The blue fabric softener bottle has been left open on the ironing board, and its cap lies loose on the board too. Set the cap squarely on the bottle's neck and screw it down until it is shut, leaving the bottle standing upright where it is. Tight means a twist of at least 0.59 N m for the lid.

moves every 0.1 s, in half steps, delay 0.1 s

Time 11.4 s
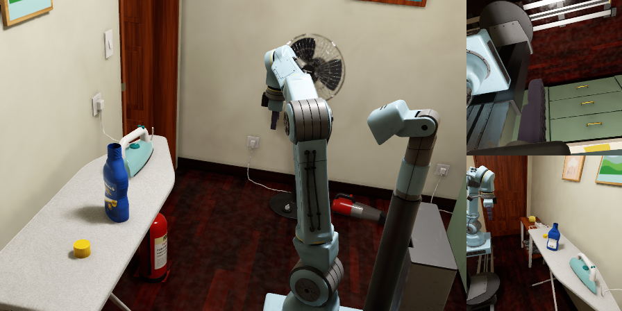C528 R543660596499600501520500598072e551619515

hold
B500497500
B500488500
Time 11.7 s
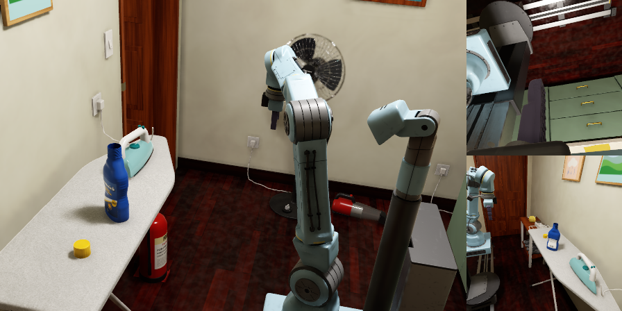C528 R543660596499600501520499598072e551619516

B500476500
B500464499
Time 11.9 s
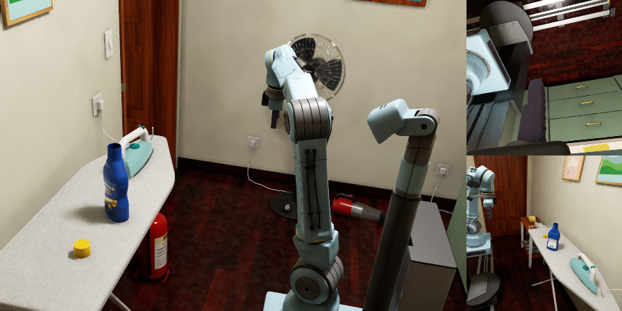C528 R544660601499600501520499598072e552619520

B500455499
B500446499
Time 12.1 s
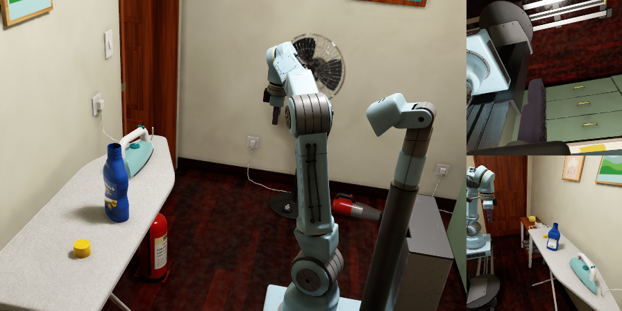C528 R546660610499600501520499598072e554619530

B500441499
B500438499
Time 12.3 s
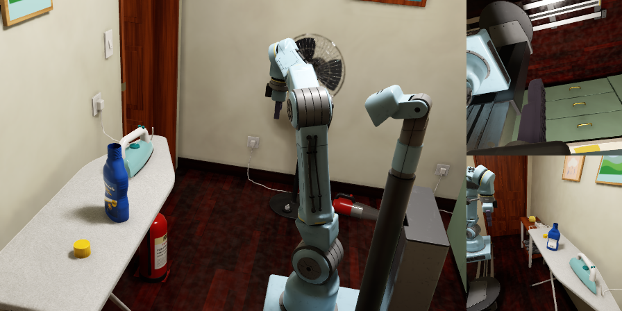C528 R549660623499600501520499598072e556619543

B500440499
B500442499
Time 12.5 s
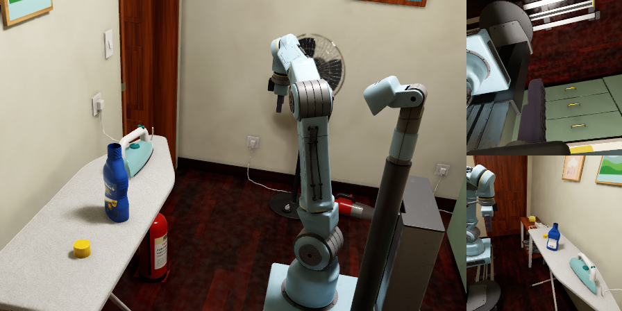C528 R552661637499600501520500598072e559619556

B500445499
B500451499
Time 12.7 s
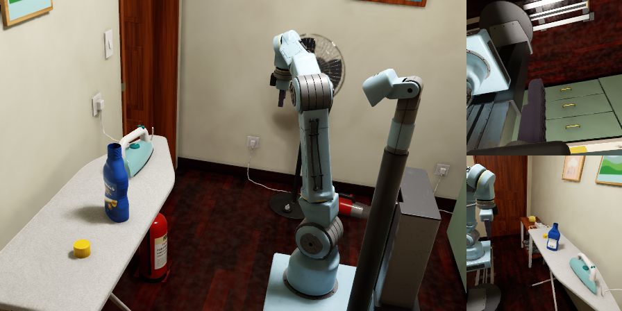C528 R555661649499600501520500598072e562619568

B500461499
B500471500
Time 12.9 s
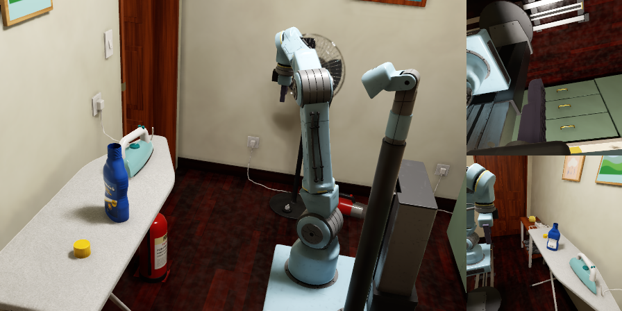C528 R557661658499600500520500598072e564619577

B500482500
hold
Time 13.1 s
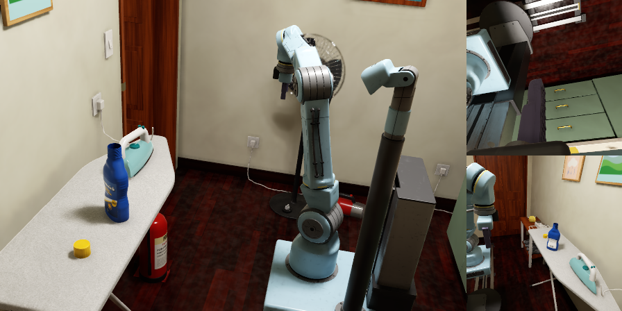C528 R558661663499600500520500598072e565619582

hold
hold
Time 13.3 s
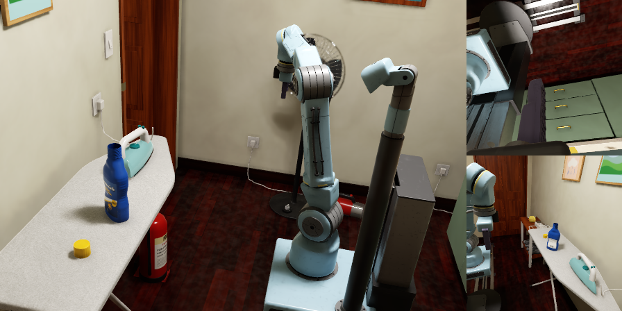C528 R557660662499600501520500598072e564619582

hold
hold
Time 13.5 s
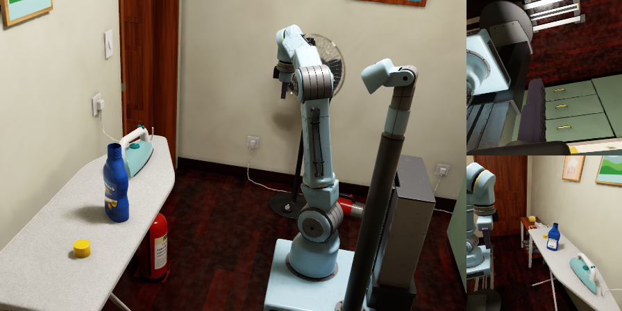C528 R557661662499600501520500598072e564619582

hold
hold
R483500486500496500500
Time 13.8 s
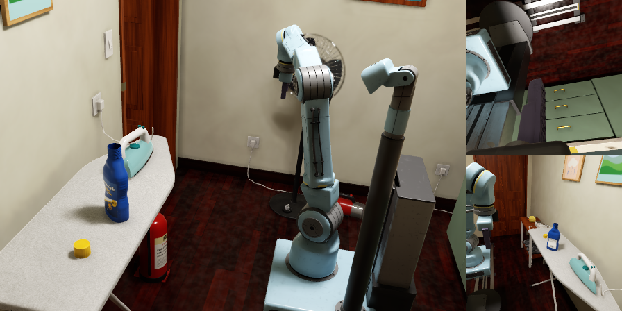C528 R557660662499600501520500598072e565619582

R462500469500492500500
R439500450500488500500
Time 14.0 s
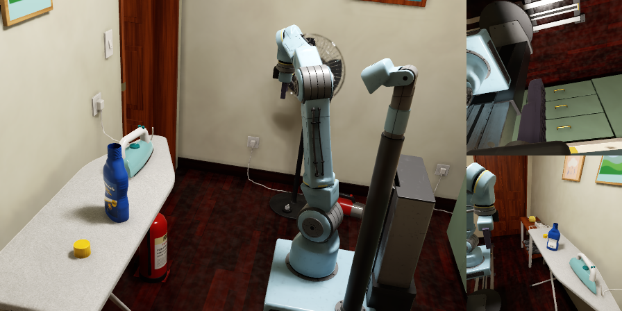C528 R555660660499600501518500598072e566619579

R424500438500484500500
R418498435500482500500
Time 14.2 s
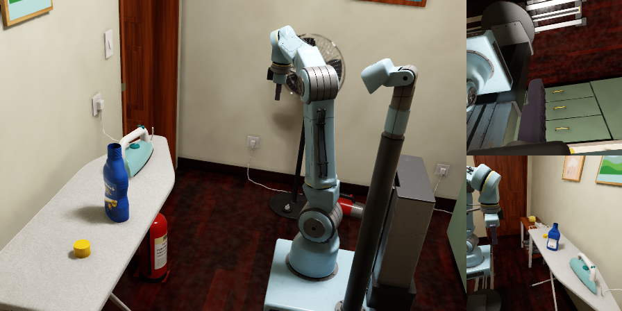C528 R547661654499600501513500599072e570617575

R418500435500482500500
R418500435500482500500
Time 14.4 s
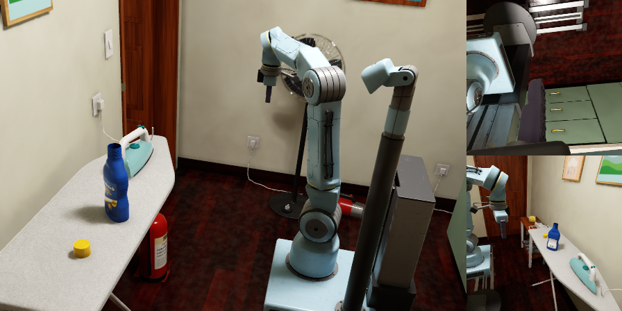C528 R538660647499600501506499600072e572617573

R418500435500482500500
R418500437500484500500
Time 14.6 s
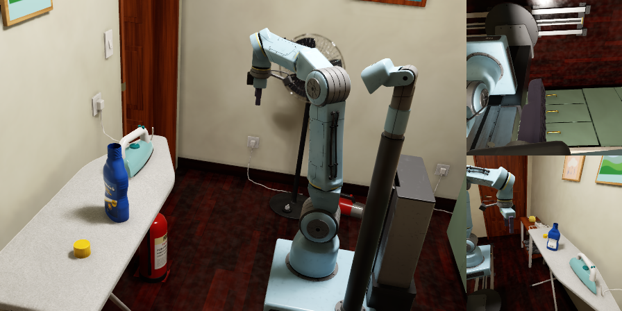C528 R529660640499600501499499600072e573617571

R416500434500484500500
R418500435498482500500
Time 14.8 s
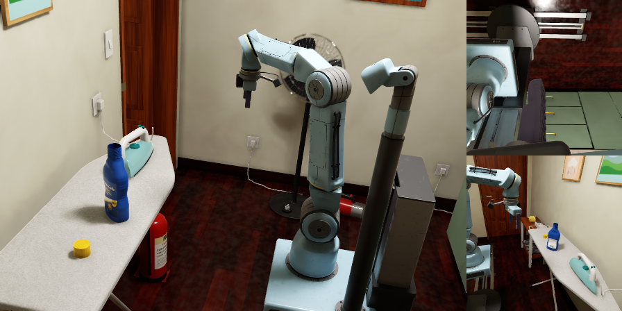C528 R520660633499600501493499600072e572617570

R418502437498482500500
R414502436500482500500
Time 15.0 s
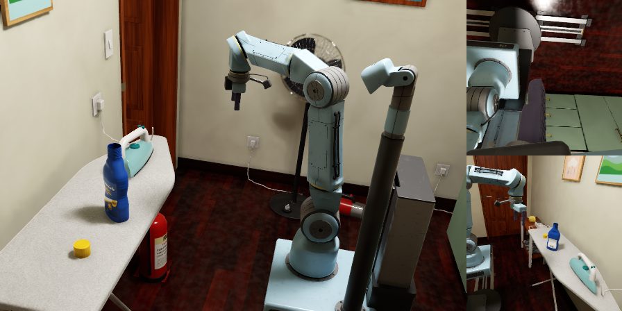C528 R511660625500600500486500599072e569617570

R416500434500484500500
R420500435500484500500
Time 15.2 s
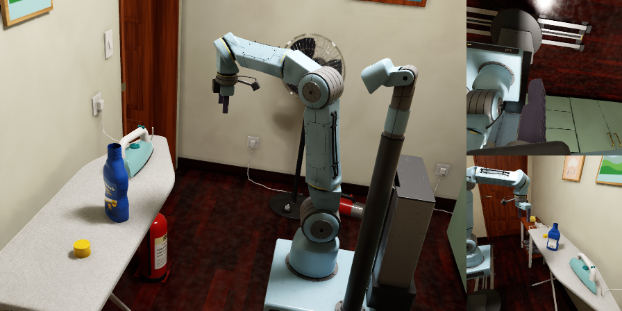C528 R502660618500600501479499598072e564618569

R418502437500482502500
R416502436500482502500
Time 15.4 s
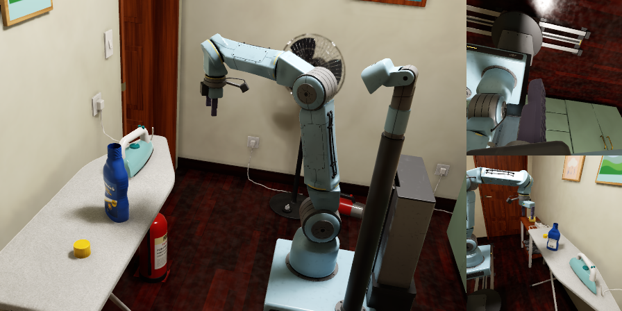C528 R493660611500600501473499596072e559619568

R417500439500482500500
R416500436498482500500
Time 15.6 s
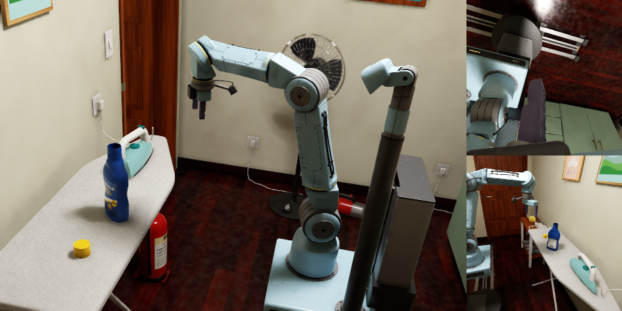C528 R483660604499600501466499594072e553620567

R418502437498484500500
R418502437500484500500
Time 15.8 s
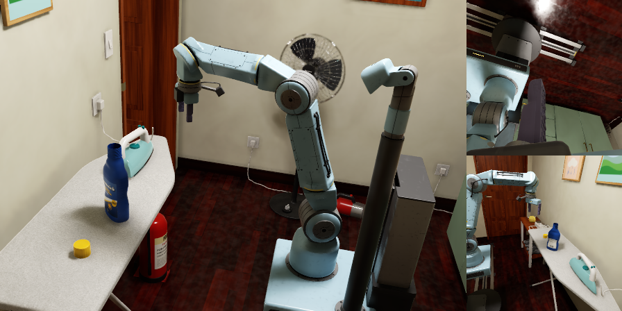C528 R474660597500600500460500592072e546622565

R416502436500482500500
R415502438500482500500
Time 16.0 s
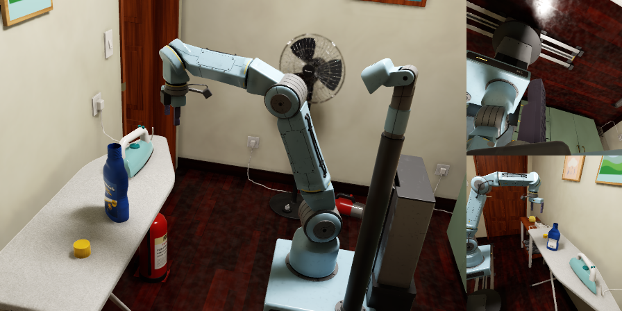C528 R465660590500600501454499589072e538626564

R417506439500482502500e420542480
R418512437498482502500e418548480
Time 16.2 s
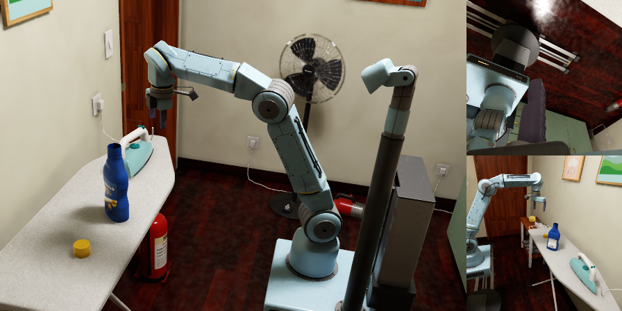C528 R456661583500600501448499586072e529630562

R418516437498482500500
R417526441500484500500
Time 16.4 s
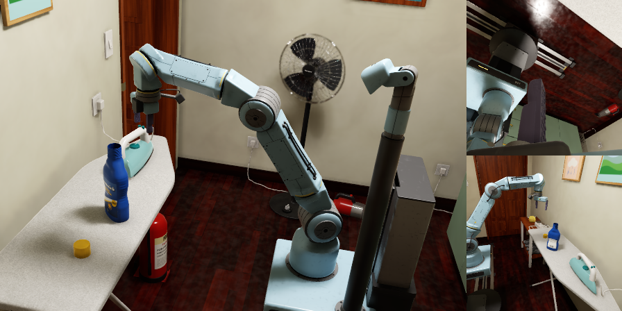C528 R447662576500600500442500582072e520637560

R420534443500484500500
R431538450500484500500
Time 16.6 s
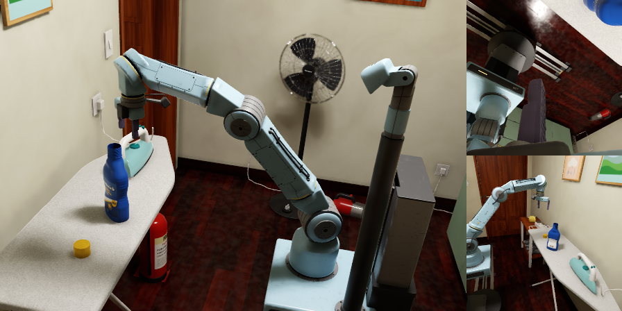C528 R438665569500600501437500578072e510645559

R443542461498486502500
R452542465498488502500
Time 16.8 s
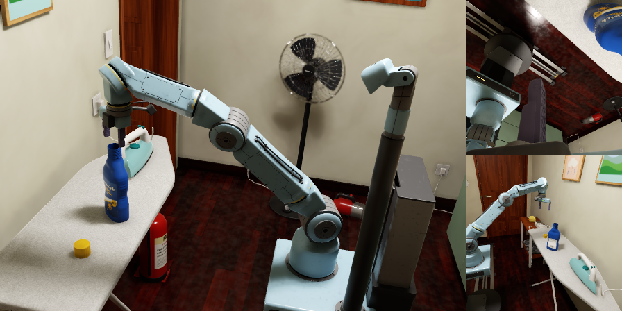C528 R430669564500600501432500574072e503653559

R452552465500488500500
R450566464500486500500e441590499
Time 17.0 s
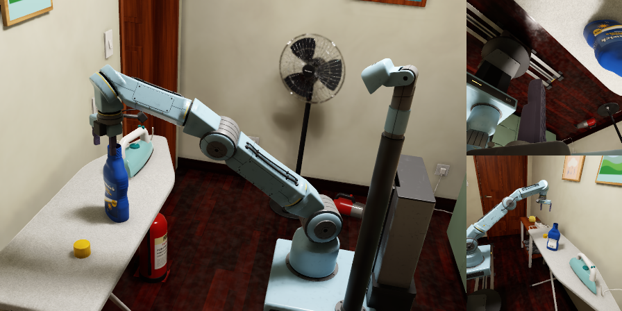C528 R425674560500600500429500571072e496661559

R457570470500486500500e456574496
R466570478500486500500e482532490
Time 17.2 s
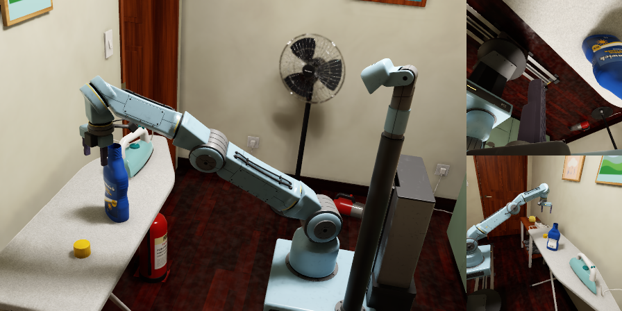C528 R420682556500600500425500566072e491670558

R471574481500486500500e501500484
R477578485500486500500e512484482
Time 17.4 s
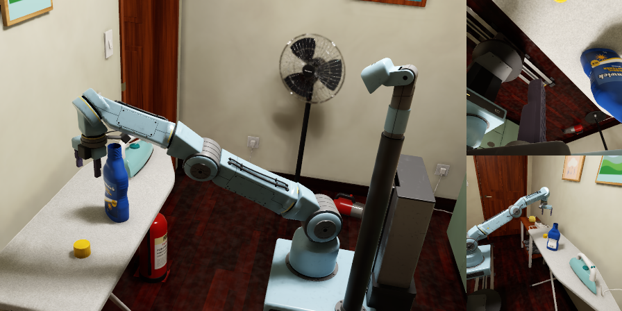C528 R416690554500600500422500562072e491671556

R480582487500488500500
R486590491500486502500
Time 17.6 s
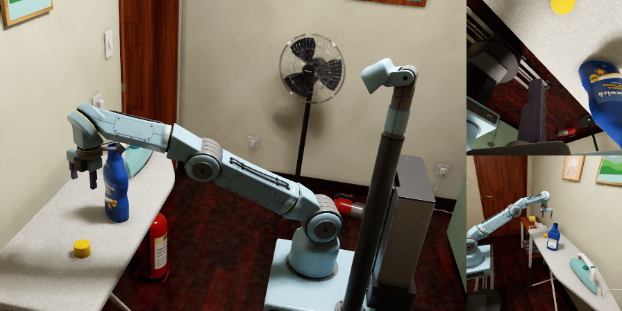C528 R414699553500600501419500558072e492669555

R489602494500484502500
R495606497500482500500
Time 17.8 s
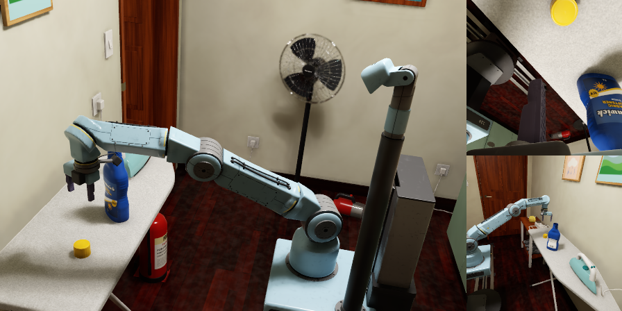C528 R412709552500600500415500553072e493668554

R498606502500482500500
R501600504500484502500
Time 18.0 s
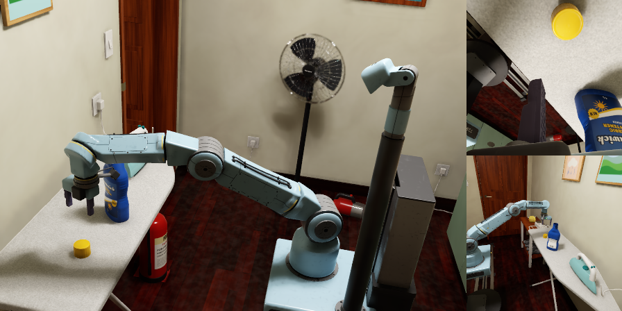C528 R411721551501600500412500547072e492669554

R501584504500486502500
R501566504500490500500
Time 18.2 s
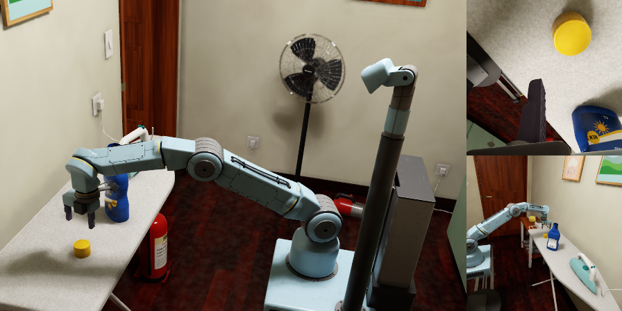C528 R412732552500600500409500542072e492670555

R502548502500494500500
R502528500500496500500
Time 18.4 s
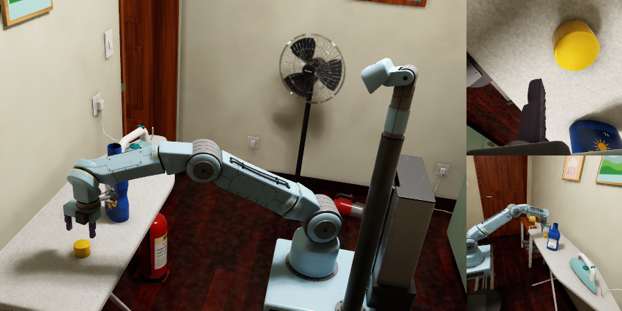C528 R412738552500600500408500539072e491671555

hold
hold
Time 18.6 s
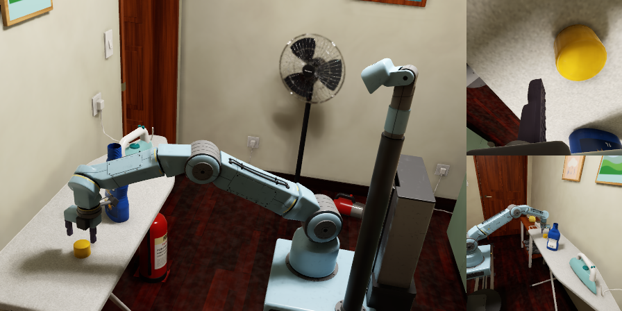C528 R412741552500600500407500538072e491672555

hold
hold
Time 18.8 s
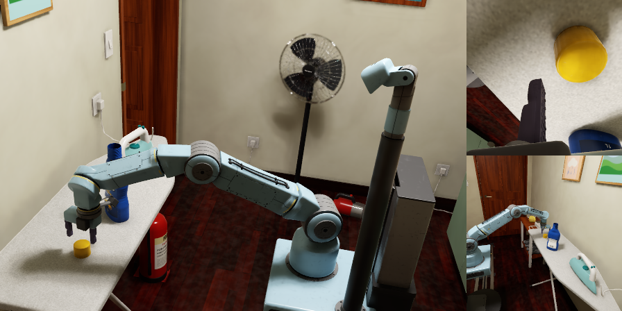C528 R412741552500600500407500538072e491672555

R492520500
R486540499
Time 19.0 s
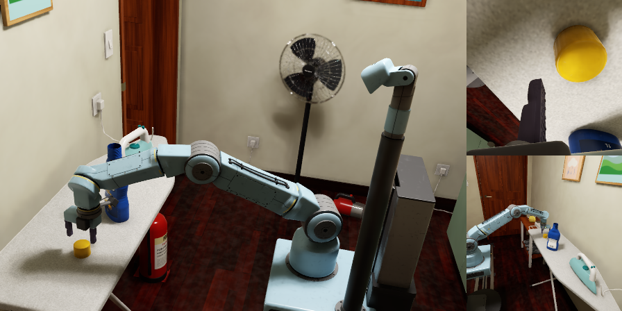C528 R412741552500600500407500538072e490673555

R488550499
R494542501
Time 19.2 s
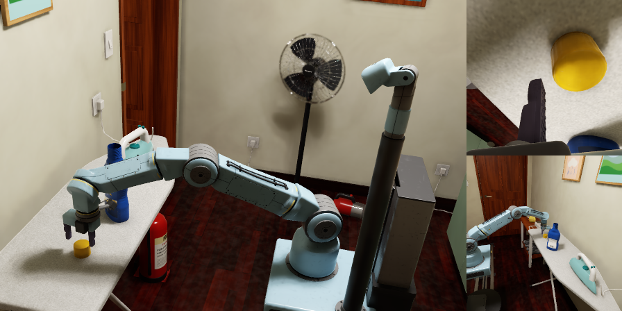C528 R410747552500600500407500538072e488677555

R496532501
R494524501
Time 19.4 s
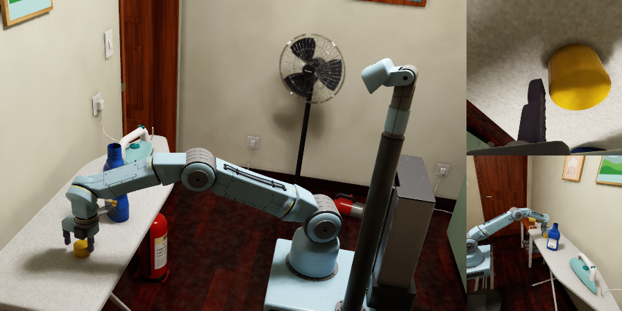C528 R409751552500600500407500538072e487679555

R498512502
hold
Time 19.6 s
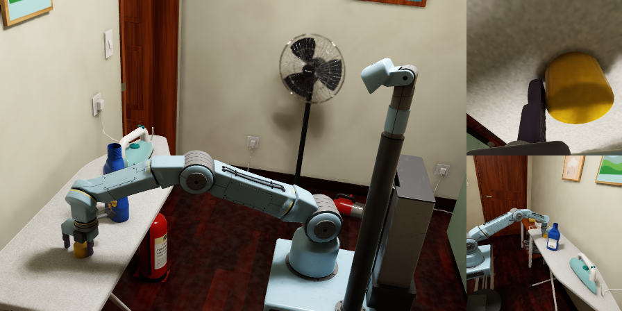C528 R409753552500600500407500538072e487681555

R500498500
hold
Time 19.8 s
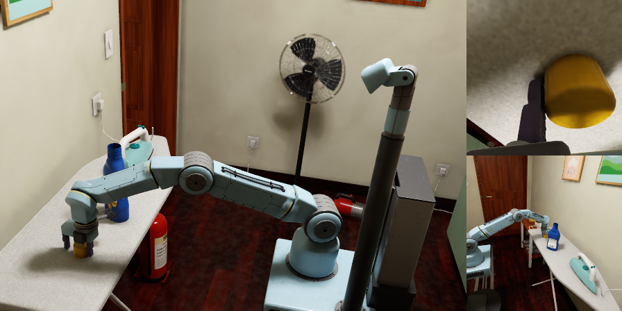C528 R409753552500600500407500538072e487680555

hold
hold
R500500500500500500460
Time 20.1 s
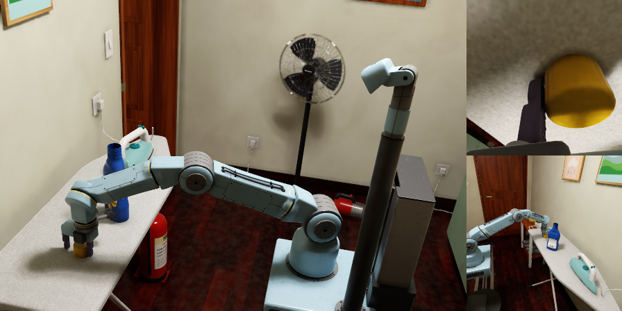C528 R409753552500600500407500538072e487680555

R500500500500500500460
R500500500500500500460
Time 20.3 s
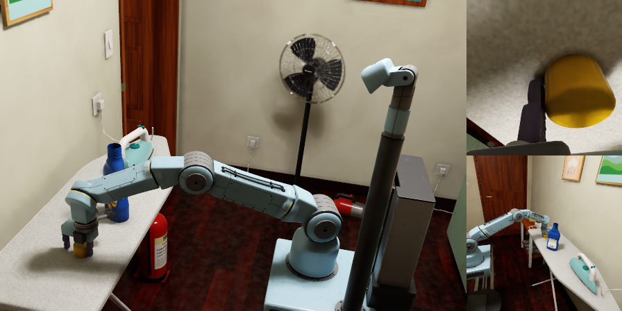C528 R409753552500600500407500538065e487680555

R500500500500500500460
R500500500500500500490
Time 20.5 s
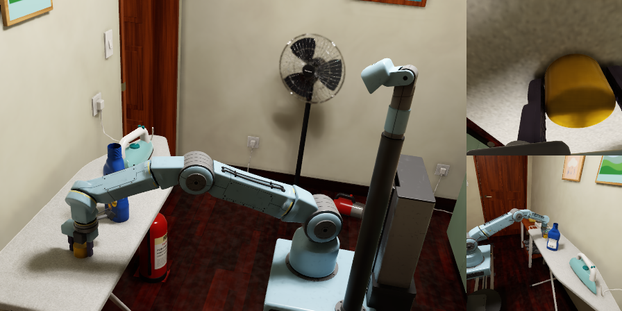C528 R409753552500600500407500538049e487680555

R500500500500500500490
R500500500500500500490
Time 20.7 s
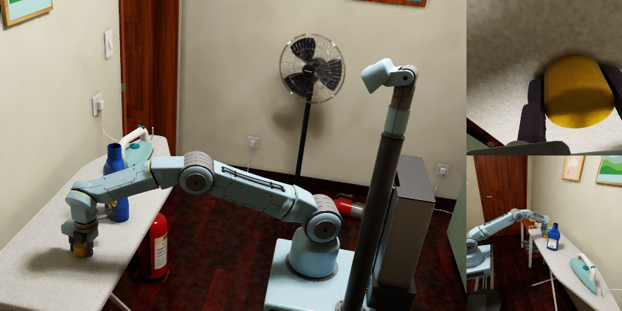C528 R409753552500600500407500538049e487680555

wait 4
R500496500
R500482500e501484496
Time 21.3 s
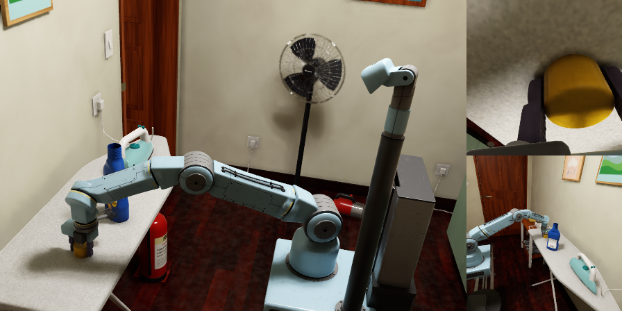C528 R409753552500600500407500538049e487680555

R500466500e501466496
R500452500e500456500
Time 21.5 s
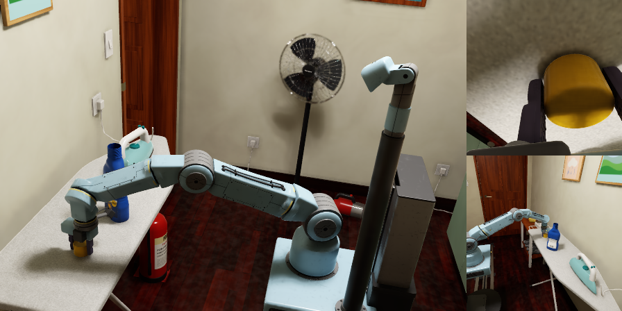C528 R409749552500600500407500538049e487677555

R500452502e502456500
R500452500e500456500
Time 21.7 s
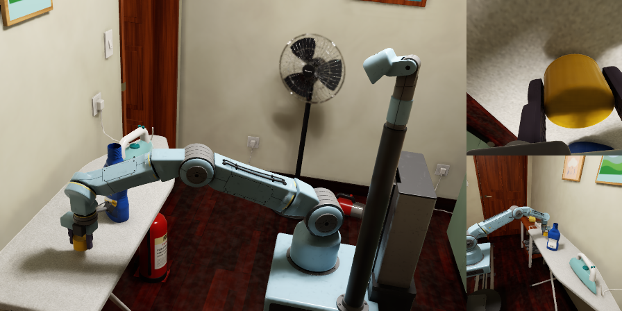C528 R409743552500600500407500538049e487672555

R500460500e500460500
R500470500e498464500
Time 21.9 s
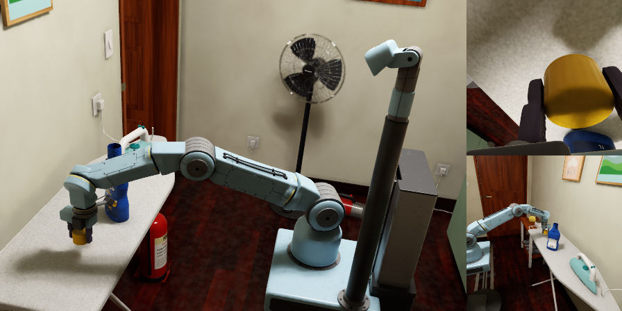C528 R409739552500600500407500538049e487667555

R500482500e498474500
hold
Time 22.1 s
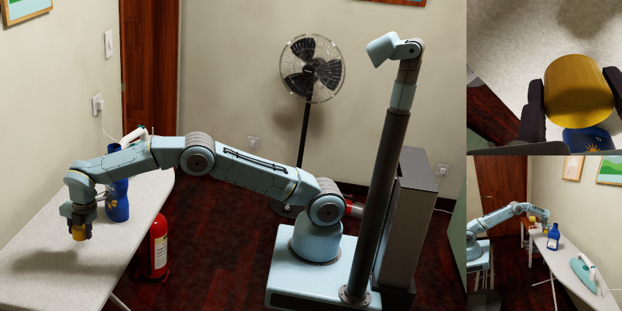C528 R409736552500600500407500538049e487664555

hold
hold
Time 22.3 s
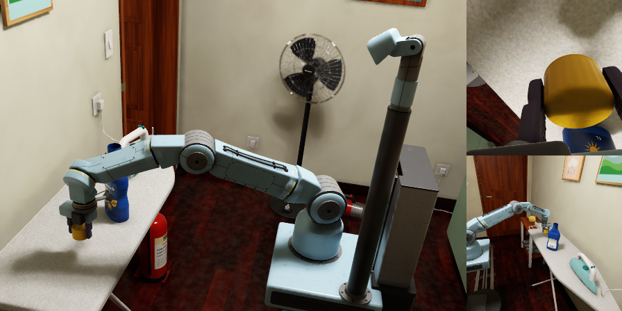C528 R409737552500600500407500538049e487664555

hold
R500494500
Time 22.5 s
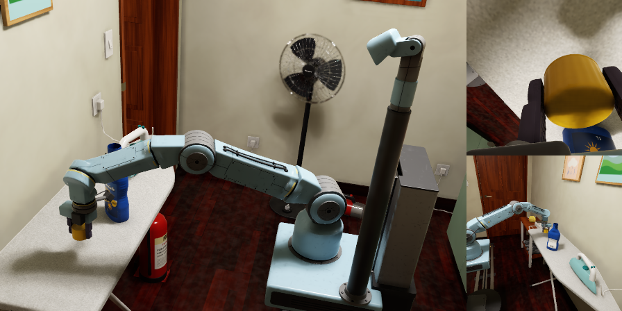C528 R409736552500600500407500538049e487664555

R500476502500494502500
R499450504501488504500
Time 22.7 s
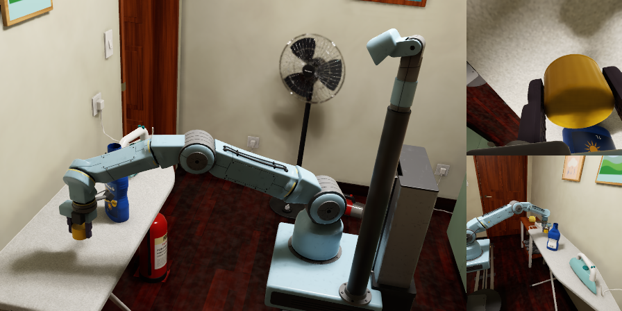C528 R409734552500600500407500536049e487663555

R498420508501482506500
R499402512501478506500
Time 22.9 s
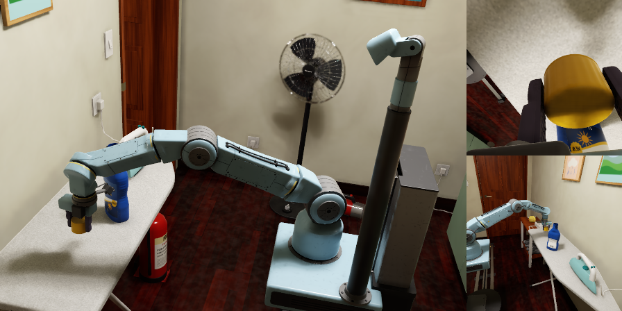C528 R408726553497600500405497530049e489658556

R501396525503476507500
R503396533502474509500
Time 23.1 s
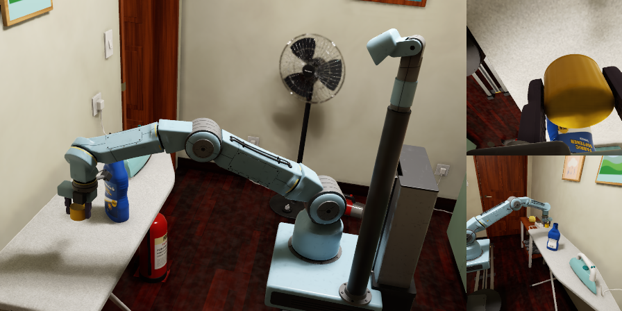C528 R409714556494600501402494521049e492653557

R504402548500474508500
R507410561500476508500
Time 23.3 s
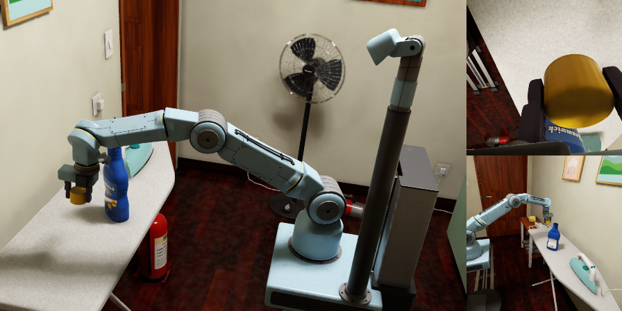C528 R409703561491600501401491511049e495647561

R507422571500476508500
R509430582500476508500
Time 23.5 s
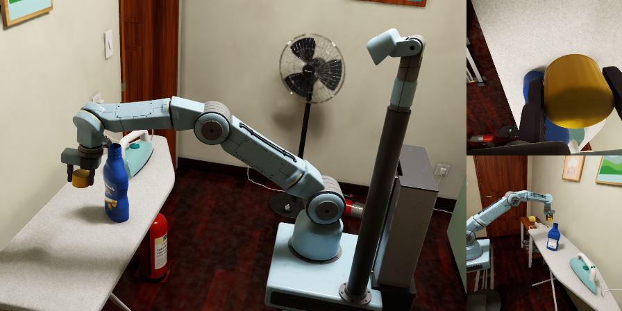C528 R410694568487599500401487502049e497643565

R510440594498474508500
R511454597498476508500
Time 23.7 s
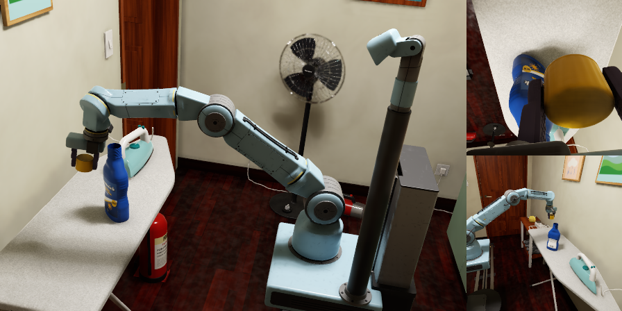C528 R411687578484599499402484492049e500641572

R511462601498476508500
R511470599498476508500
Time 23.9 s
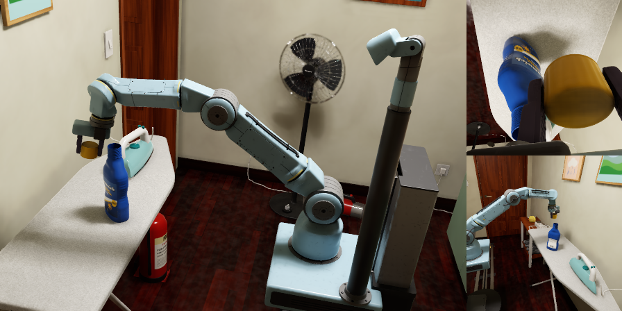C528 R412683589482598497403481483049e501640578

R510480592498478508500
R511486580497482505500
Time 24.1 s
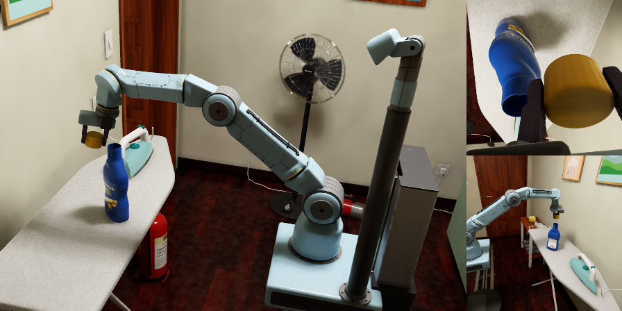C528 R414680600479598494406478475049e503640585

R507492559497486503500
R503496542499490504500
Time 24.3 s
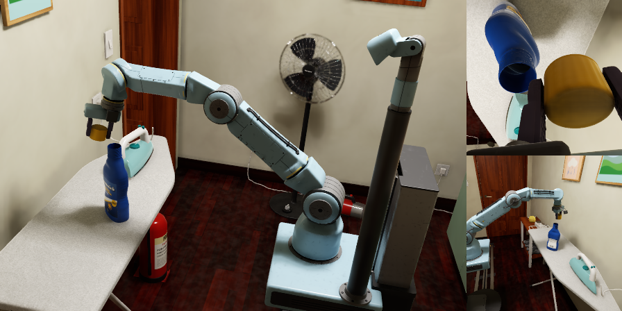C528 R414679607478597492408477470049e503642589

R502498521
R501500506
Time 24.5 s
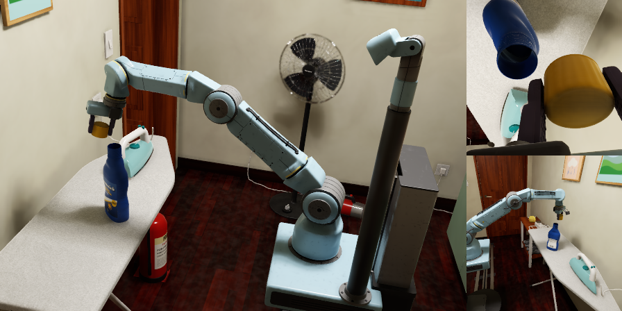C528 R415679610477597492409476468049e503642591

hold
R500500500
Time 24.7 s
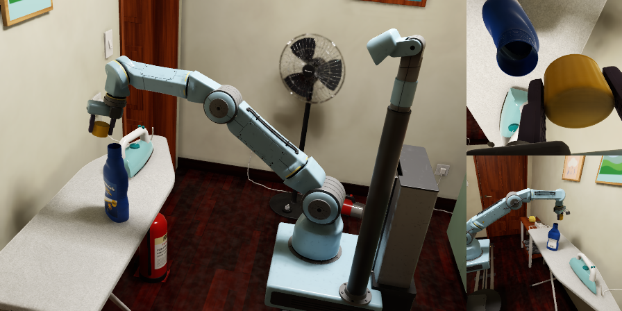C528 R415679610477597492409476468049e503642591

R504500501
R524510501
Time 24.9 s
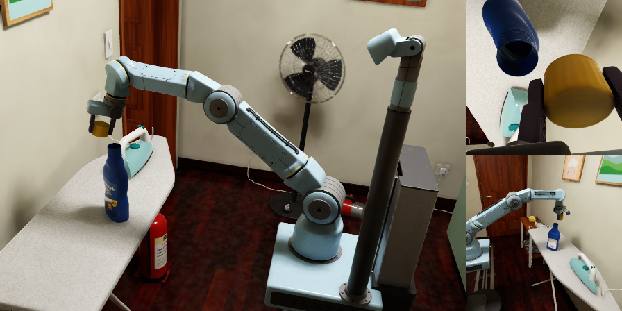C528 R415679610477597492408476468049e503642591

R544518504
R553518503
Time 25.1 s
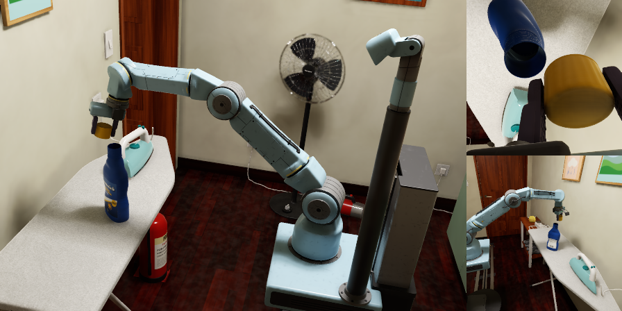C528 R420681610477597492408476468049e509635591

R546520506
R534520503
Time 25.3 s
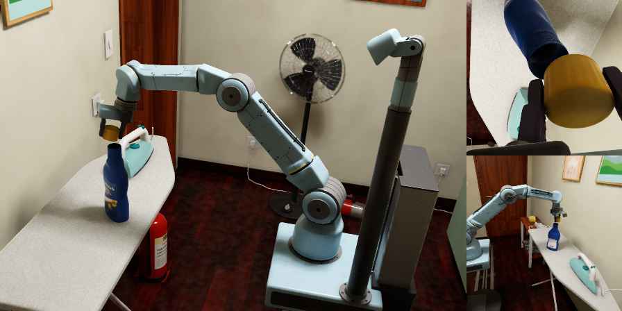C528 R425684611477597492408476468049e514630591

R520518500
R503518497500498500500
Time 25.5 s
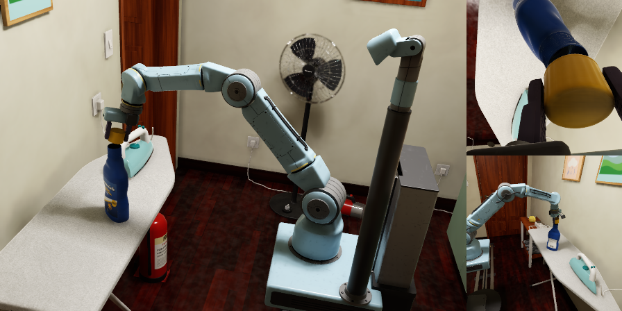C528 R427686611477597492409476468049e516628591

R493516496
R490512498
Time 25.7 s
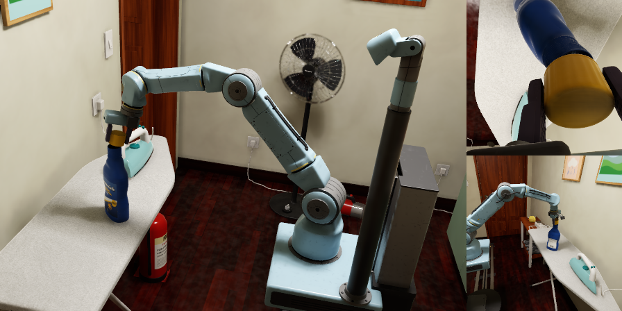C528 R427688610477597492409476467049e515629592

R489506495
R491502496501500496500
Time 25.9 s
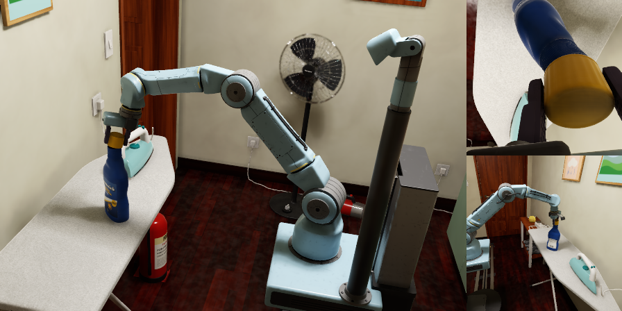C528 R425688610477597492409476467049e514630592

R494502499504500491500
R498504500506500483500
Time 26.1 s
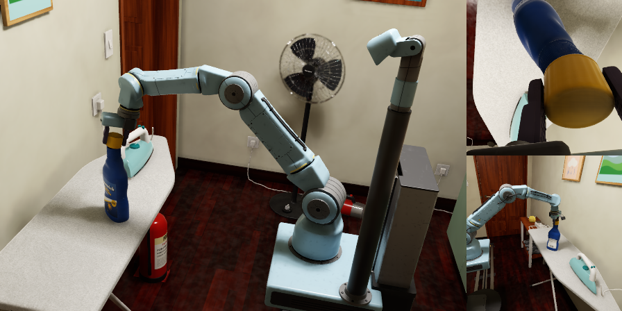C528 R425689610480598493408479467049e512632591

R500504500507500477500
R500504500510500475500
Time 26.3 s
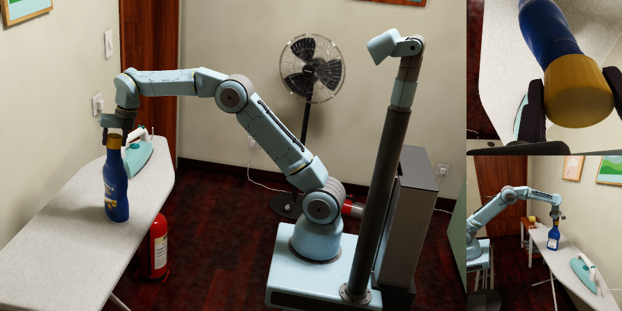C528 R425689610489599495407488466049e508635590

R502506500509500477500
R502504500505500487500
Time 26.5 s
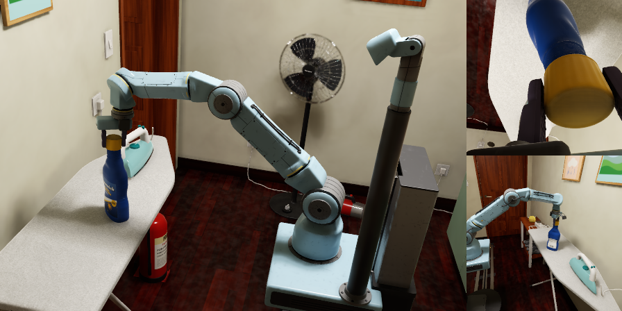C528 R425689610497600499406497466049e504639588

R500502500501500494500
hold
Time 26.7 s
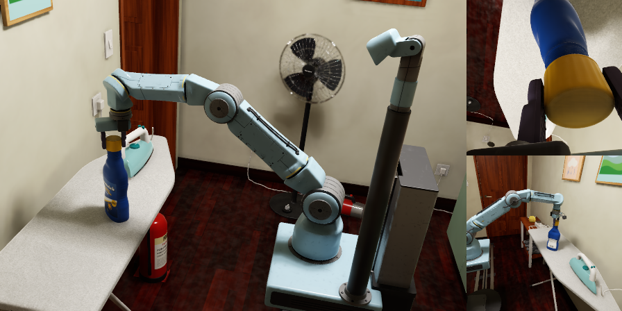C528 R425690610500600500406500466049e503641588

hold
R500510500
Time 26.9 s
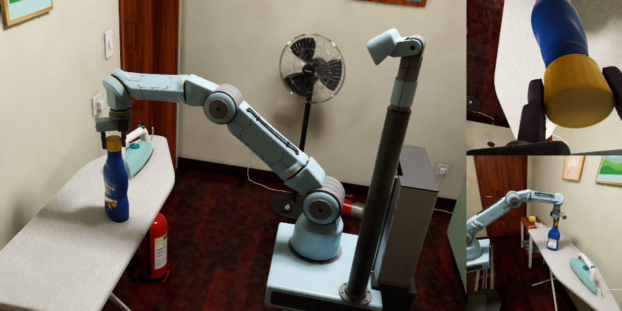C528 R425690610500600500406500466049e503641588

R500522500
R500526500
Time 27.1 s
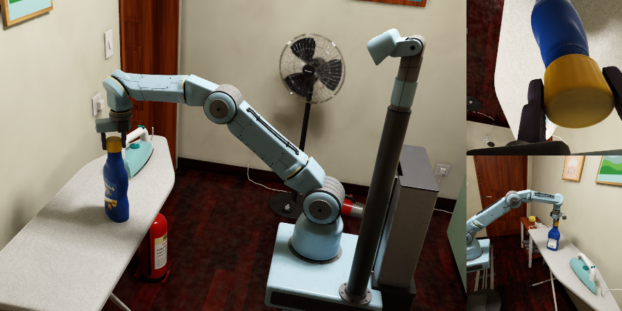C528 R425692610500600500406500466049e503641588

R500522500
R500516500
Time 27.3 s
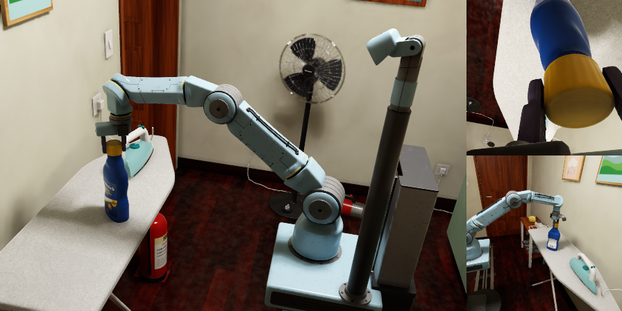C528 R425694610500600500406500466049e503641588

R500512500500502498500
R500510498500516498500
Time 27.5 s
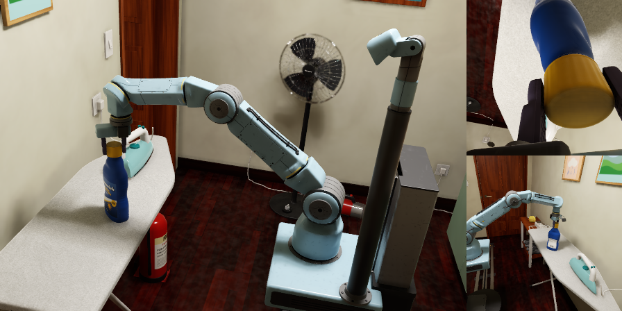C528 R425695610500600500406500467049e503641588

R499510494500532498500
R499512494500538498500
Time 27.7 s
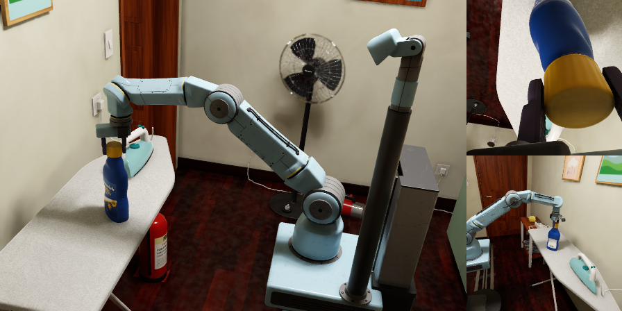C528 R425695609500600500403500478049e503640587

R499512494500538498500
R499512494500538498500
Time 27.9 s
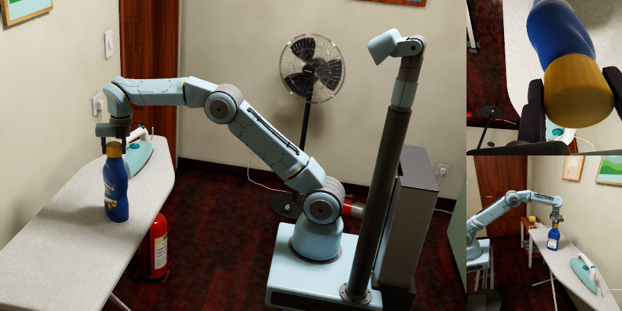C528 R426695608500600500400500492049e503640586

R499510494500538498500e492502482
R499510494499538496500e491504484
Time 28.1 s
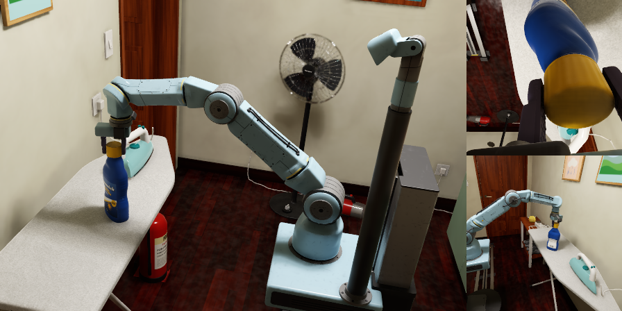C528 R425695607499600500400499506049e503640584

R497510493501538496500
R497510493500540498500
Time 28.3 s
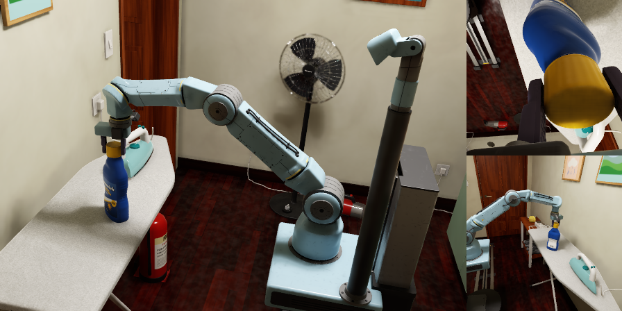C528 R425695607500600500402500520049e503639583

R497510493500540498500
R497510493499538496500
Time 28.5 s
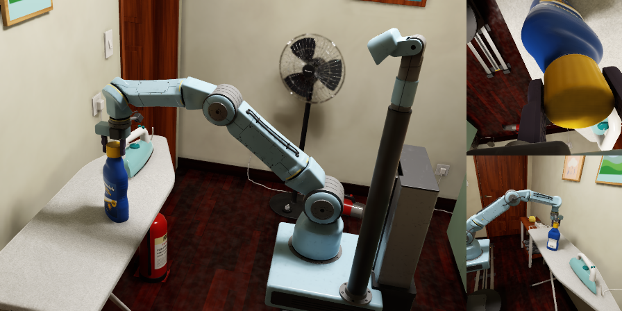C528 R425695606499600500406499534049e502639582

R497510493499538496500
R497510493499540496500
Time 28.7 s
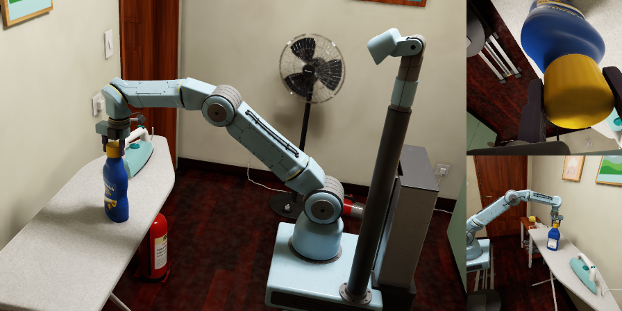C528 R425695605499600500412499547049e502640581

R495510493499540496500
R495510495499538496500
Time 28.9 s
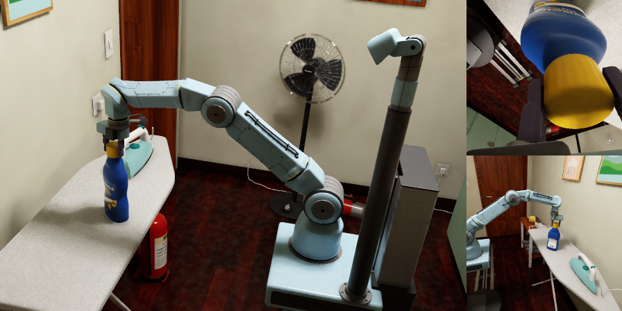C528 R424695604499600500419500559049e501640580

R495510495499538496500
R495510495498538498500
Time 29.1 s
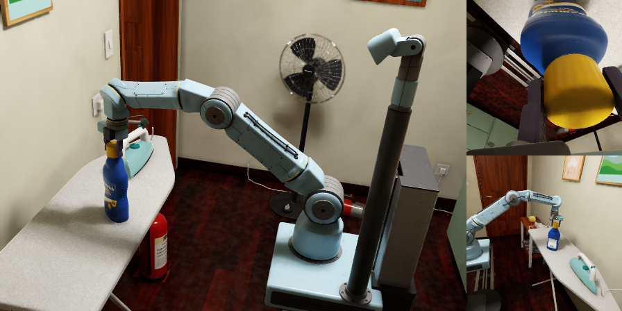C528 R423695604499600500429500570049e501641579

R495510495498538498500
R495510495499540496500
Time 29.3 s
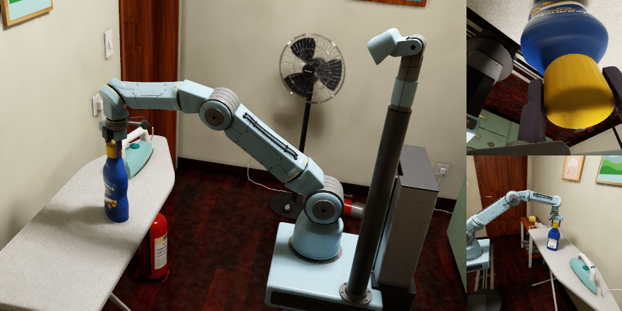C528 R423695603499600500439500579049e500641578

R493510494499540496500
R495510497498540498500
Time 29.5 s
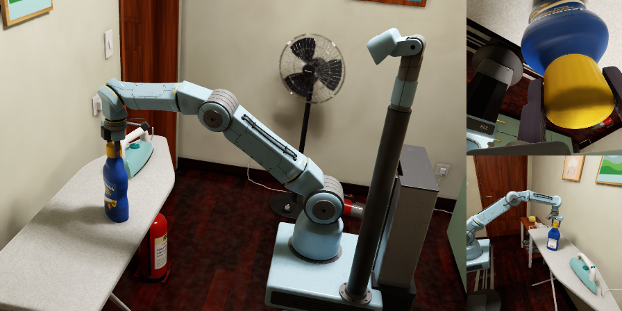C528 R422695603499600500452500588049e499642577

R495510497498538498500
R493510496499538496500
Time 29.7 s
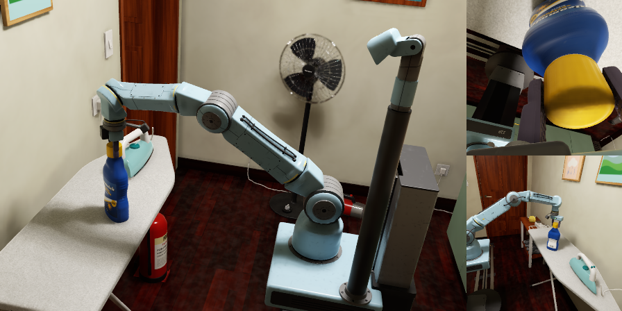C528 R421695603499600500465500594049e499643577

R493510496499538496500
R495510497498540498500
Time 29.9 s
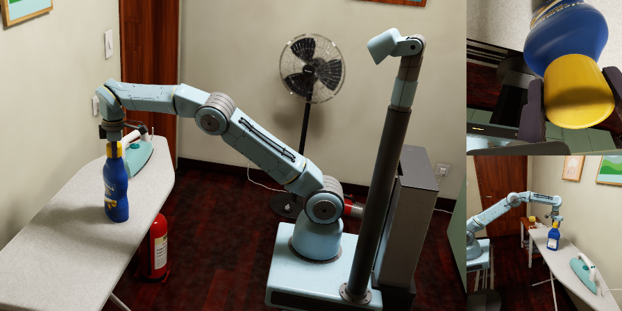C528 R420695602499600500478500598049e497644576

R494510499498538498500
R492510498498538498500
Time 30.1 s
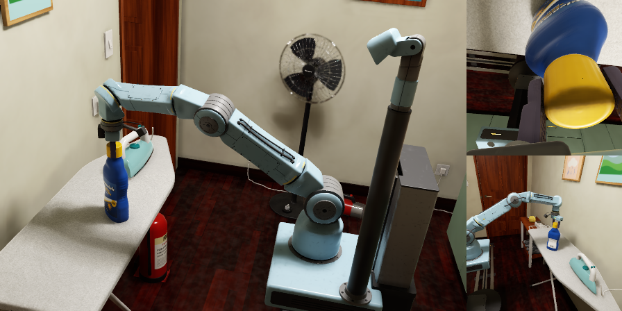C528 R419695602499600500492500600049e497645576

R492510498498540498500
R492510498498540498500
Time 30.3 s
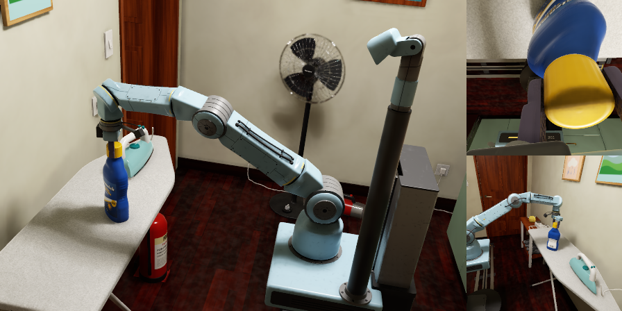C528 R418695602499600500507500600049e496647576

R494510499498538498500
R494508501497538497500
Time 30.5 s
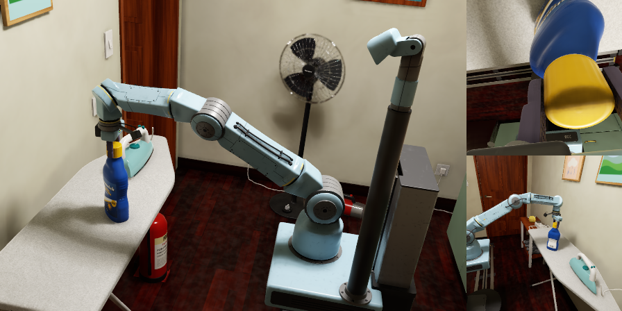C528 R418695603499600500521500598049e495648575

R494508501497540497500
R492508500498540498500
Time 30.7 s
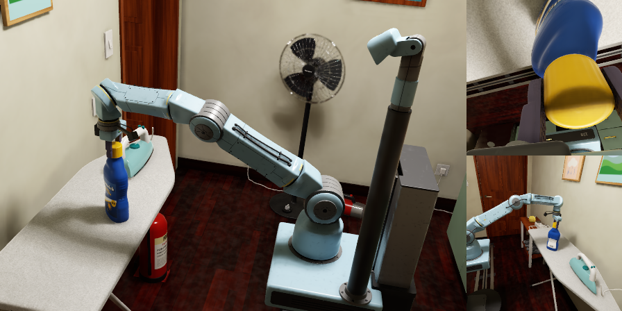C528 R417695603499600500535500594049e494650576

R494508501498534498500
R496508499497522497500
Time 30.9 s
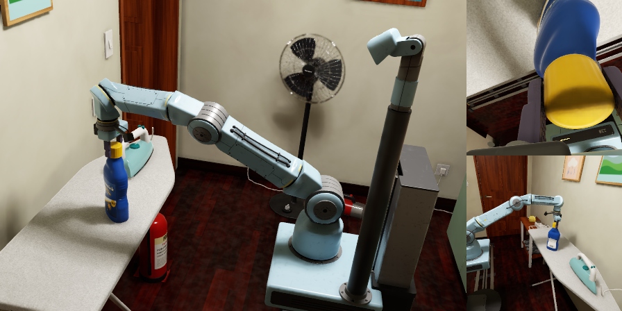C528 R416695603499600500547500588049e493652576

hold
R500508498
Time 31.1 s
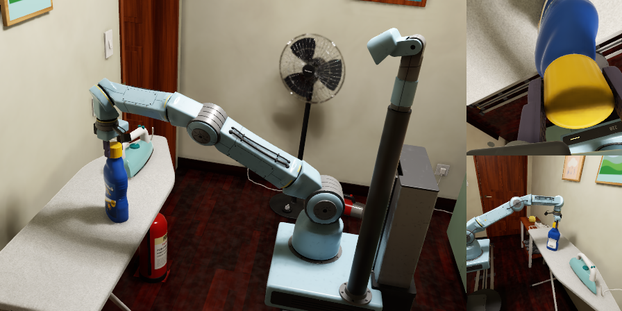C528 R416695603499600500550500586049e492653576

hold
R500508498498500500512
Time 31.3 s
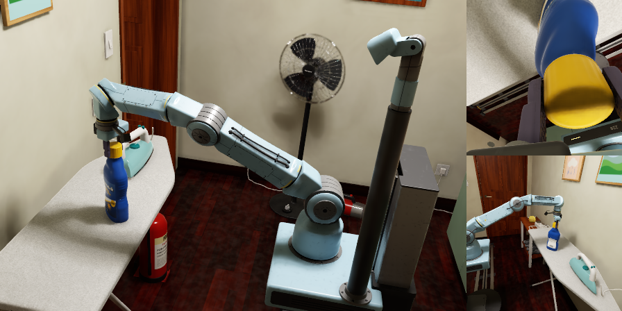C528 R416695603499600500550500586049e492653576

R501504496
R501500496498498498500
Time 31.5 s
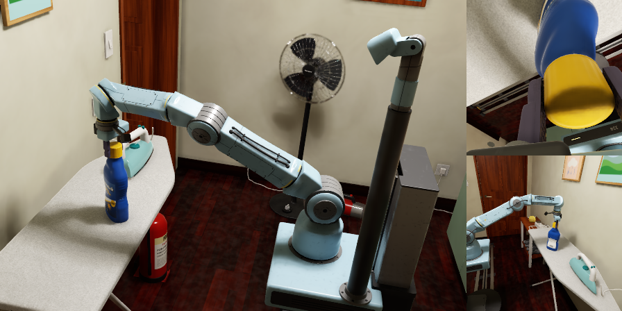C528 R416696603499600500550500586056e493652576

R503496497498484498500
R506498493498470500500
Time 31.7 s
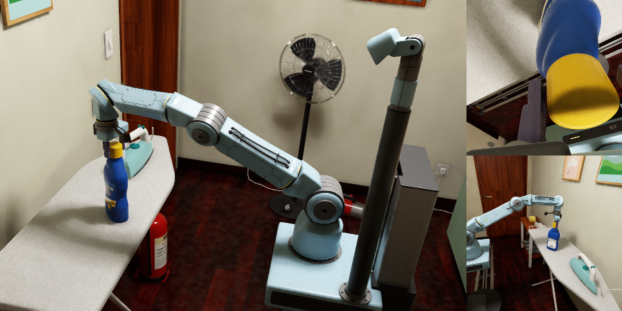C528 R416695602500600500546500589061e493652576

R506500491500462500500
R506498489500462500500
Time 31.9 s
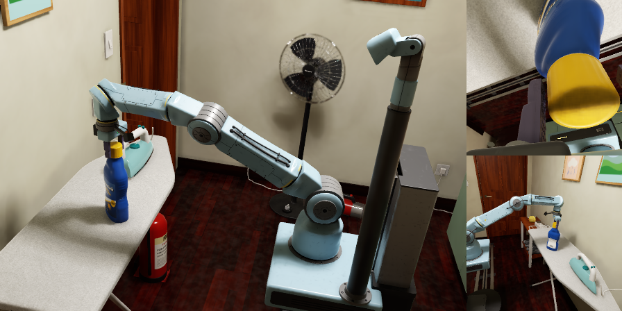C528 R417695602500600500533500595061e494651575

R508498493500462500500
R511500498500462500500
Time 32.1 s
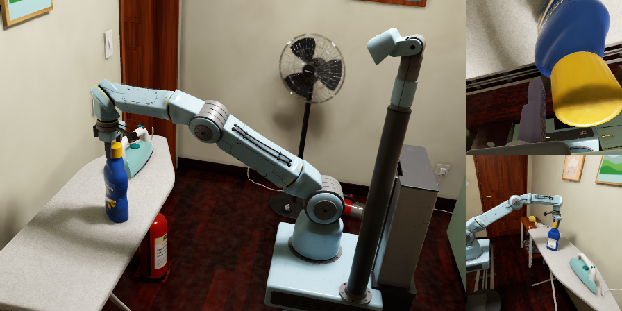C528 R418695601500600500518500598061e495649575

R510500500500462500500
R511500498498462500500
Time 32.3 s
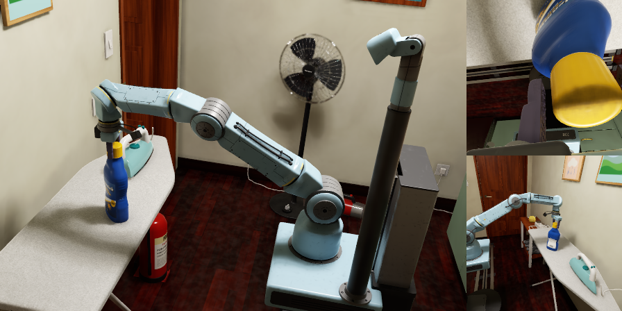C528 R419695601500600500504500600061e496647575

R510500500500462500500
R510500500500462502500
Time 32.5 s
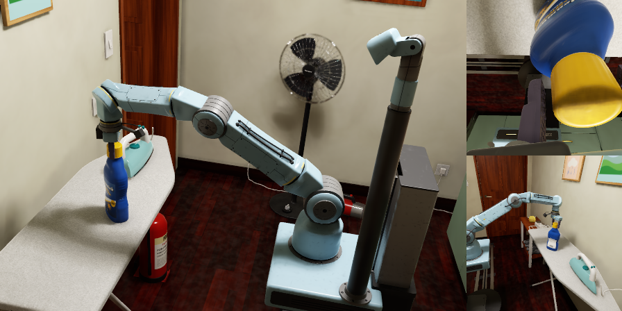C528 R420695601500600500489500599061e497645575

R510498500500462502500e507486497
R510500502500462500500
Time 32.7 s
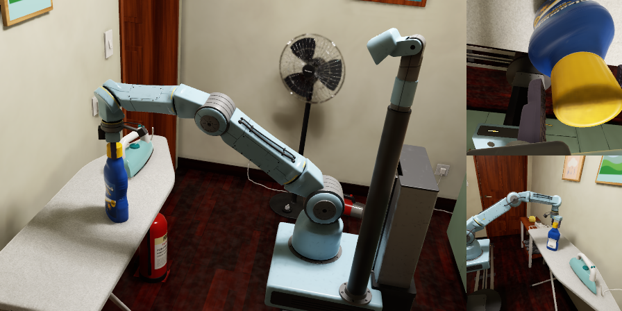C528 R421695601500600500475500597061e498643575

R509500504500462500500
R509500504500462500500
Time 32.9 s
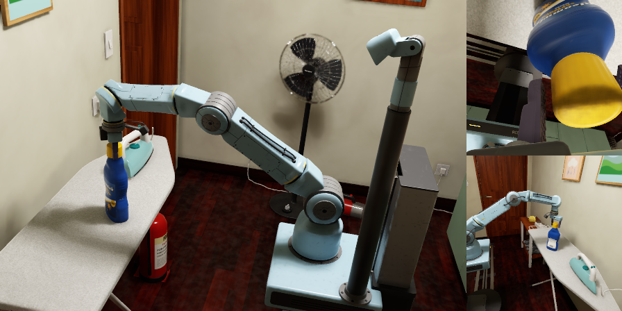C528 R422695601500600500460500592061e499642575

R509500506500462500500
R507500504500462500500
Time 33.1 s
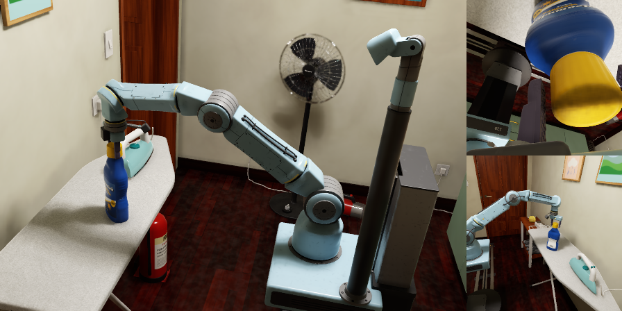C528 R423695601500600500447500585061e500641576

R509500506500464500500
R509500506500464500500
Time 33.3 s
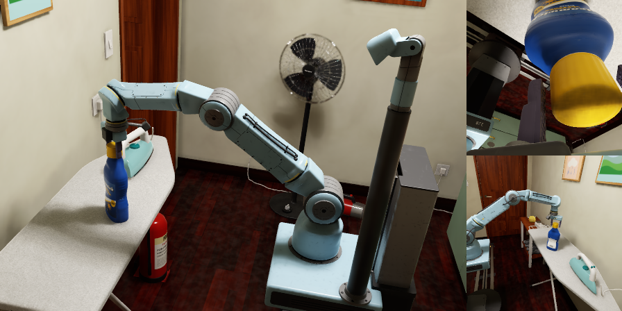C528 R424695602500600500436500577061e501640577

R507500508498462500500
R507500508498462500500
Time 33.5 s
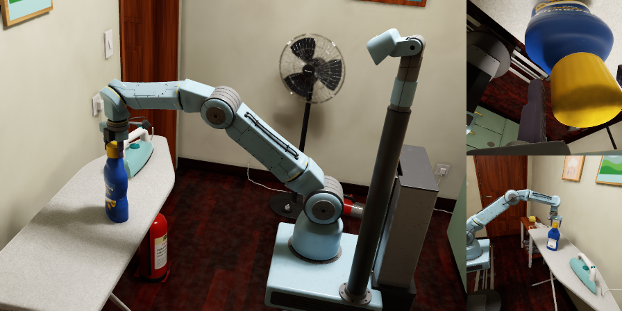C528 R425695603500600500425500566061e502639578

R507500508500462500500
R507500508500462502500
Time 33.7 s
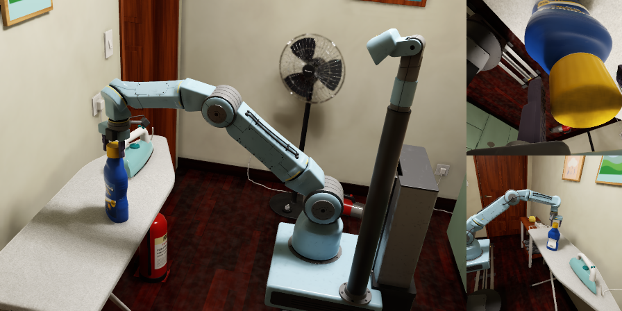C528 R426695604500600500416500554061e503639580

R506500510500462502500
R504500511500464500500
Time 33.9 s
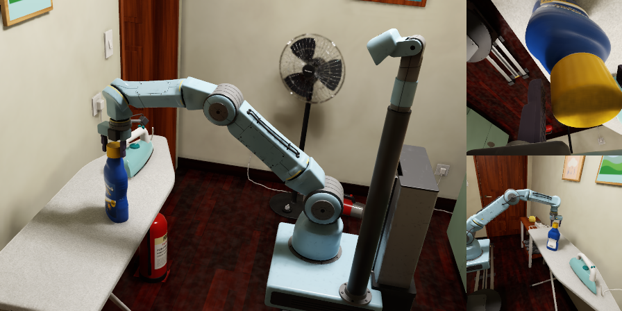C528 R426695605500600500409500542061e504638581

R502500509500462500500
R502500511500462500500
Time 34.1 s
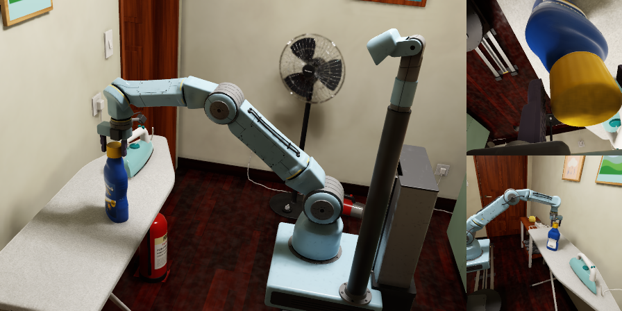C528 R427695606500600500404500528061e504638582

R504500511500462500500
R502500509500462500500
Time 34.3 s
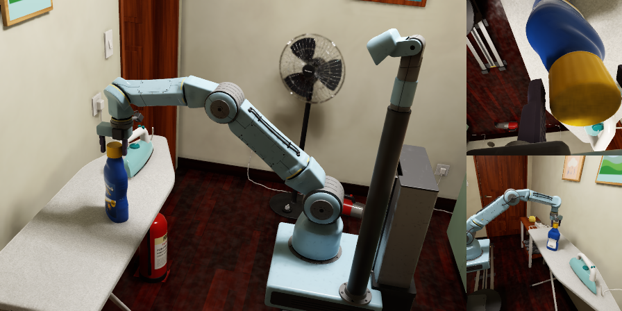C528 R427695607500600500401500513061e504638584

R498500510500462500500
R496500509498462500500
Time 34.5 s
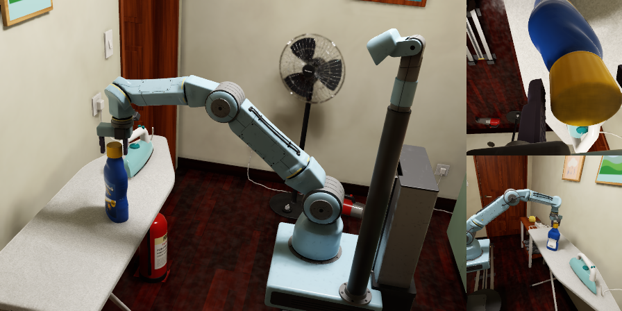C528 R427695608500600500400500499061e504638585

R494502509498462500500
R494500509500466500500
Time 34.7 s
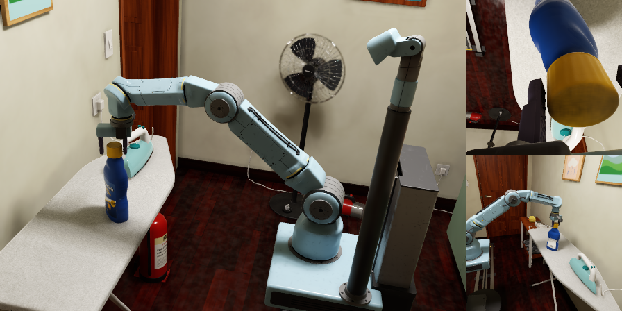C528 R426695609500600500401500484061e504639587

R495500505500480500500
hold
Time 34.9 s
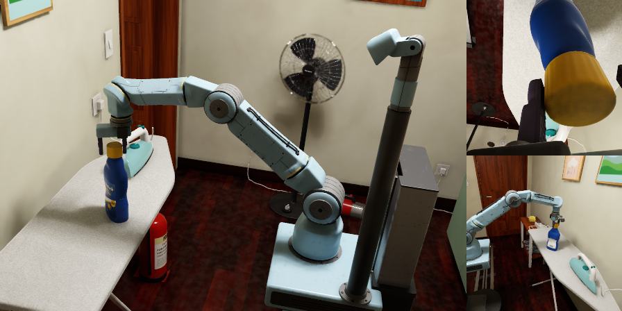C528 R426695610500600500403500475061e503640587

hold
R500500500500500500460
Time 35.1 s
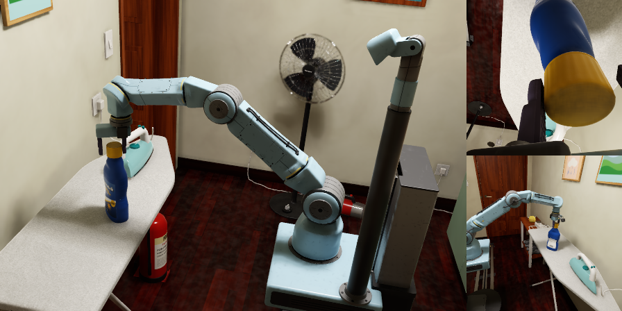C528 R426695610500600500403500475061e503640587

R500500500500500500460
R500500500500500500460
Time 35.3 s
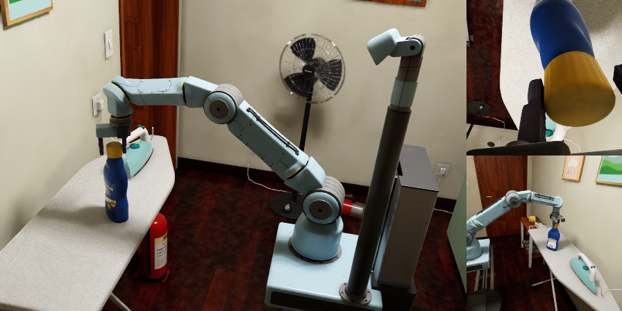C528 R426695610500600500403500475049e503640587

R500500500500500500460
R500500500500500500490
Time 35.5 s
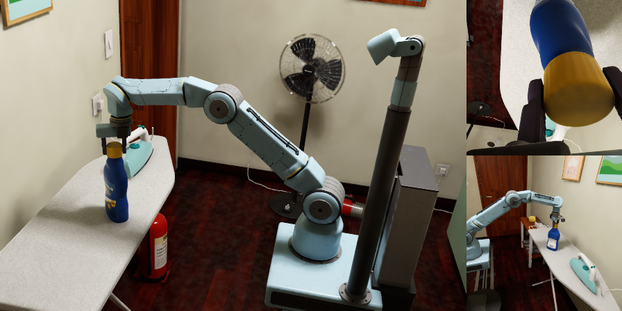C528 R426695610500600500403500475049e503640587

R500500500500500500490
R500500500500500500490
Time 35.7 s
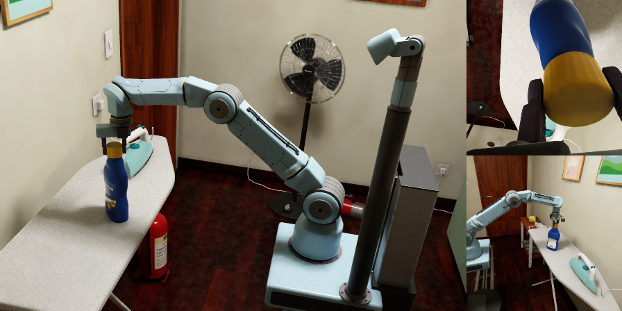C528 R426695610500600500403500475049e503640587

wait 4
R501506496500516500500
R501510494500532498500
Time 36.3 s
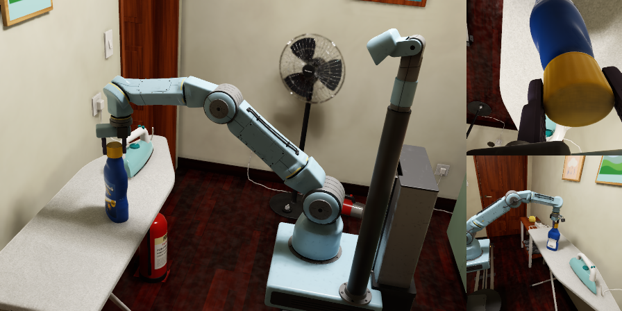C528 R426695609500600500402500479049e503640587

R500510492500538498500
R500510492500536498500
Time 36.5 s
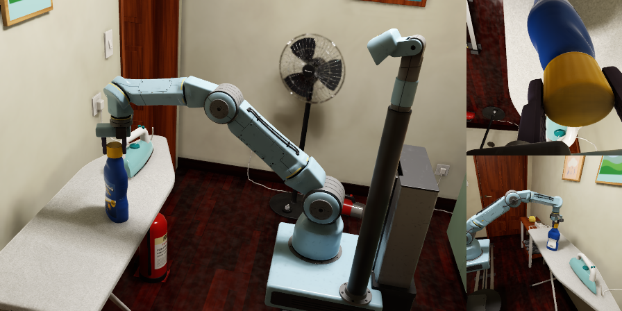C528 R426695608500600499400500493049e503640586

R500510492501536496500
R500512492501538496500
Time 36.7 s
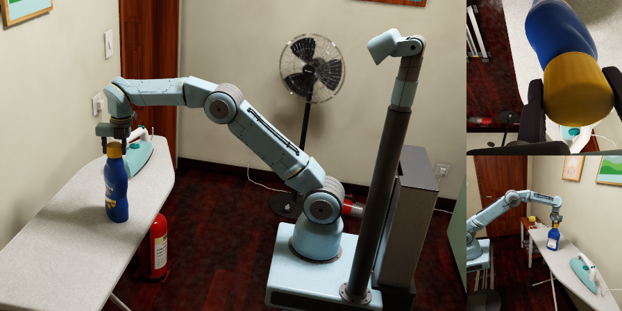C528 R426695608500600499400500507049e503640585

R500512492500538498500
R498512491501538496500
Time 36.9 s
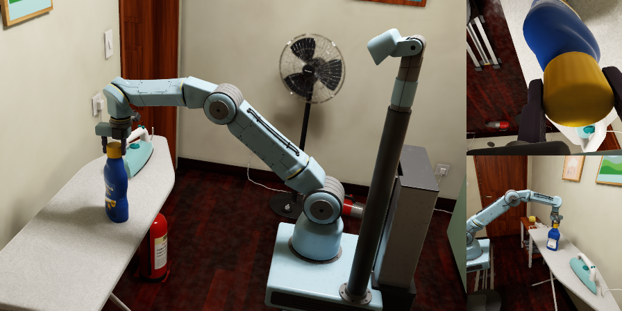C528 R426695607499600499402500521049e503639584

R498512491501538496500
R497514493501538496500
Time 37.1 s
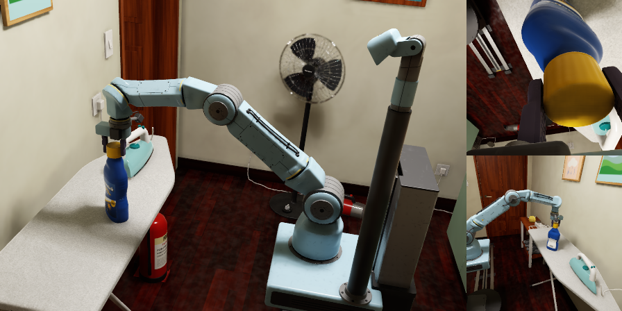C528 R425695606500600499406500534049e503639583

R497514493501538496500
R495516493501538496500
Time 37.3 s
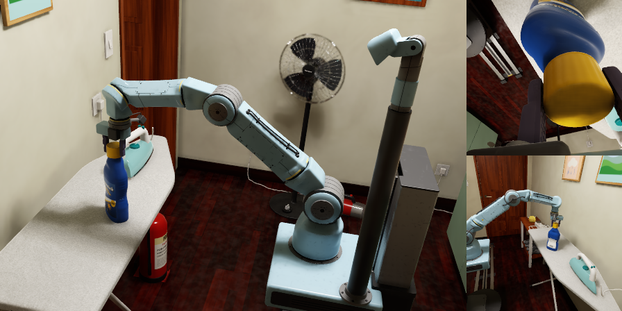C528 R425695605499600499412500547049e502639582

R495516493499538496500
R495518493499538496500
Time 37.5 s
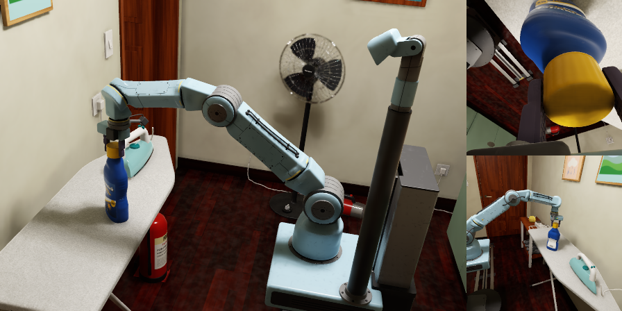C528 R425695604499600499419500559049e502640581

R495518493499538496500
R495520493499538496500
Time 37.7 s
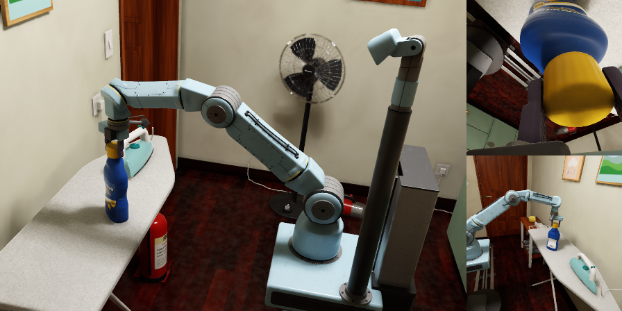C528 R424695604499600499428500570049e501640580

R493522492499538496500e485516486
R493522494497538493500e483522486
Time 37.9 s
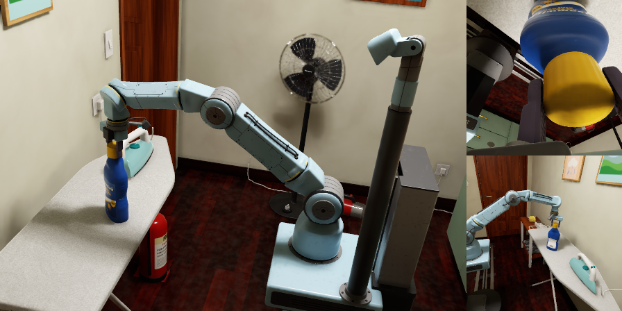C528 R423695603499600499439500579049e500641578

R493524494497538493500e483520492
R493526494497538495500e487518495
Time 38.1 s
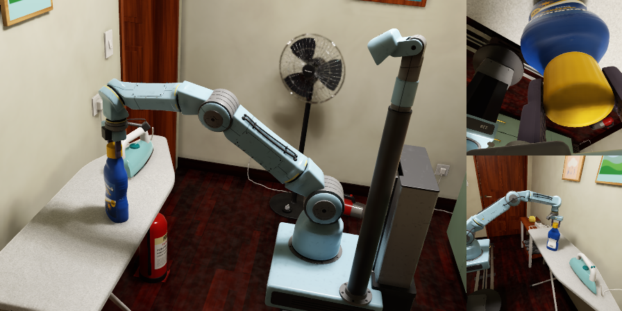C528 R423695603499600499451500587049e499642577

R493528494497538495500
R493528494495536495500
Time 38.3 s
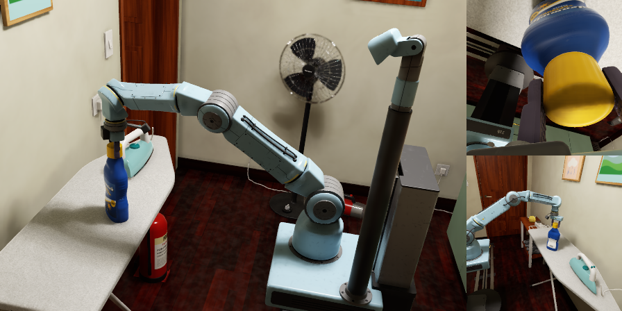C528 R422695602498600499463500593049e499643576

R495528497495522495500
hold
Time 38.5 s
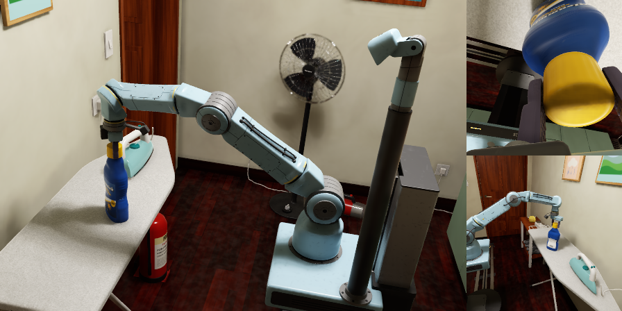C528 R421695602498600499472500596049e498644576

R498528498495502495500
hold
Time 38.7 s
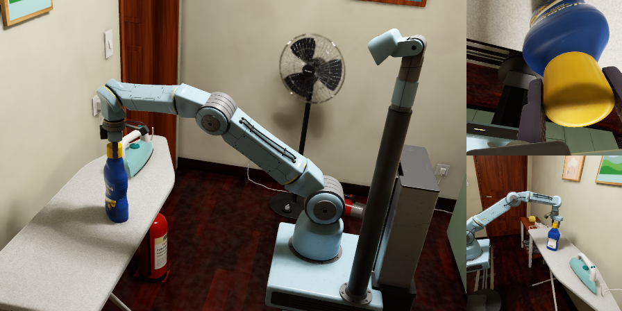C528 R421695602499600499473500596049e498644576

hold
R497530497495516495500
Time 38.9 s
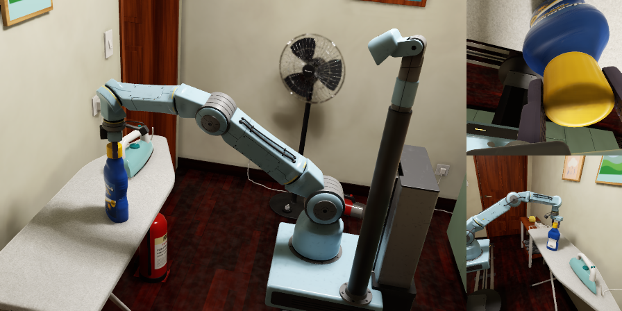C528 R421695602499600499473500596049e498644576

R493530496495532495500
R491530496495538495500
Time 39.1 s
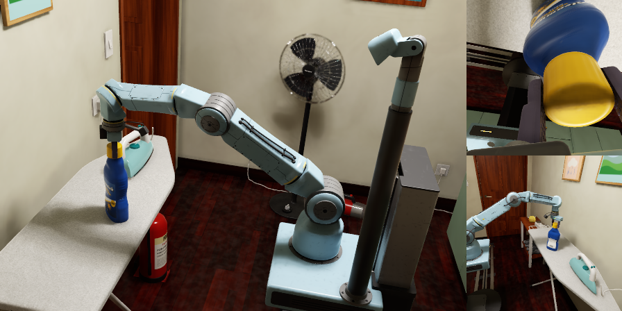C528 R421695602498600499484500599049e497645576

R491530496495538495500
R491530496495538497500
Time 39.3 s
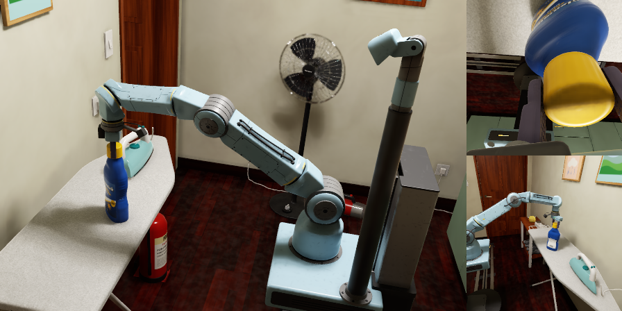C528 R420695602498600500498500600049e496646575

R490530498495538497500
R490530498495532497500
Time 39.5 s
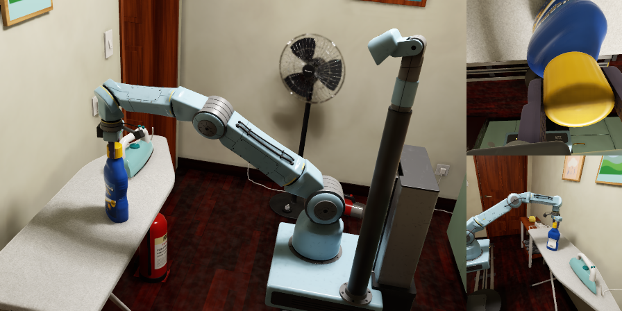C528 R419695602498600500512501599049e496647575

R492530498495524497500
R495530497495518497500
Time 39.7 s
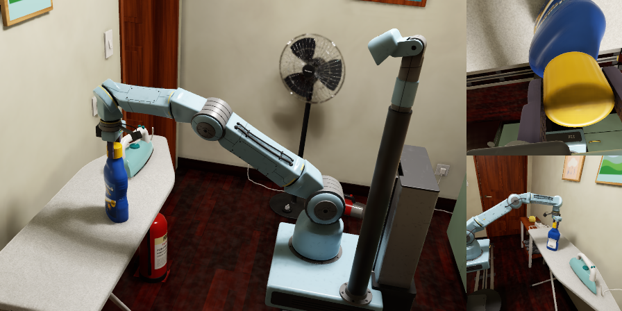C528 R418695602498600500520501598049e495648575

R495530497495514497500
hold
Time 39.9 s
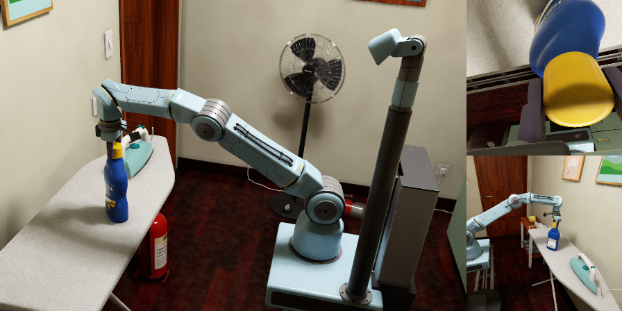C528 R418695602498600500524501597049e495648575

hold
hold
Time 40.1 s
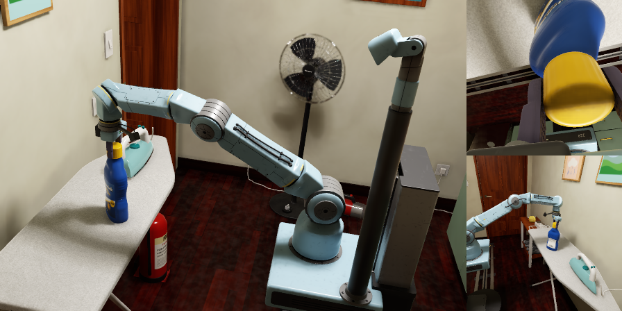C528 R418695602498600500525501597049e495649575

R496530499495506497500
hold
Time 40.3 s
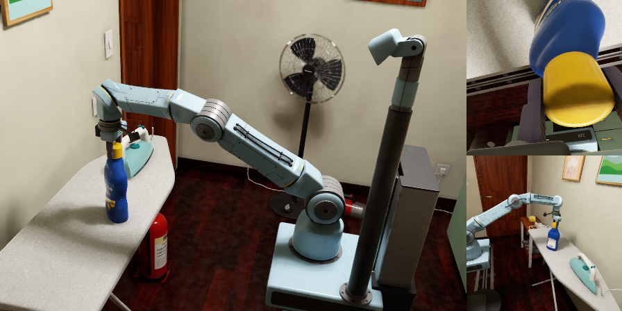C528 R418695602498600500526501597049e495649575

R496530499494506499500
hold
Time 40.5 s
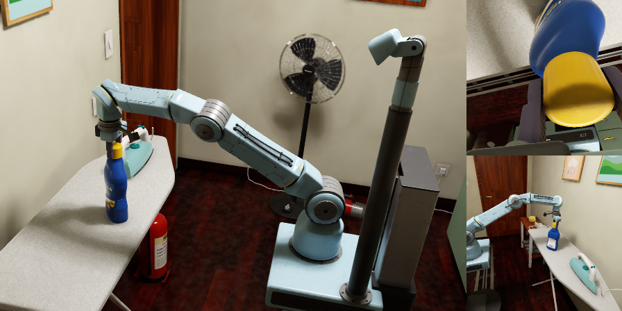C528 R418695602498600500527501596049e495649575

hold
R494530499495514497500
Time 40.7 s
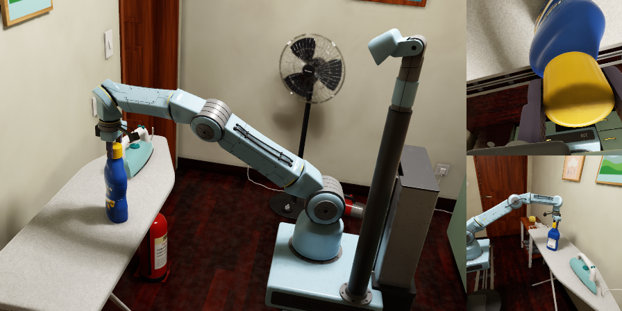C528 R418695602498600500527501596049e495649575

R492530500495524497500
R494530501494524499500
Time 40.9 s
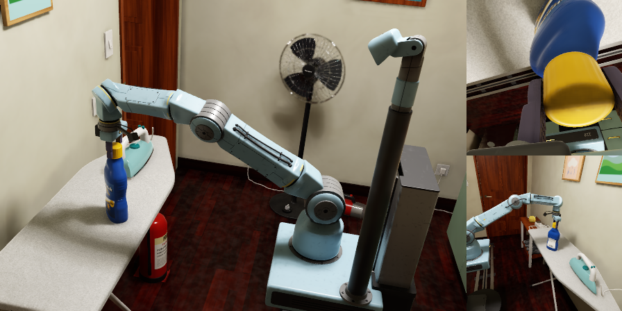C528 R417695602498600500534501594049e494650575

R496530501494516499500
hold
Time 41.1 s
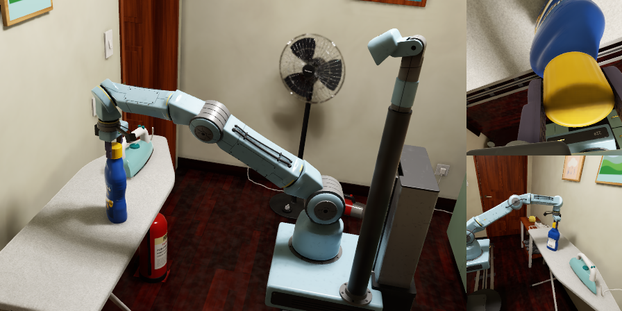C528 R417695602498600500539501592049e494650575

hold
hold
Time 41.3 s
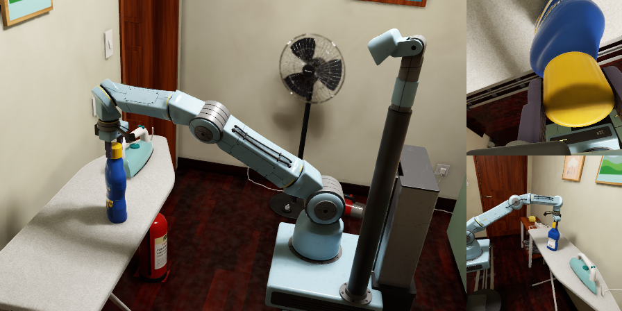C528 R417695602498600500539501592049e494650575

R497530497495506497500
R496530499495508497500
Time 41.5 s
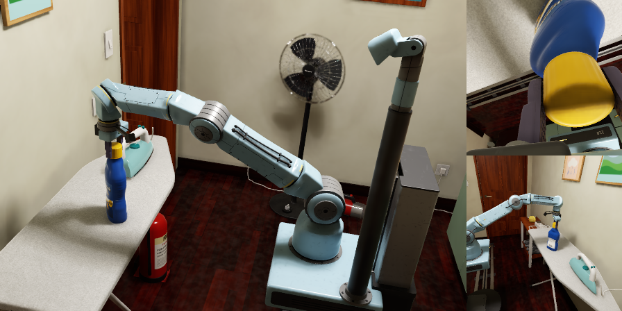C528 R417695602498600500540501592049e494650575

hold
hold
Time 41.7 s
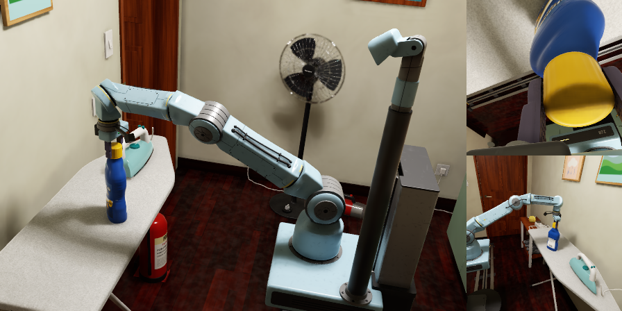C528 R417695602498600500541501591049e494650575

R498522498
R498516498494504499500
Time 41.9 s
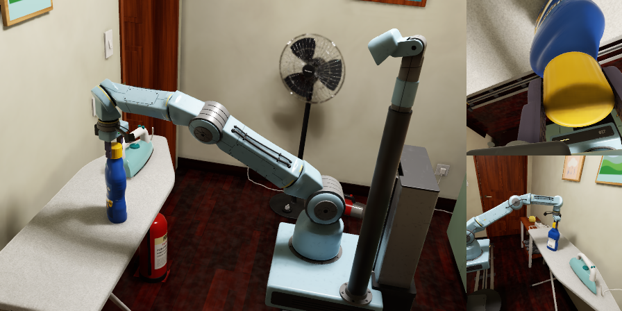C528 R417695602498600500541501591049e494650575

R500508498496502499500
R500502498500498500500
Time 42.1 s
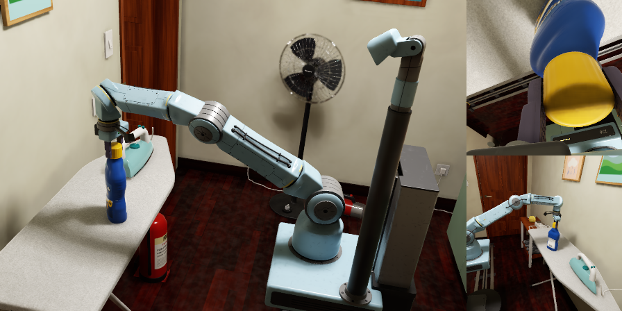C528 R417695602498600500542501591049e494650575

R500500498
hold
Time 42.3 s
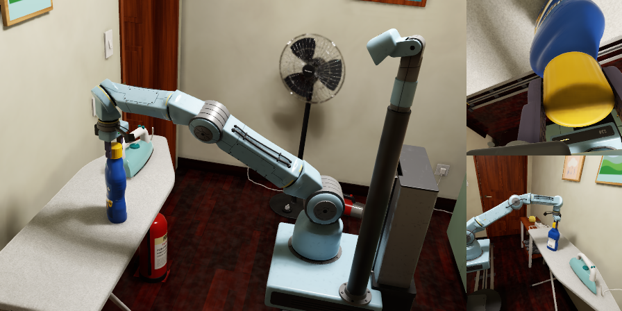C528 R417695602498600500541501591049e494650574

hold
hold
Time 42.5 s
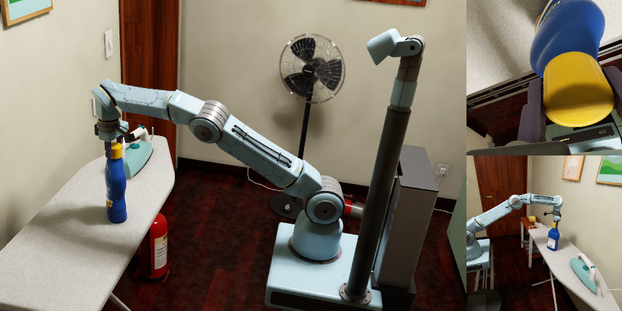C528 R417695602498600500541501591049e494649574

hold
R500500498
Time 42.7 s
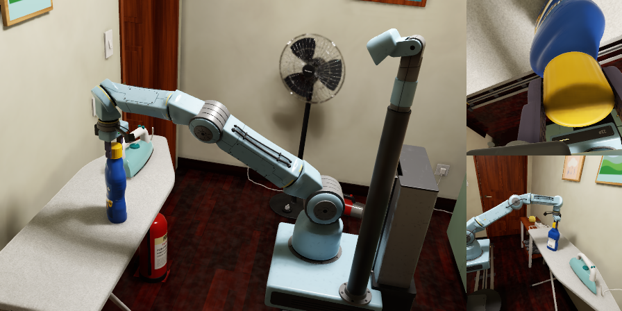C528 R417695602498600500541501591049e494649574

R501500496
hold
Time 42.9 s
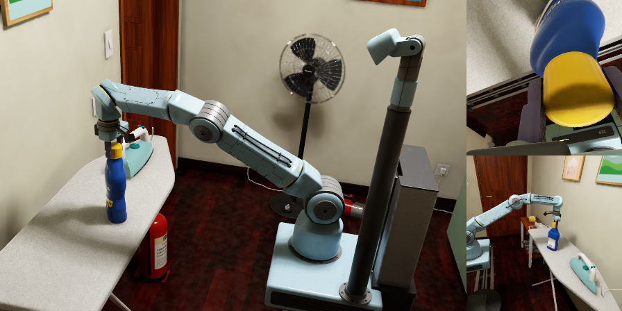C528 R417695602498600500541501591049e494649574

R500500498
hold
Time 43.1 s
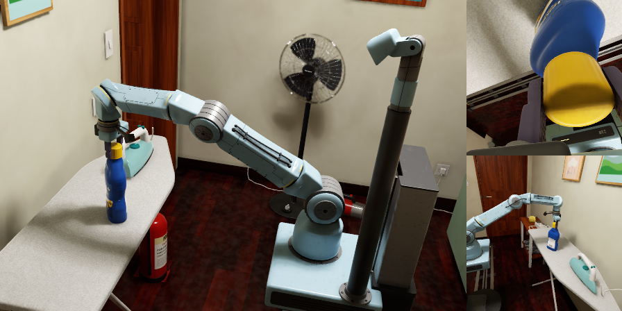C528 R417695602498600500541501591049e494649574

R500500500500500500523
R500500498
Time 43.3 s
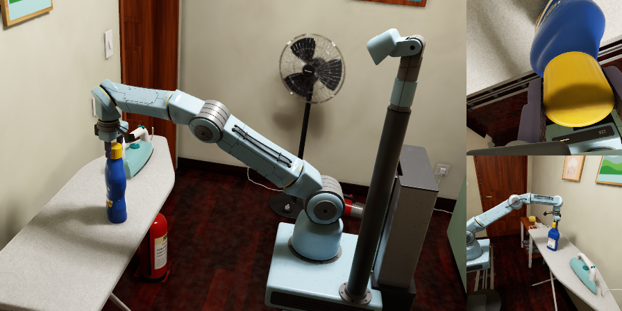C528 R417695602498600500541501591051e494649574

R499498496
R497492495
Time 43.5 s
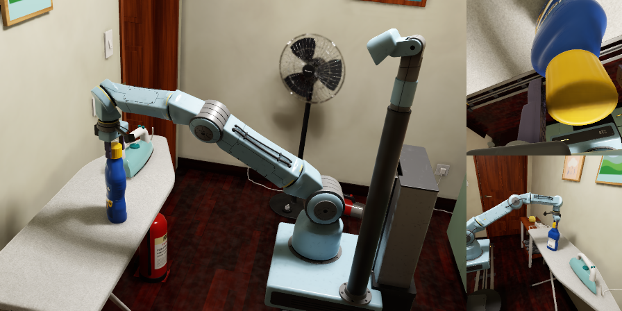C528 R417695601498600500541501591072e494649574

R497484493
R497460493
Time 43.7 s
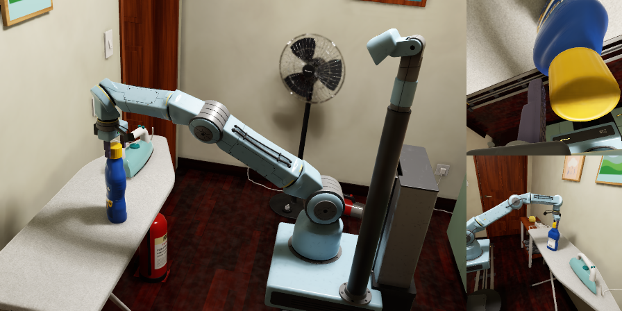C528 R417693601498600500541501591072e494649574

R501438494
R526432492
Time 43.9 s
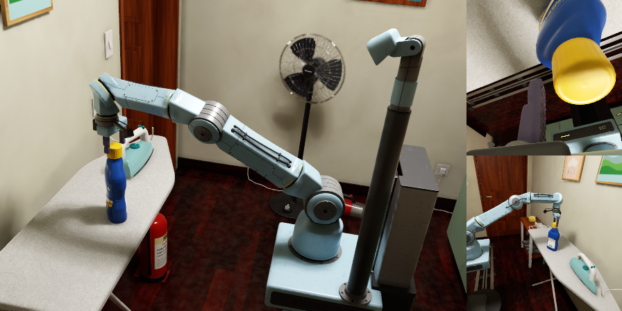C528 R417686600498600500541501591072e494650575

R554436487
R572446481
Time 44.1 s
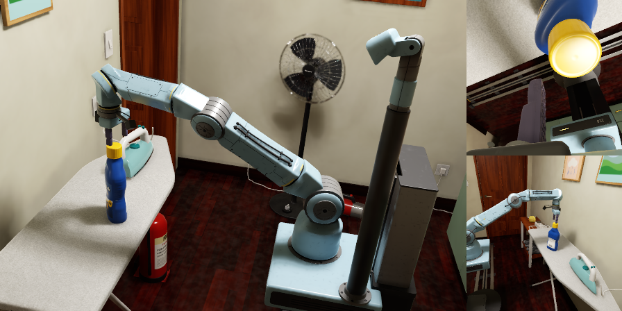C528 R423679599498600500541501591072e499641572

R574464481e568414452
R582474481e574420451
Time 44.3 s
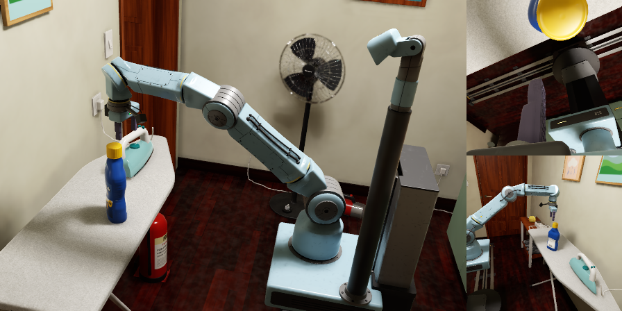C528 R431675597498600500541501591072e507631567

R591478477
R586484480
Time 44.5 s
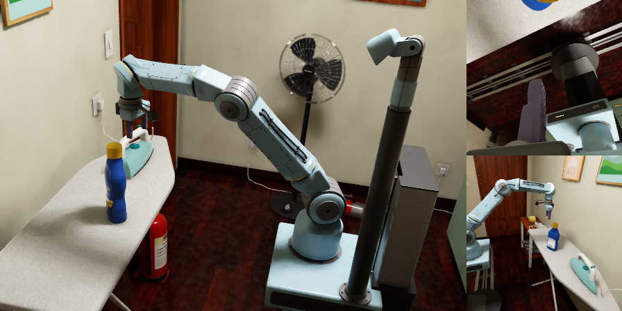C528 R441673594497600500541501591072e516623562

R569492485
R543498489
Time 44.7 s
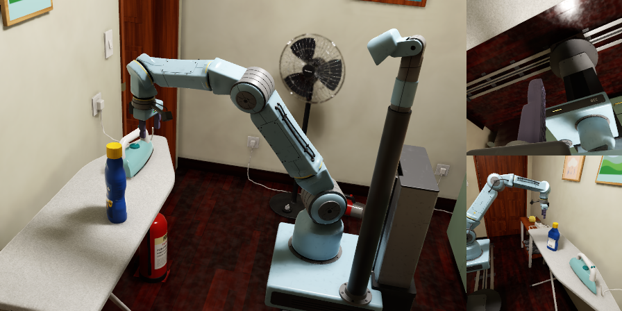C528 R449672592497600500541501591072e524617560

hold
hold
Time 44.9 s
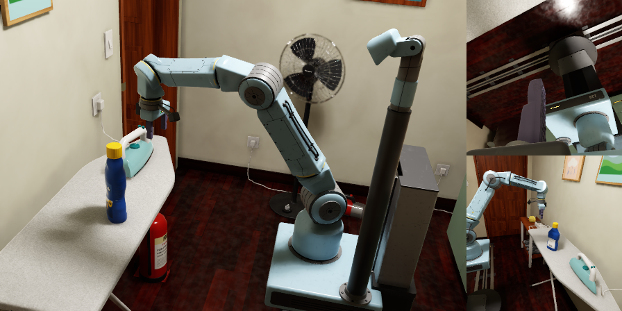C528 R451672592497600500541501591072e526615560

hold
hold
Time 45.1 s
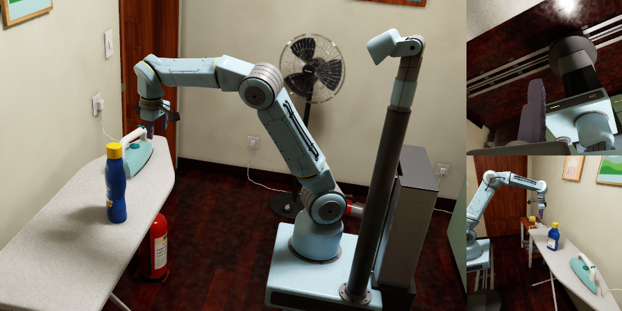C528 R451672592498600500541501591072e526616560

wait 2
R500500502
hold
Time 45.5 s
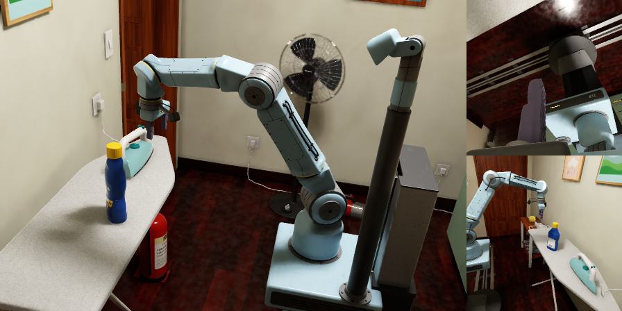C528 R451672592498600500541501591072e526616560

hold
hold
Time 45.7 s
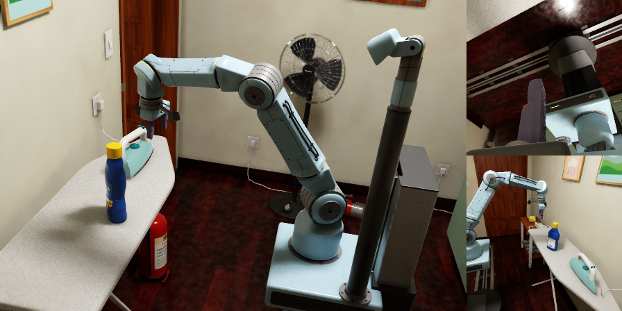C528 R451672592498600500541501591072e526616560

hold
hold
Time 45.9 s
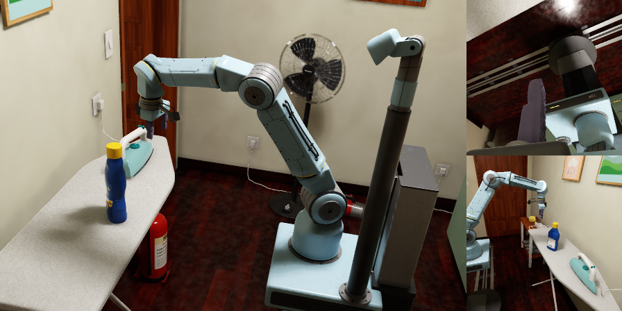C528 R451672592498600500541501591072e526616560

hold
hold
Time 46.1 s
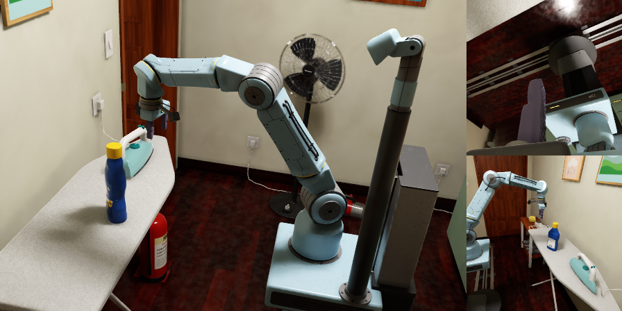C528 R451672592498600500541501591072e526616560

hold
hold
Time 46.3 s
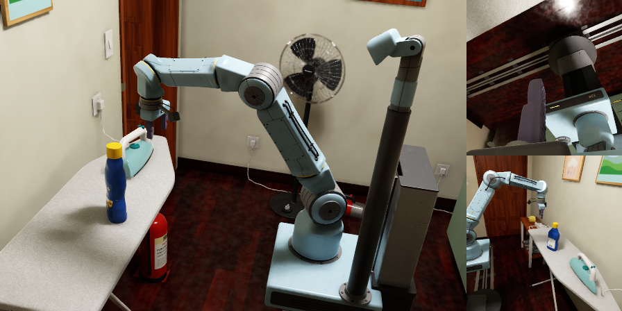C528 R451672592498600500541501591072e526616560

done
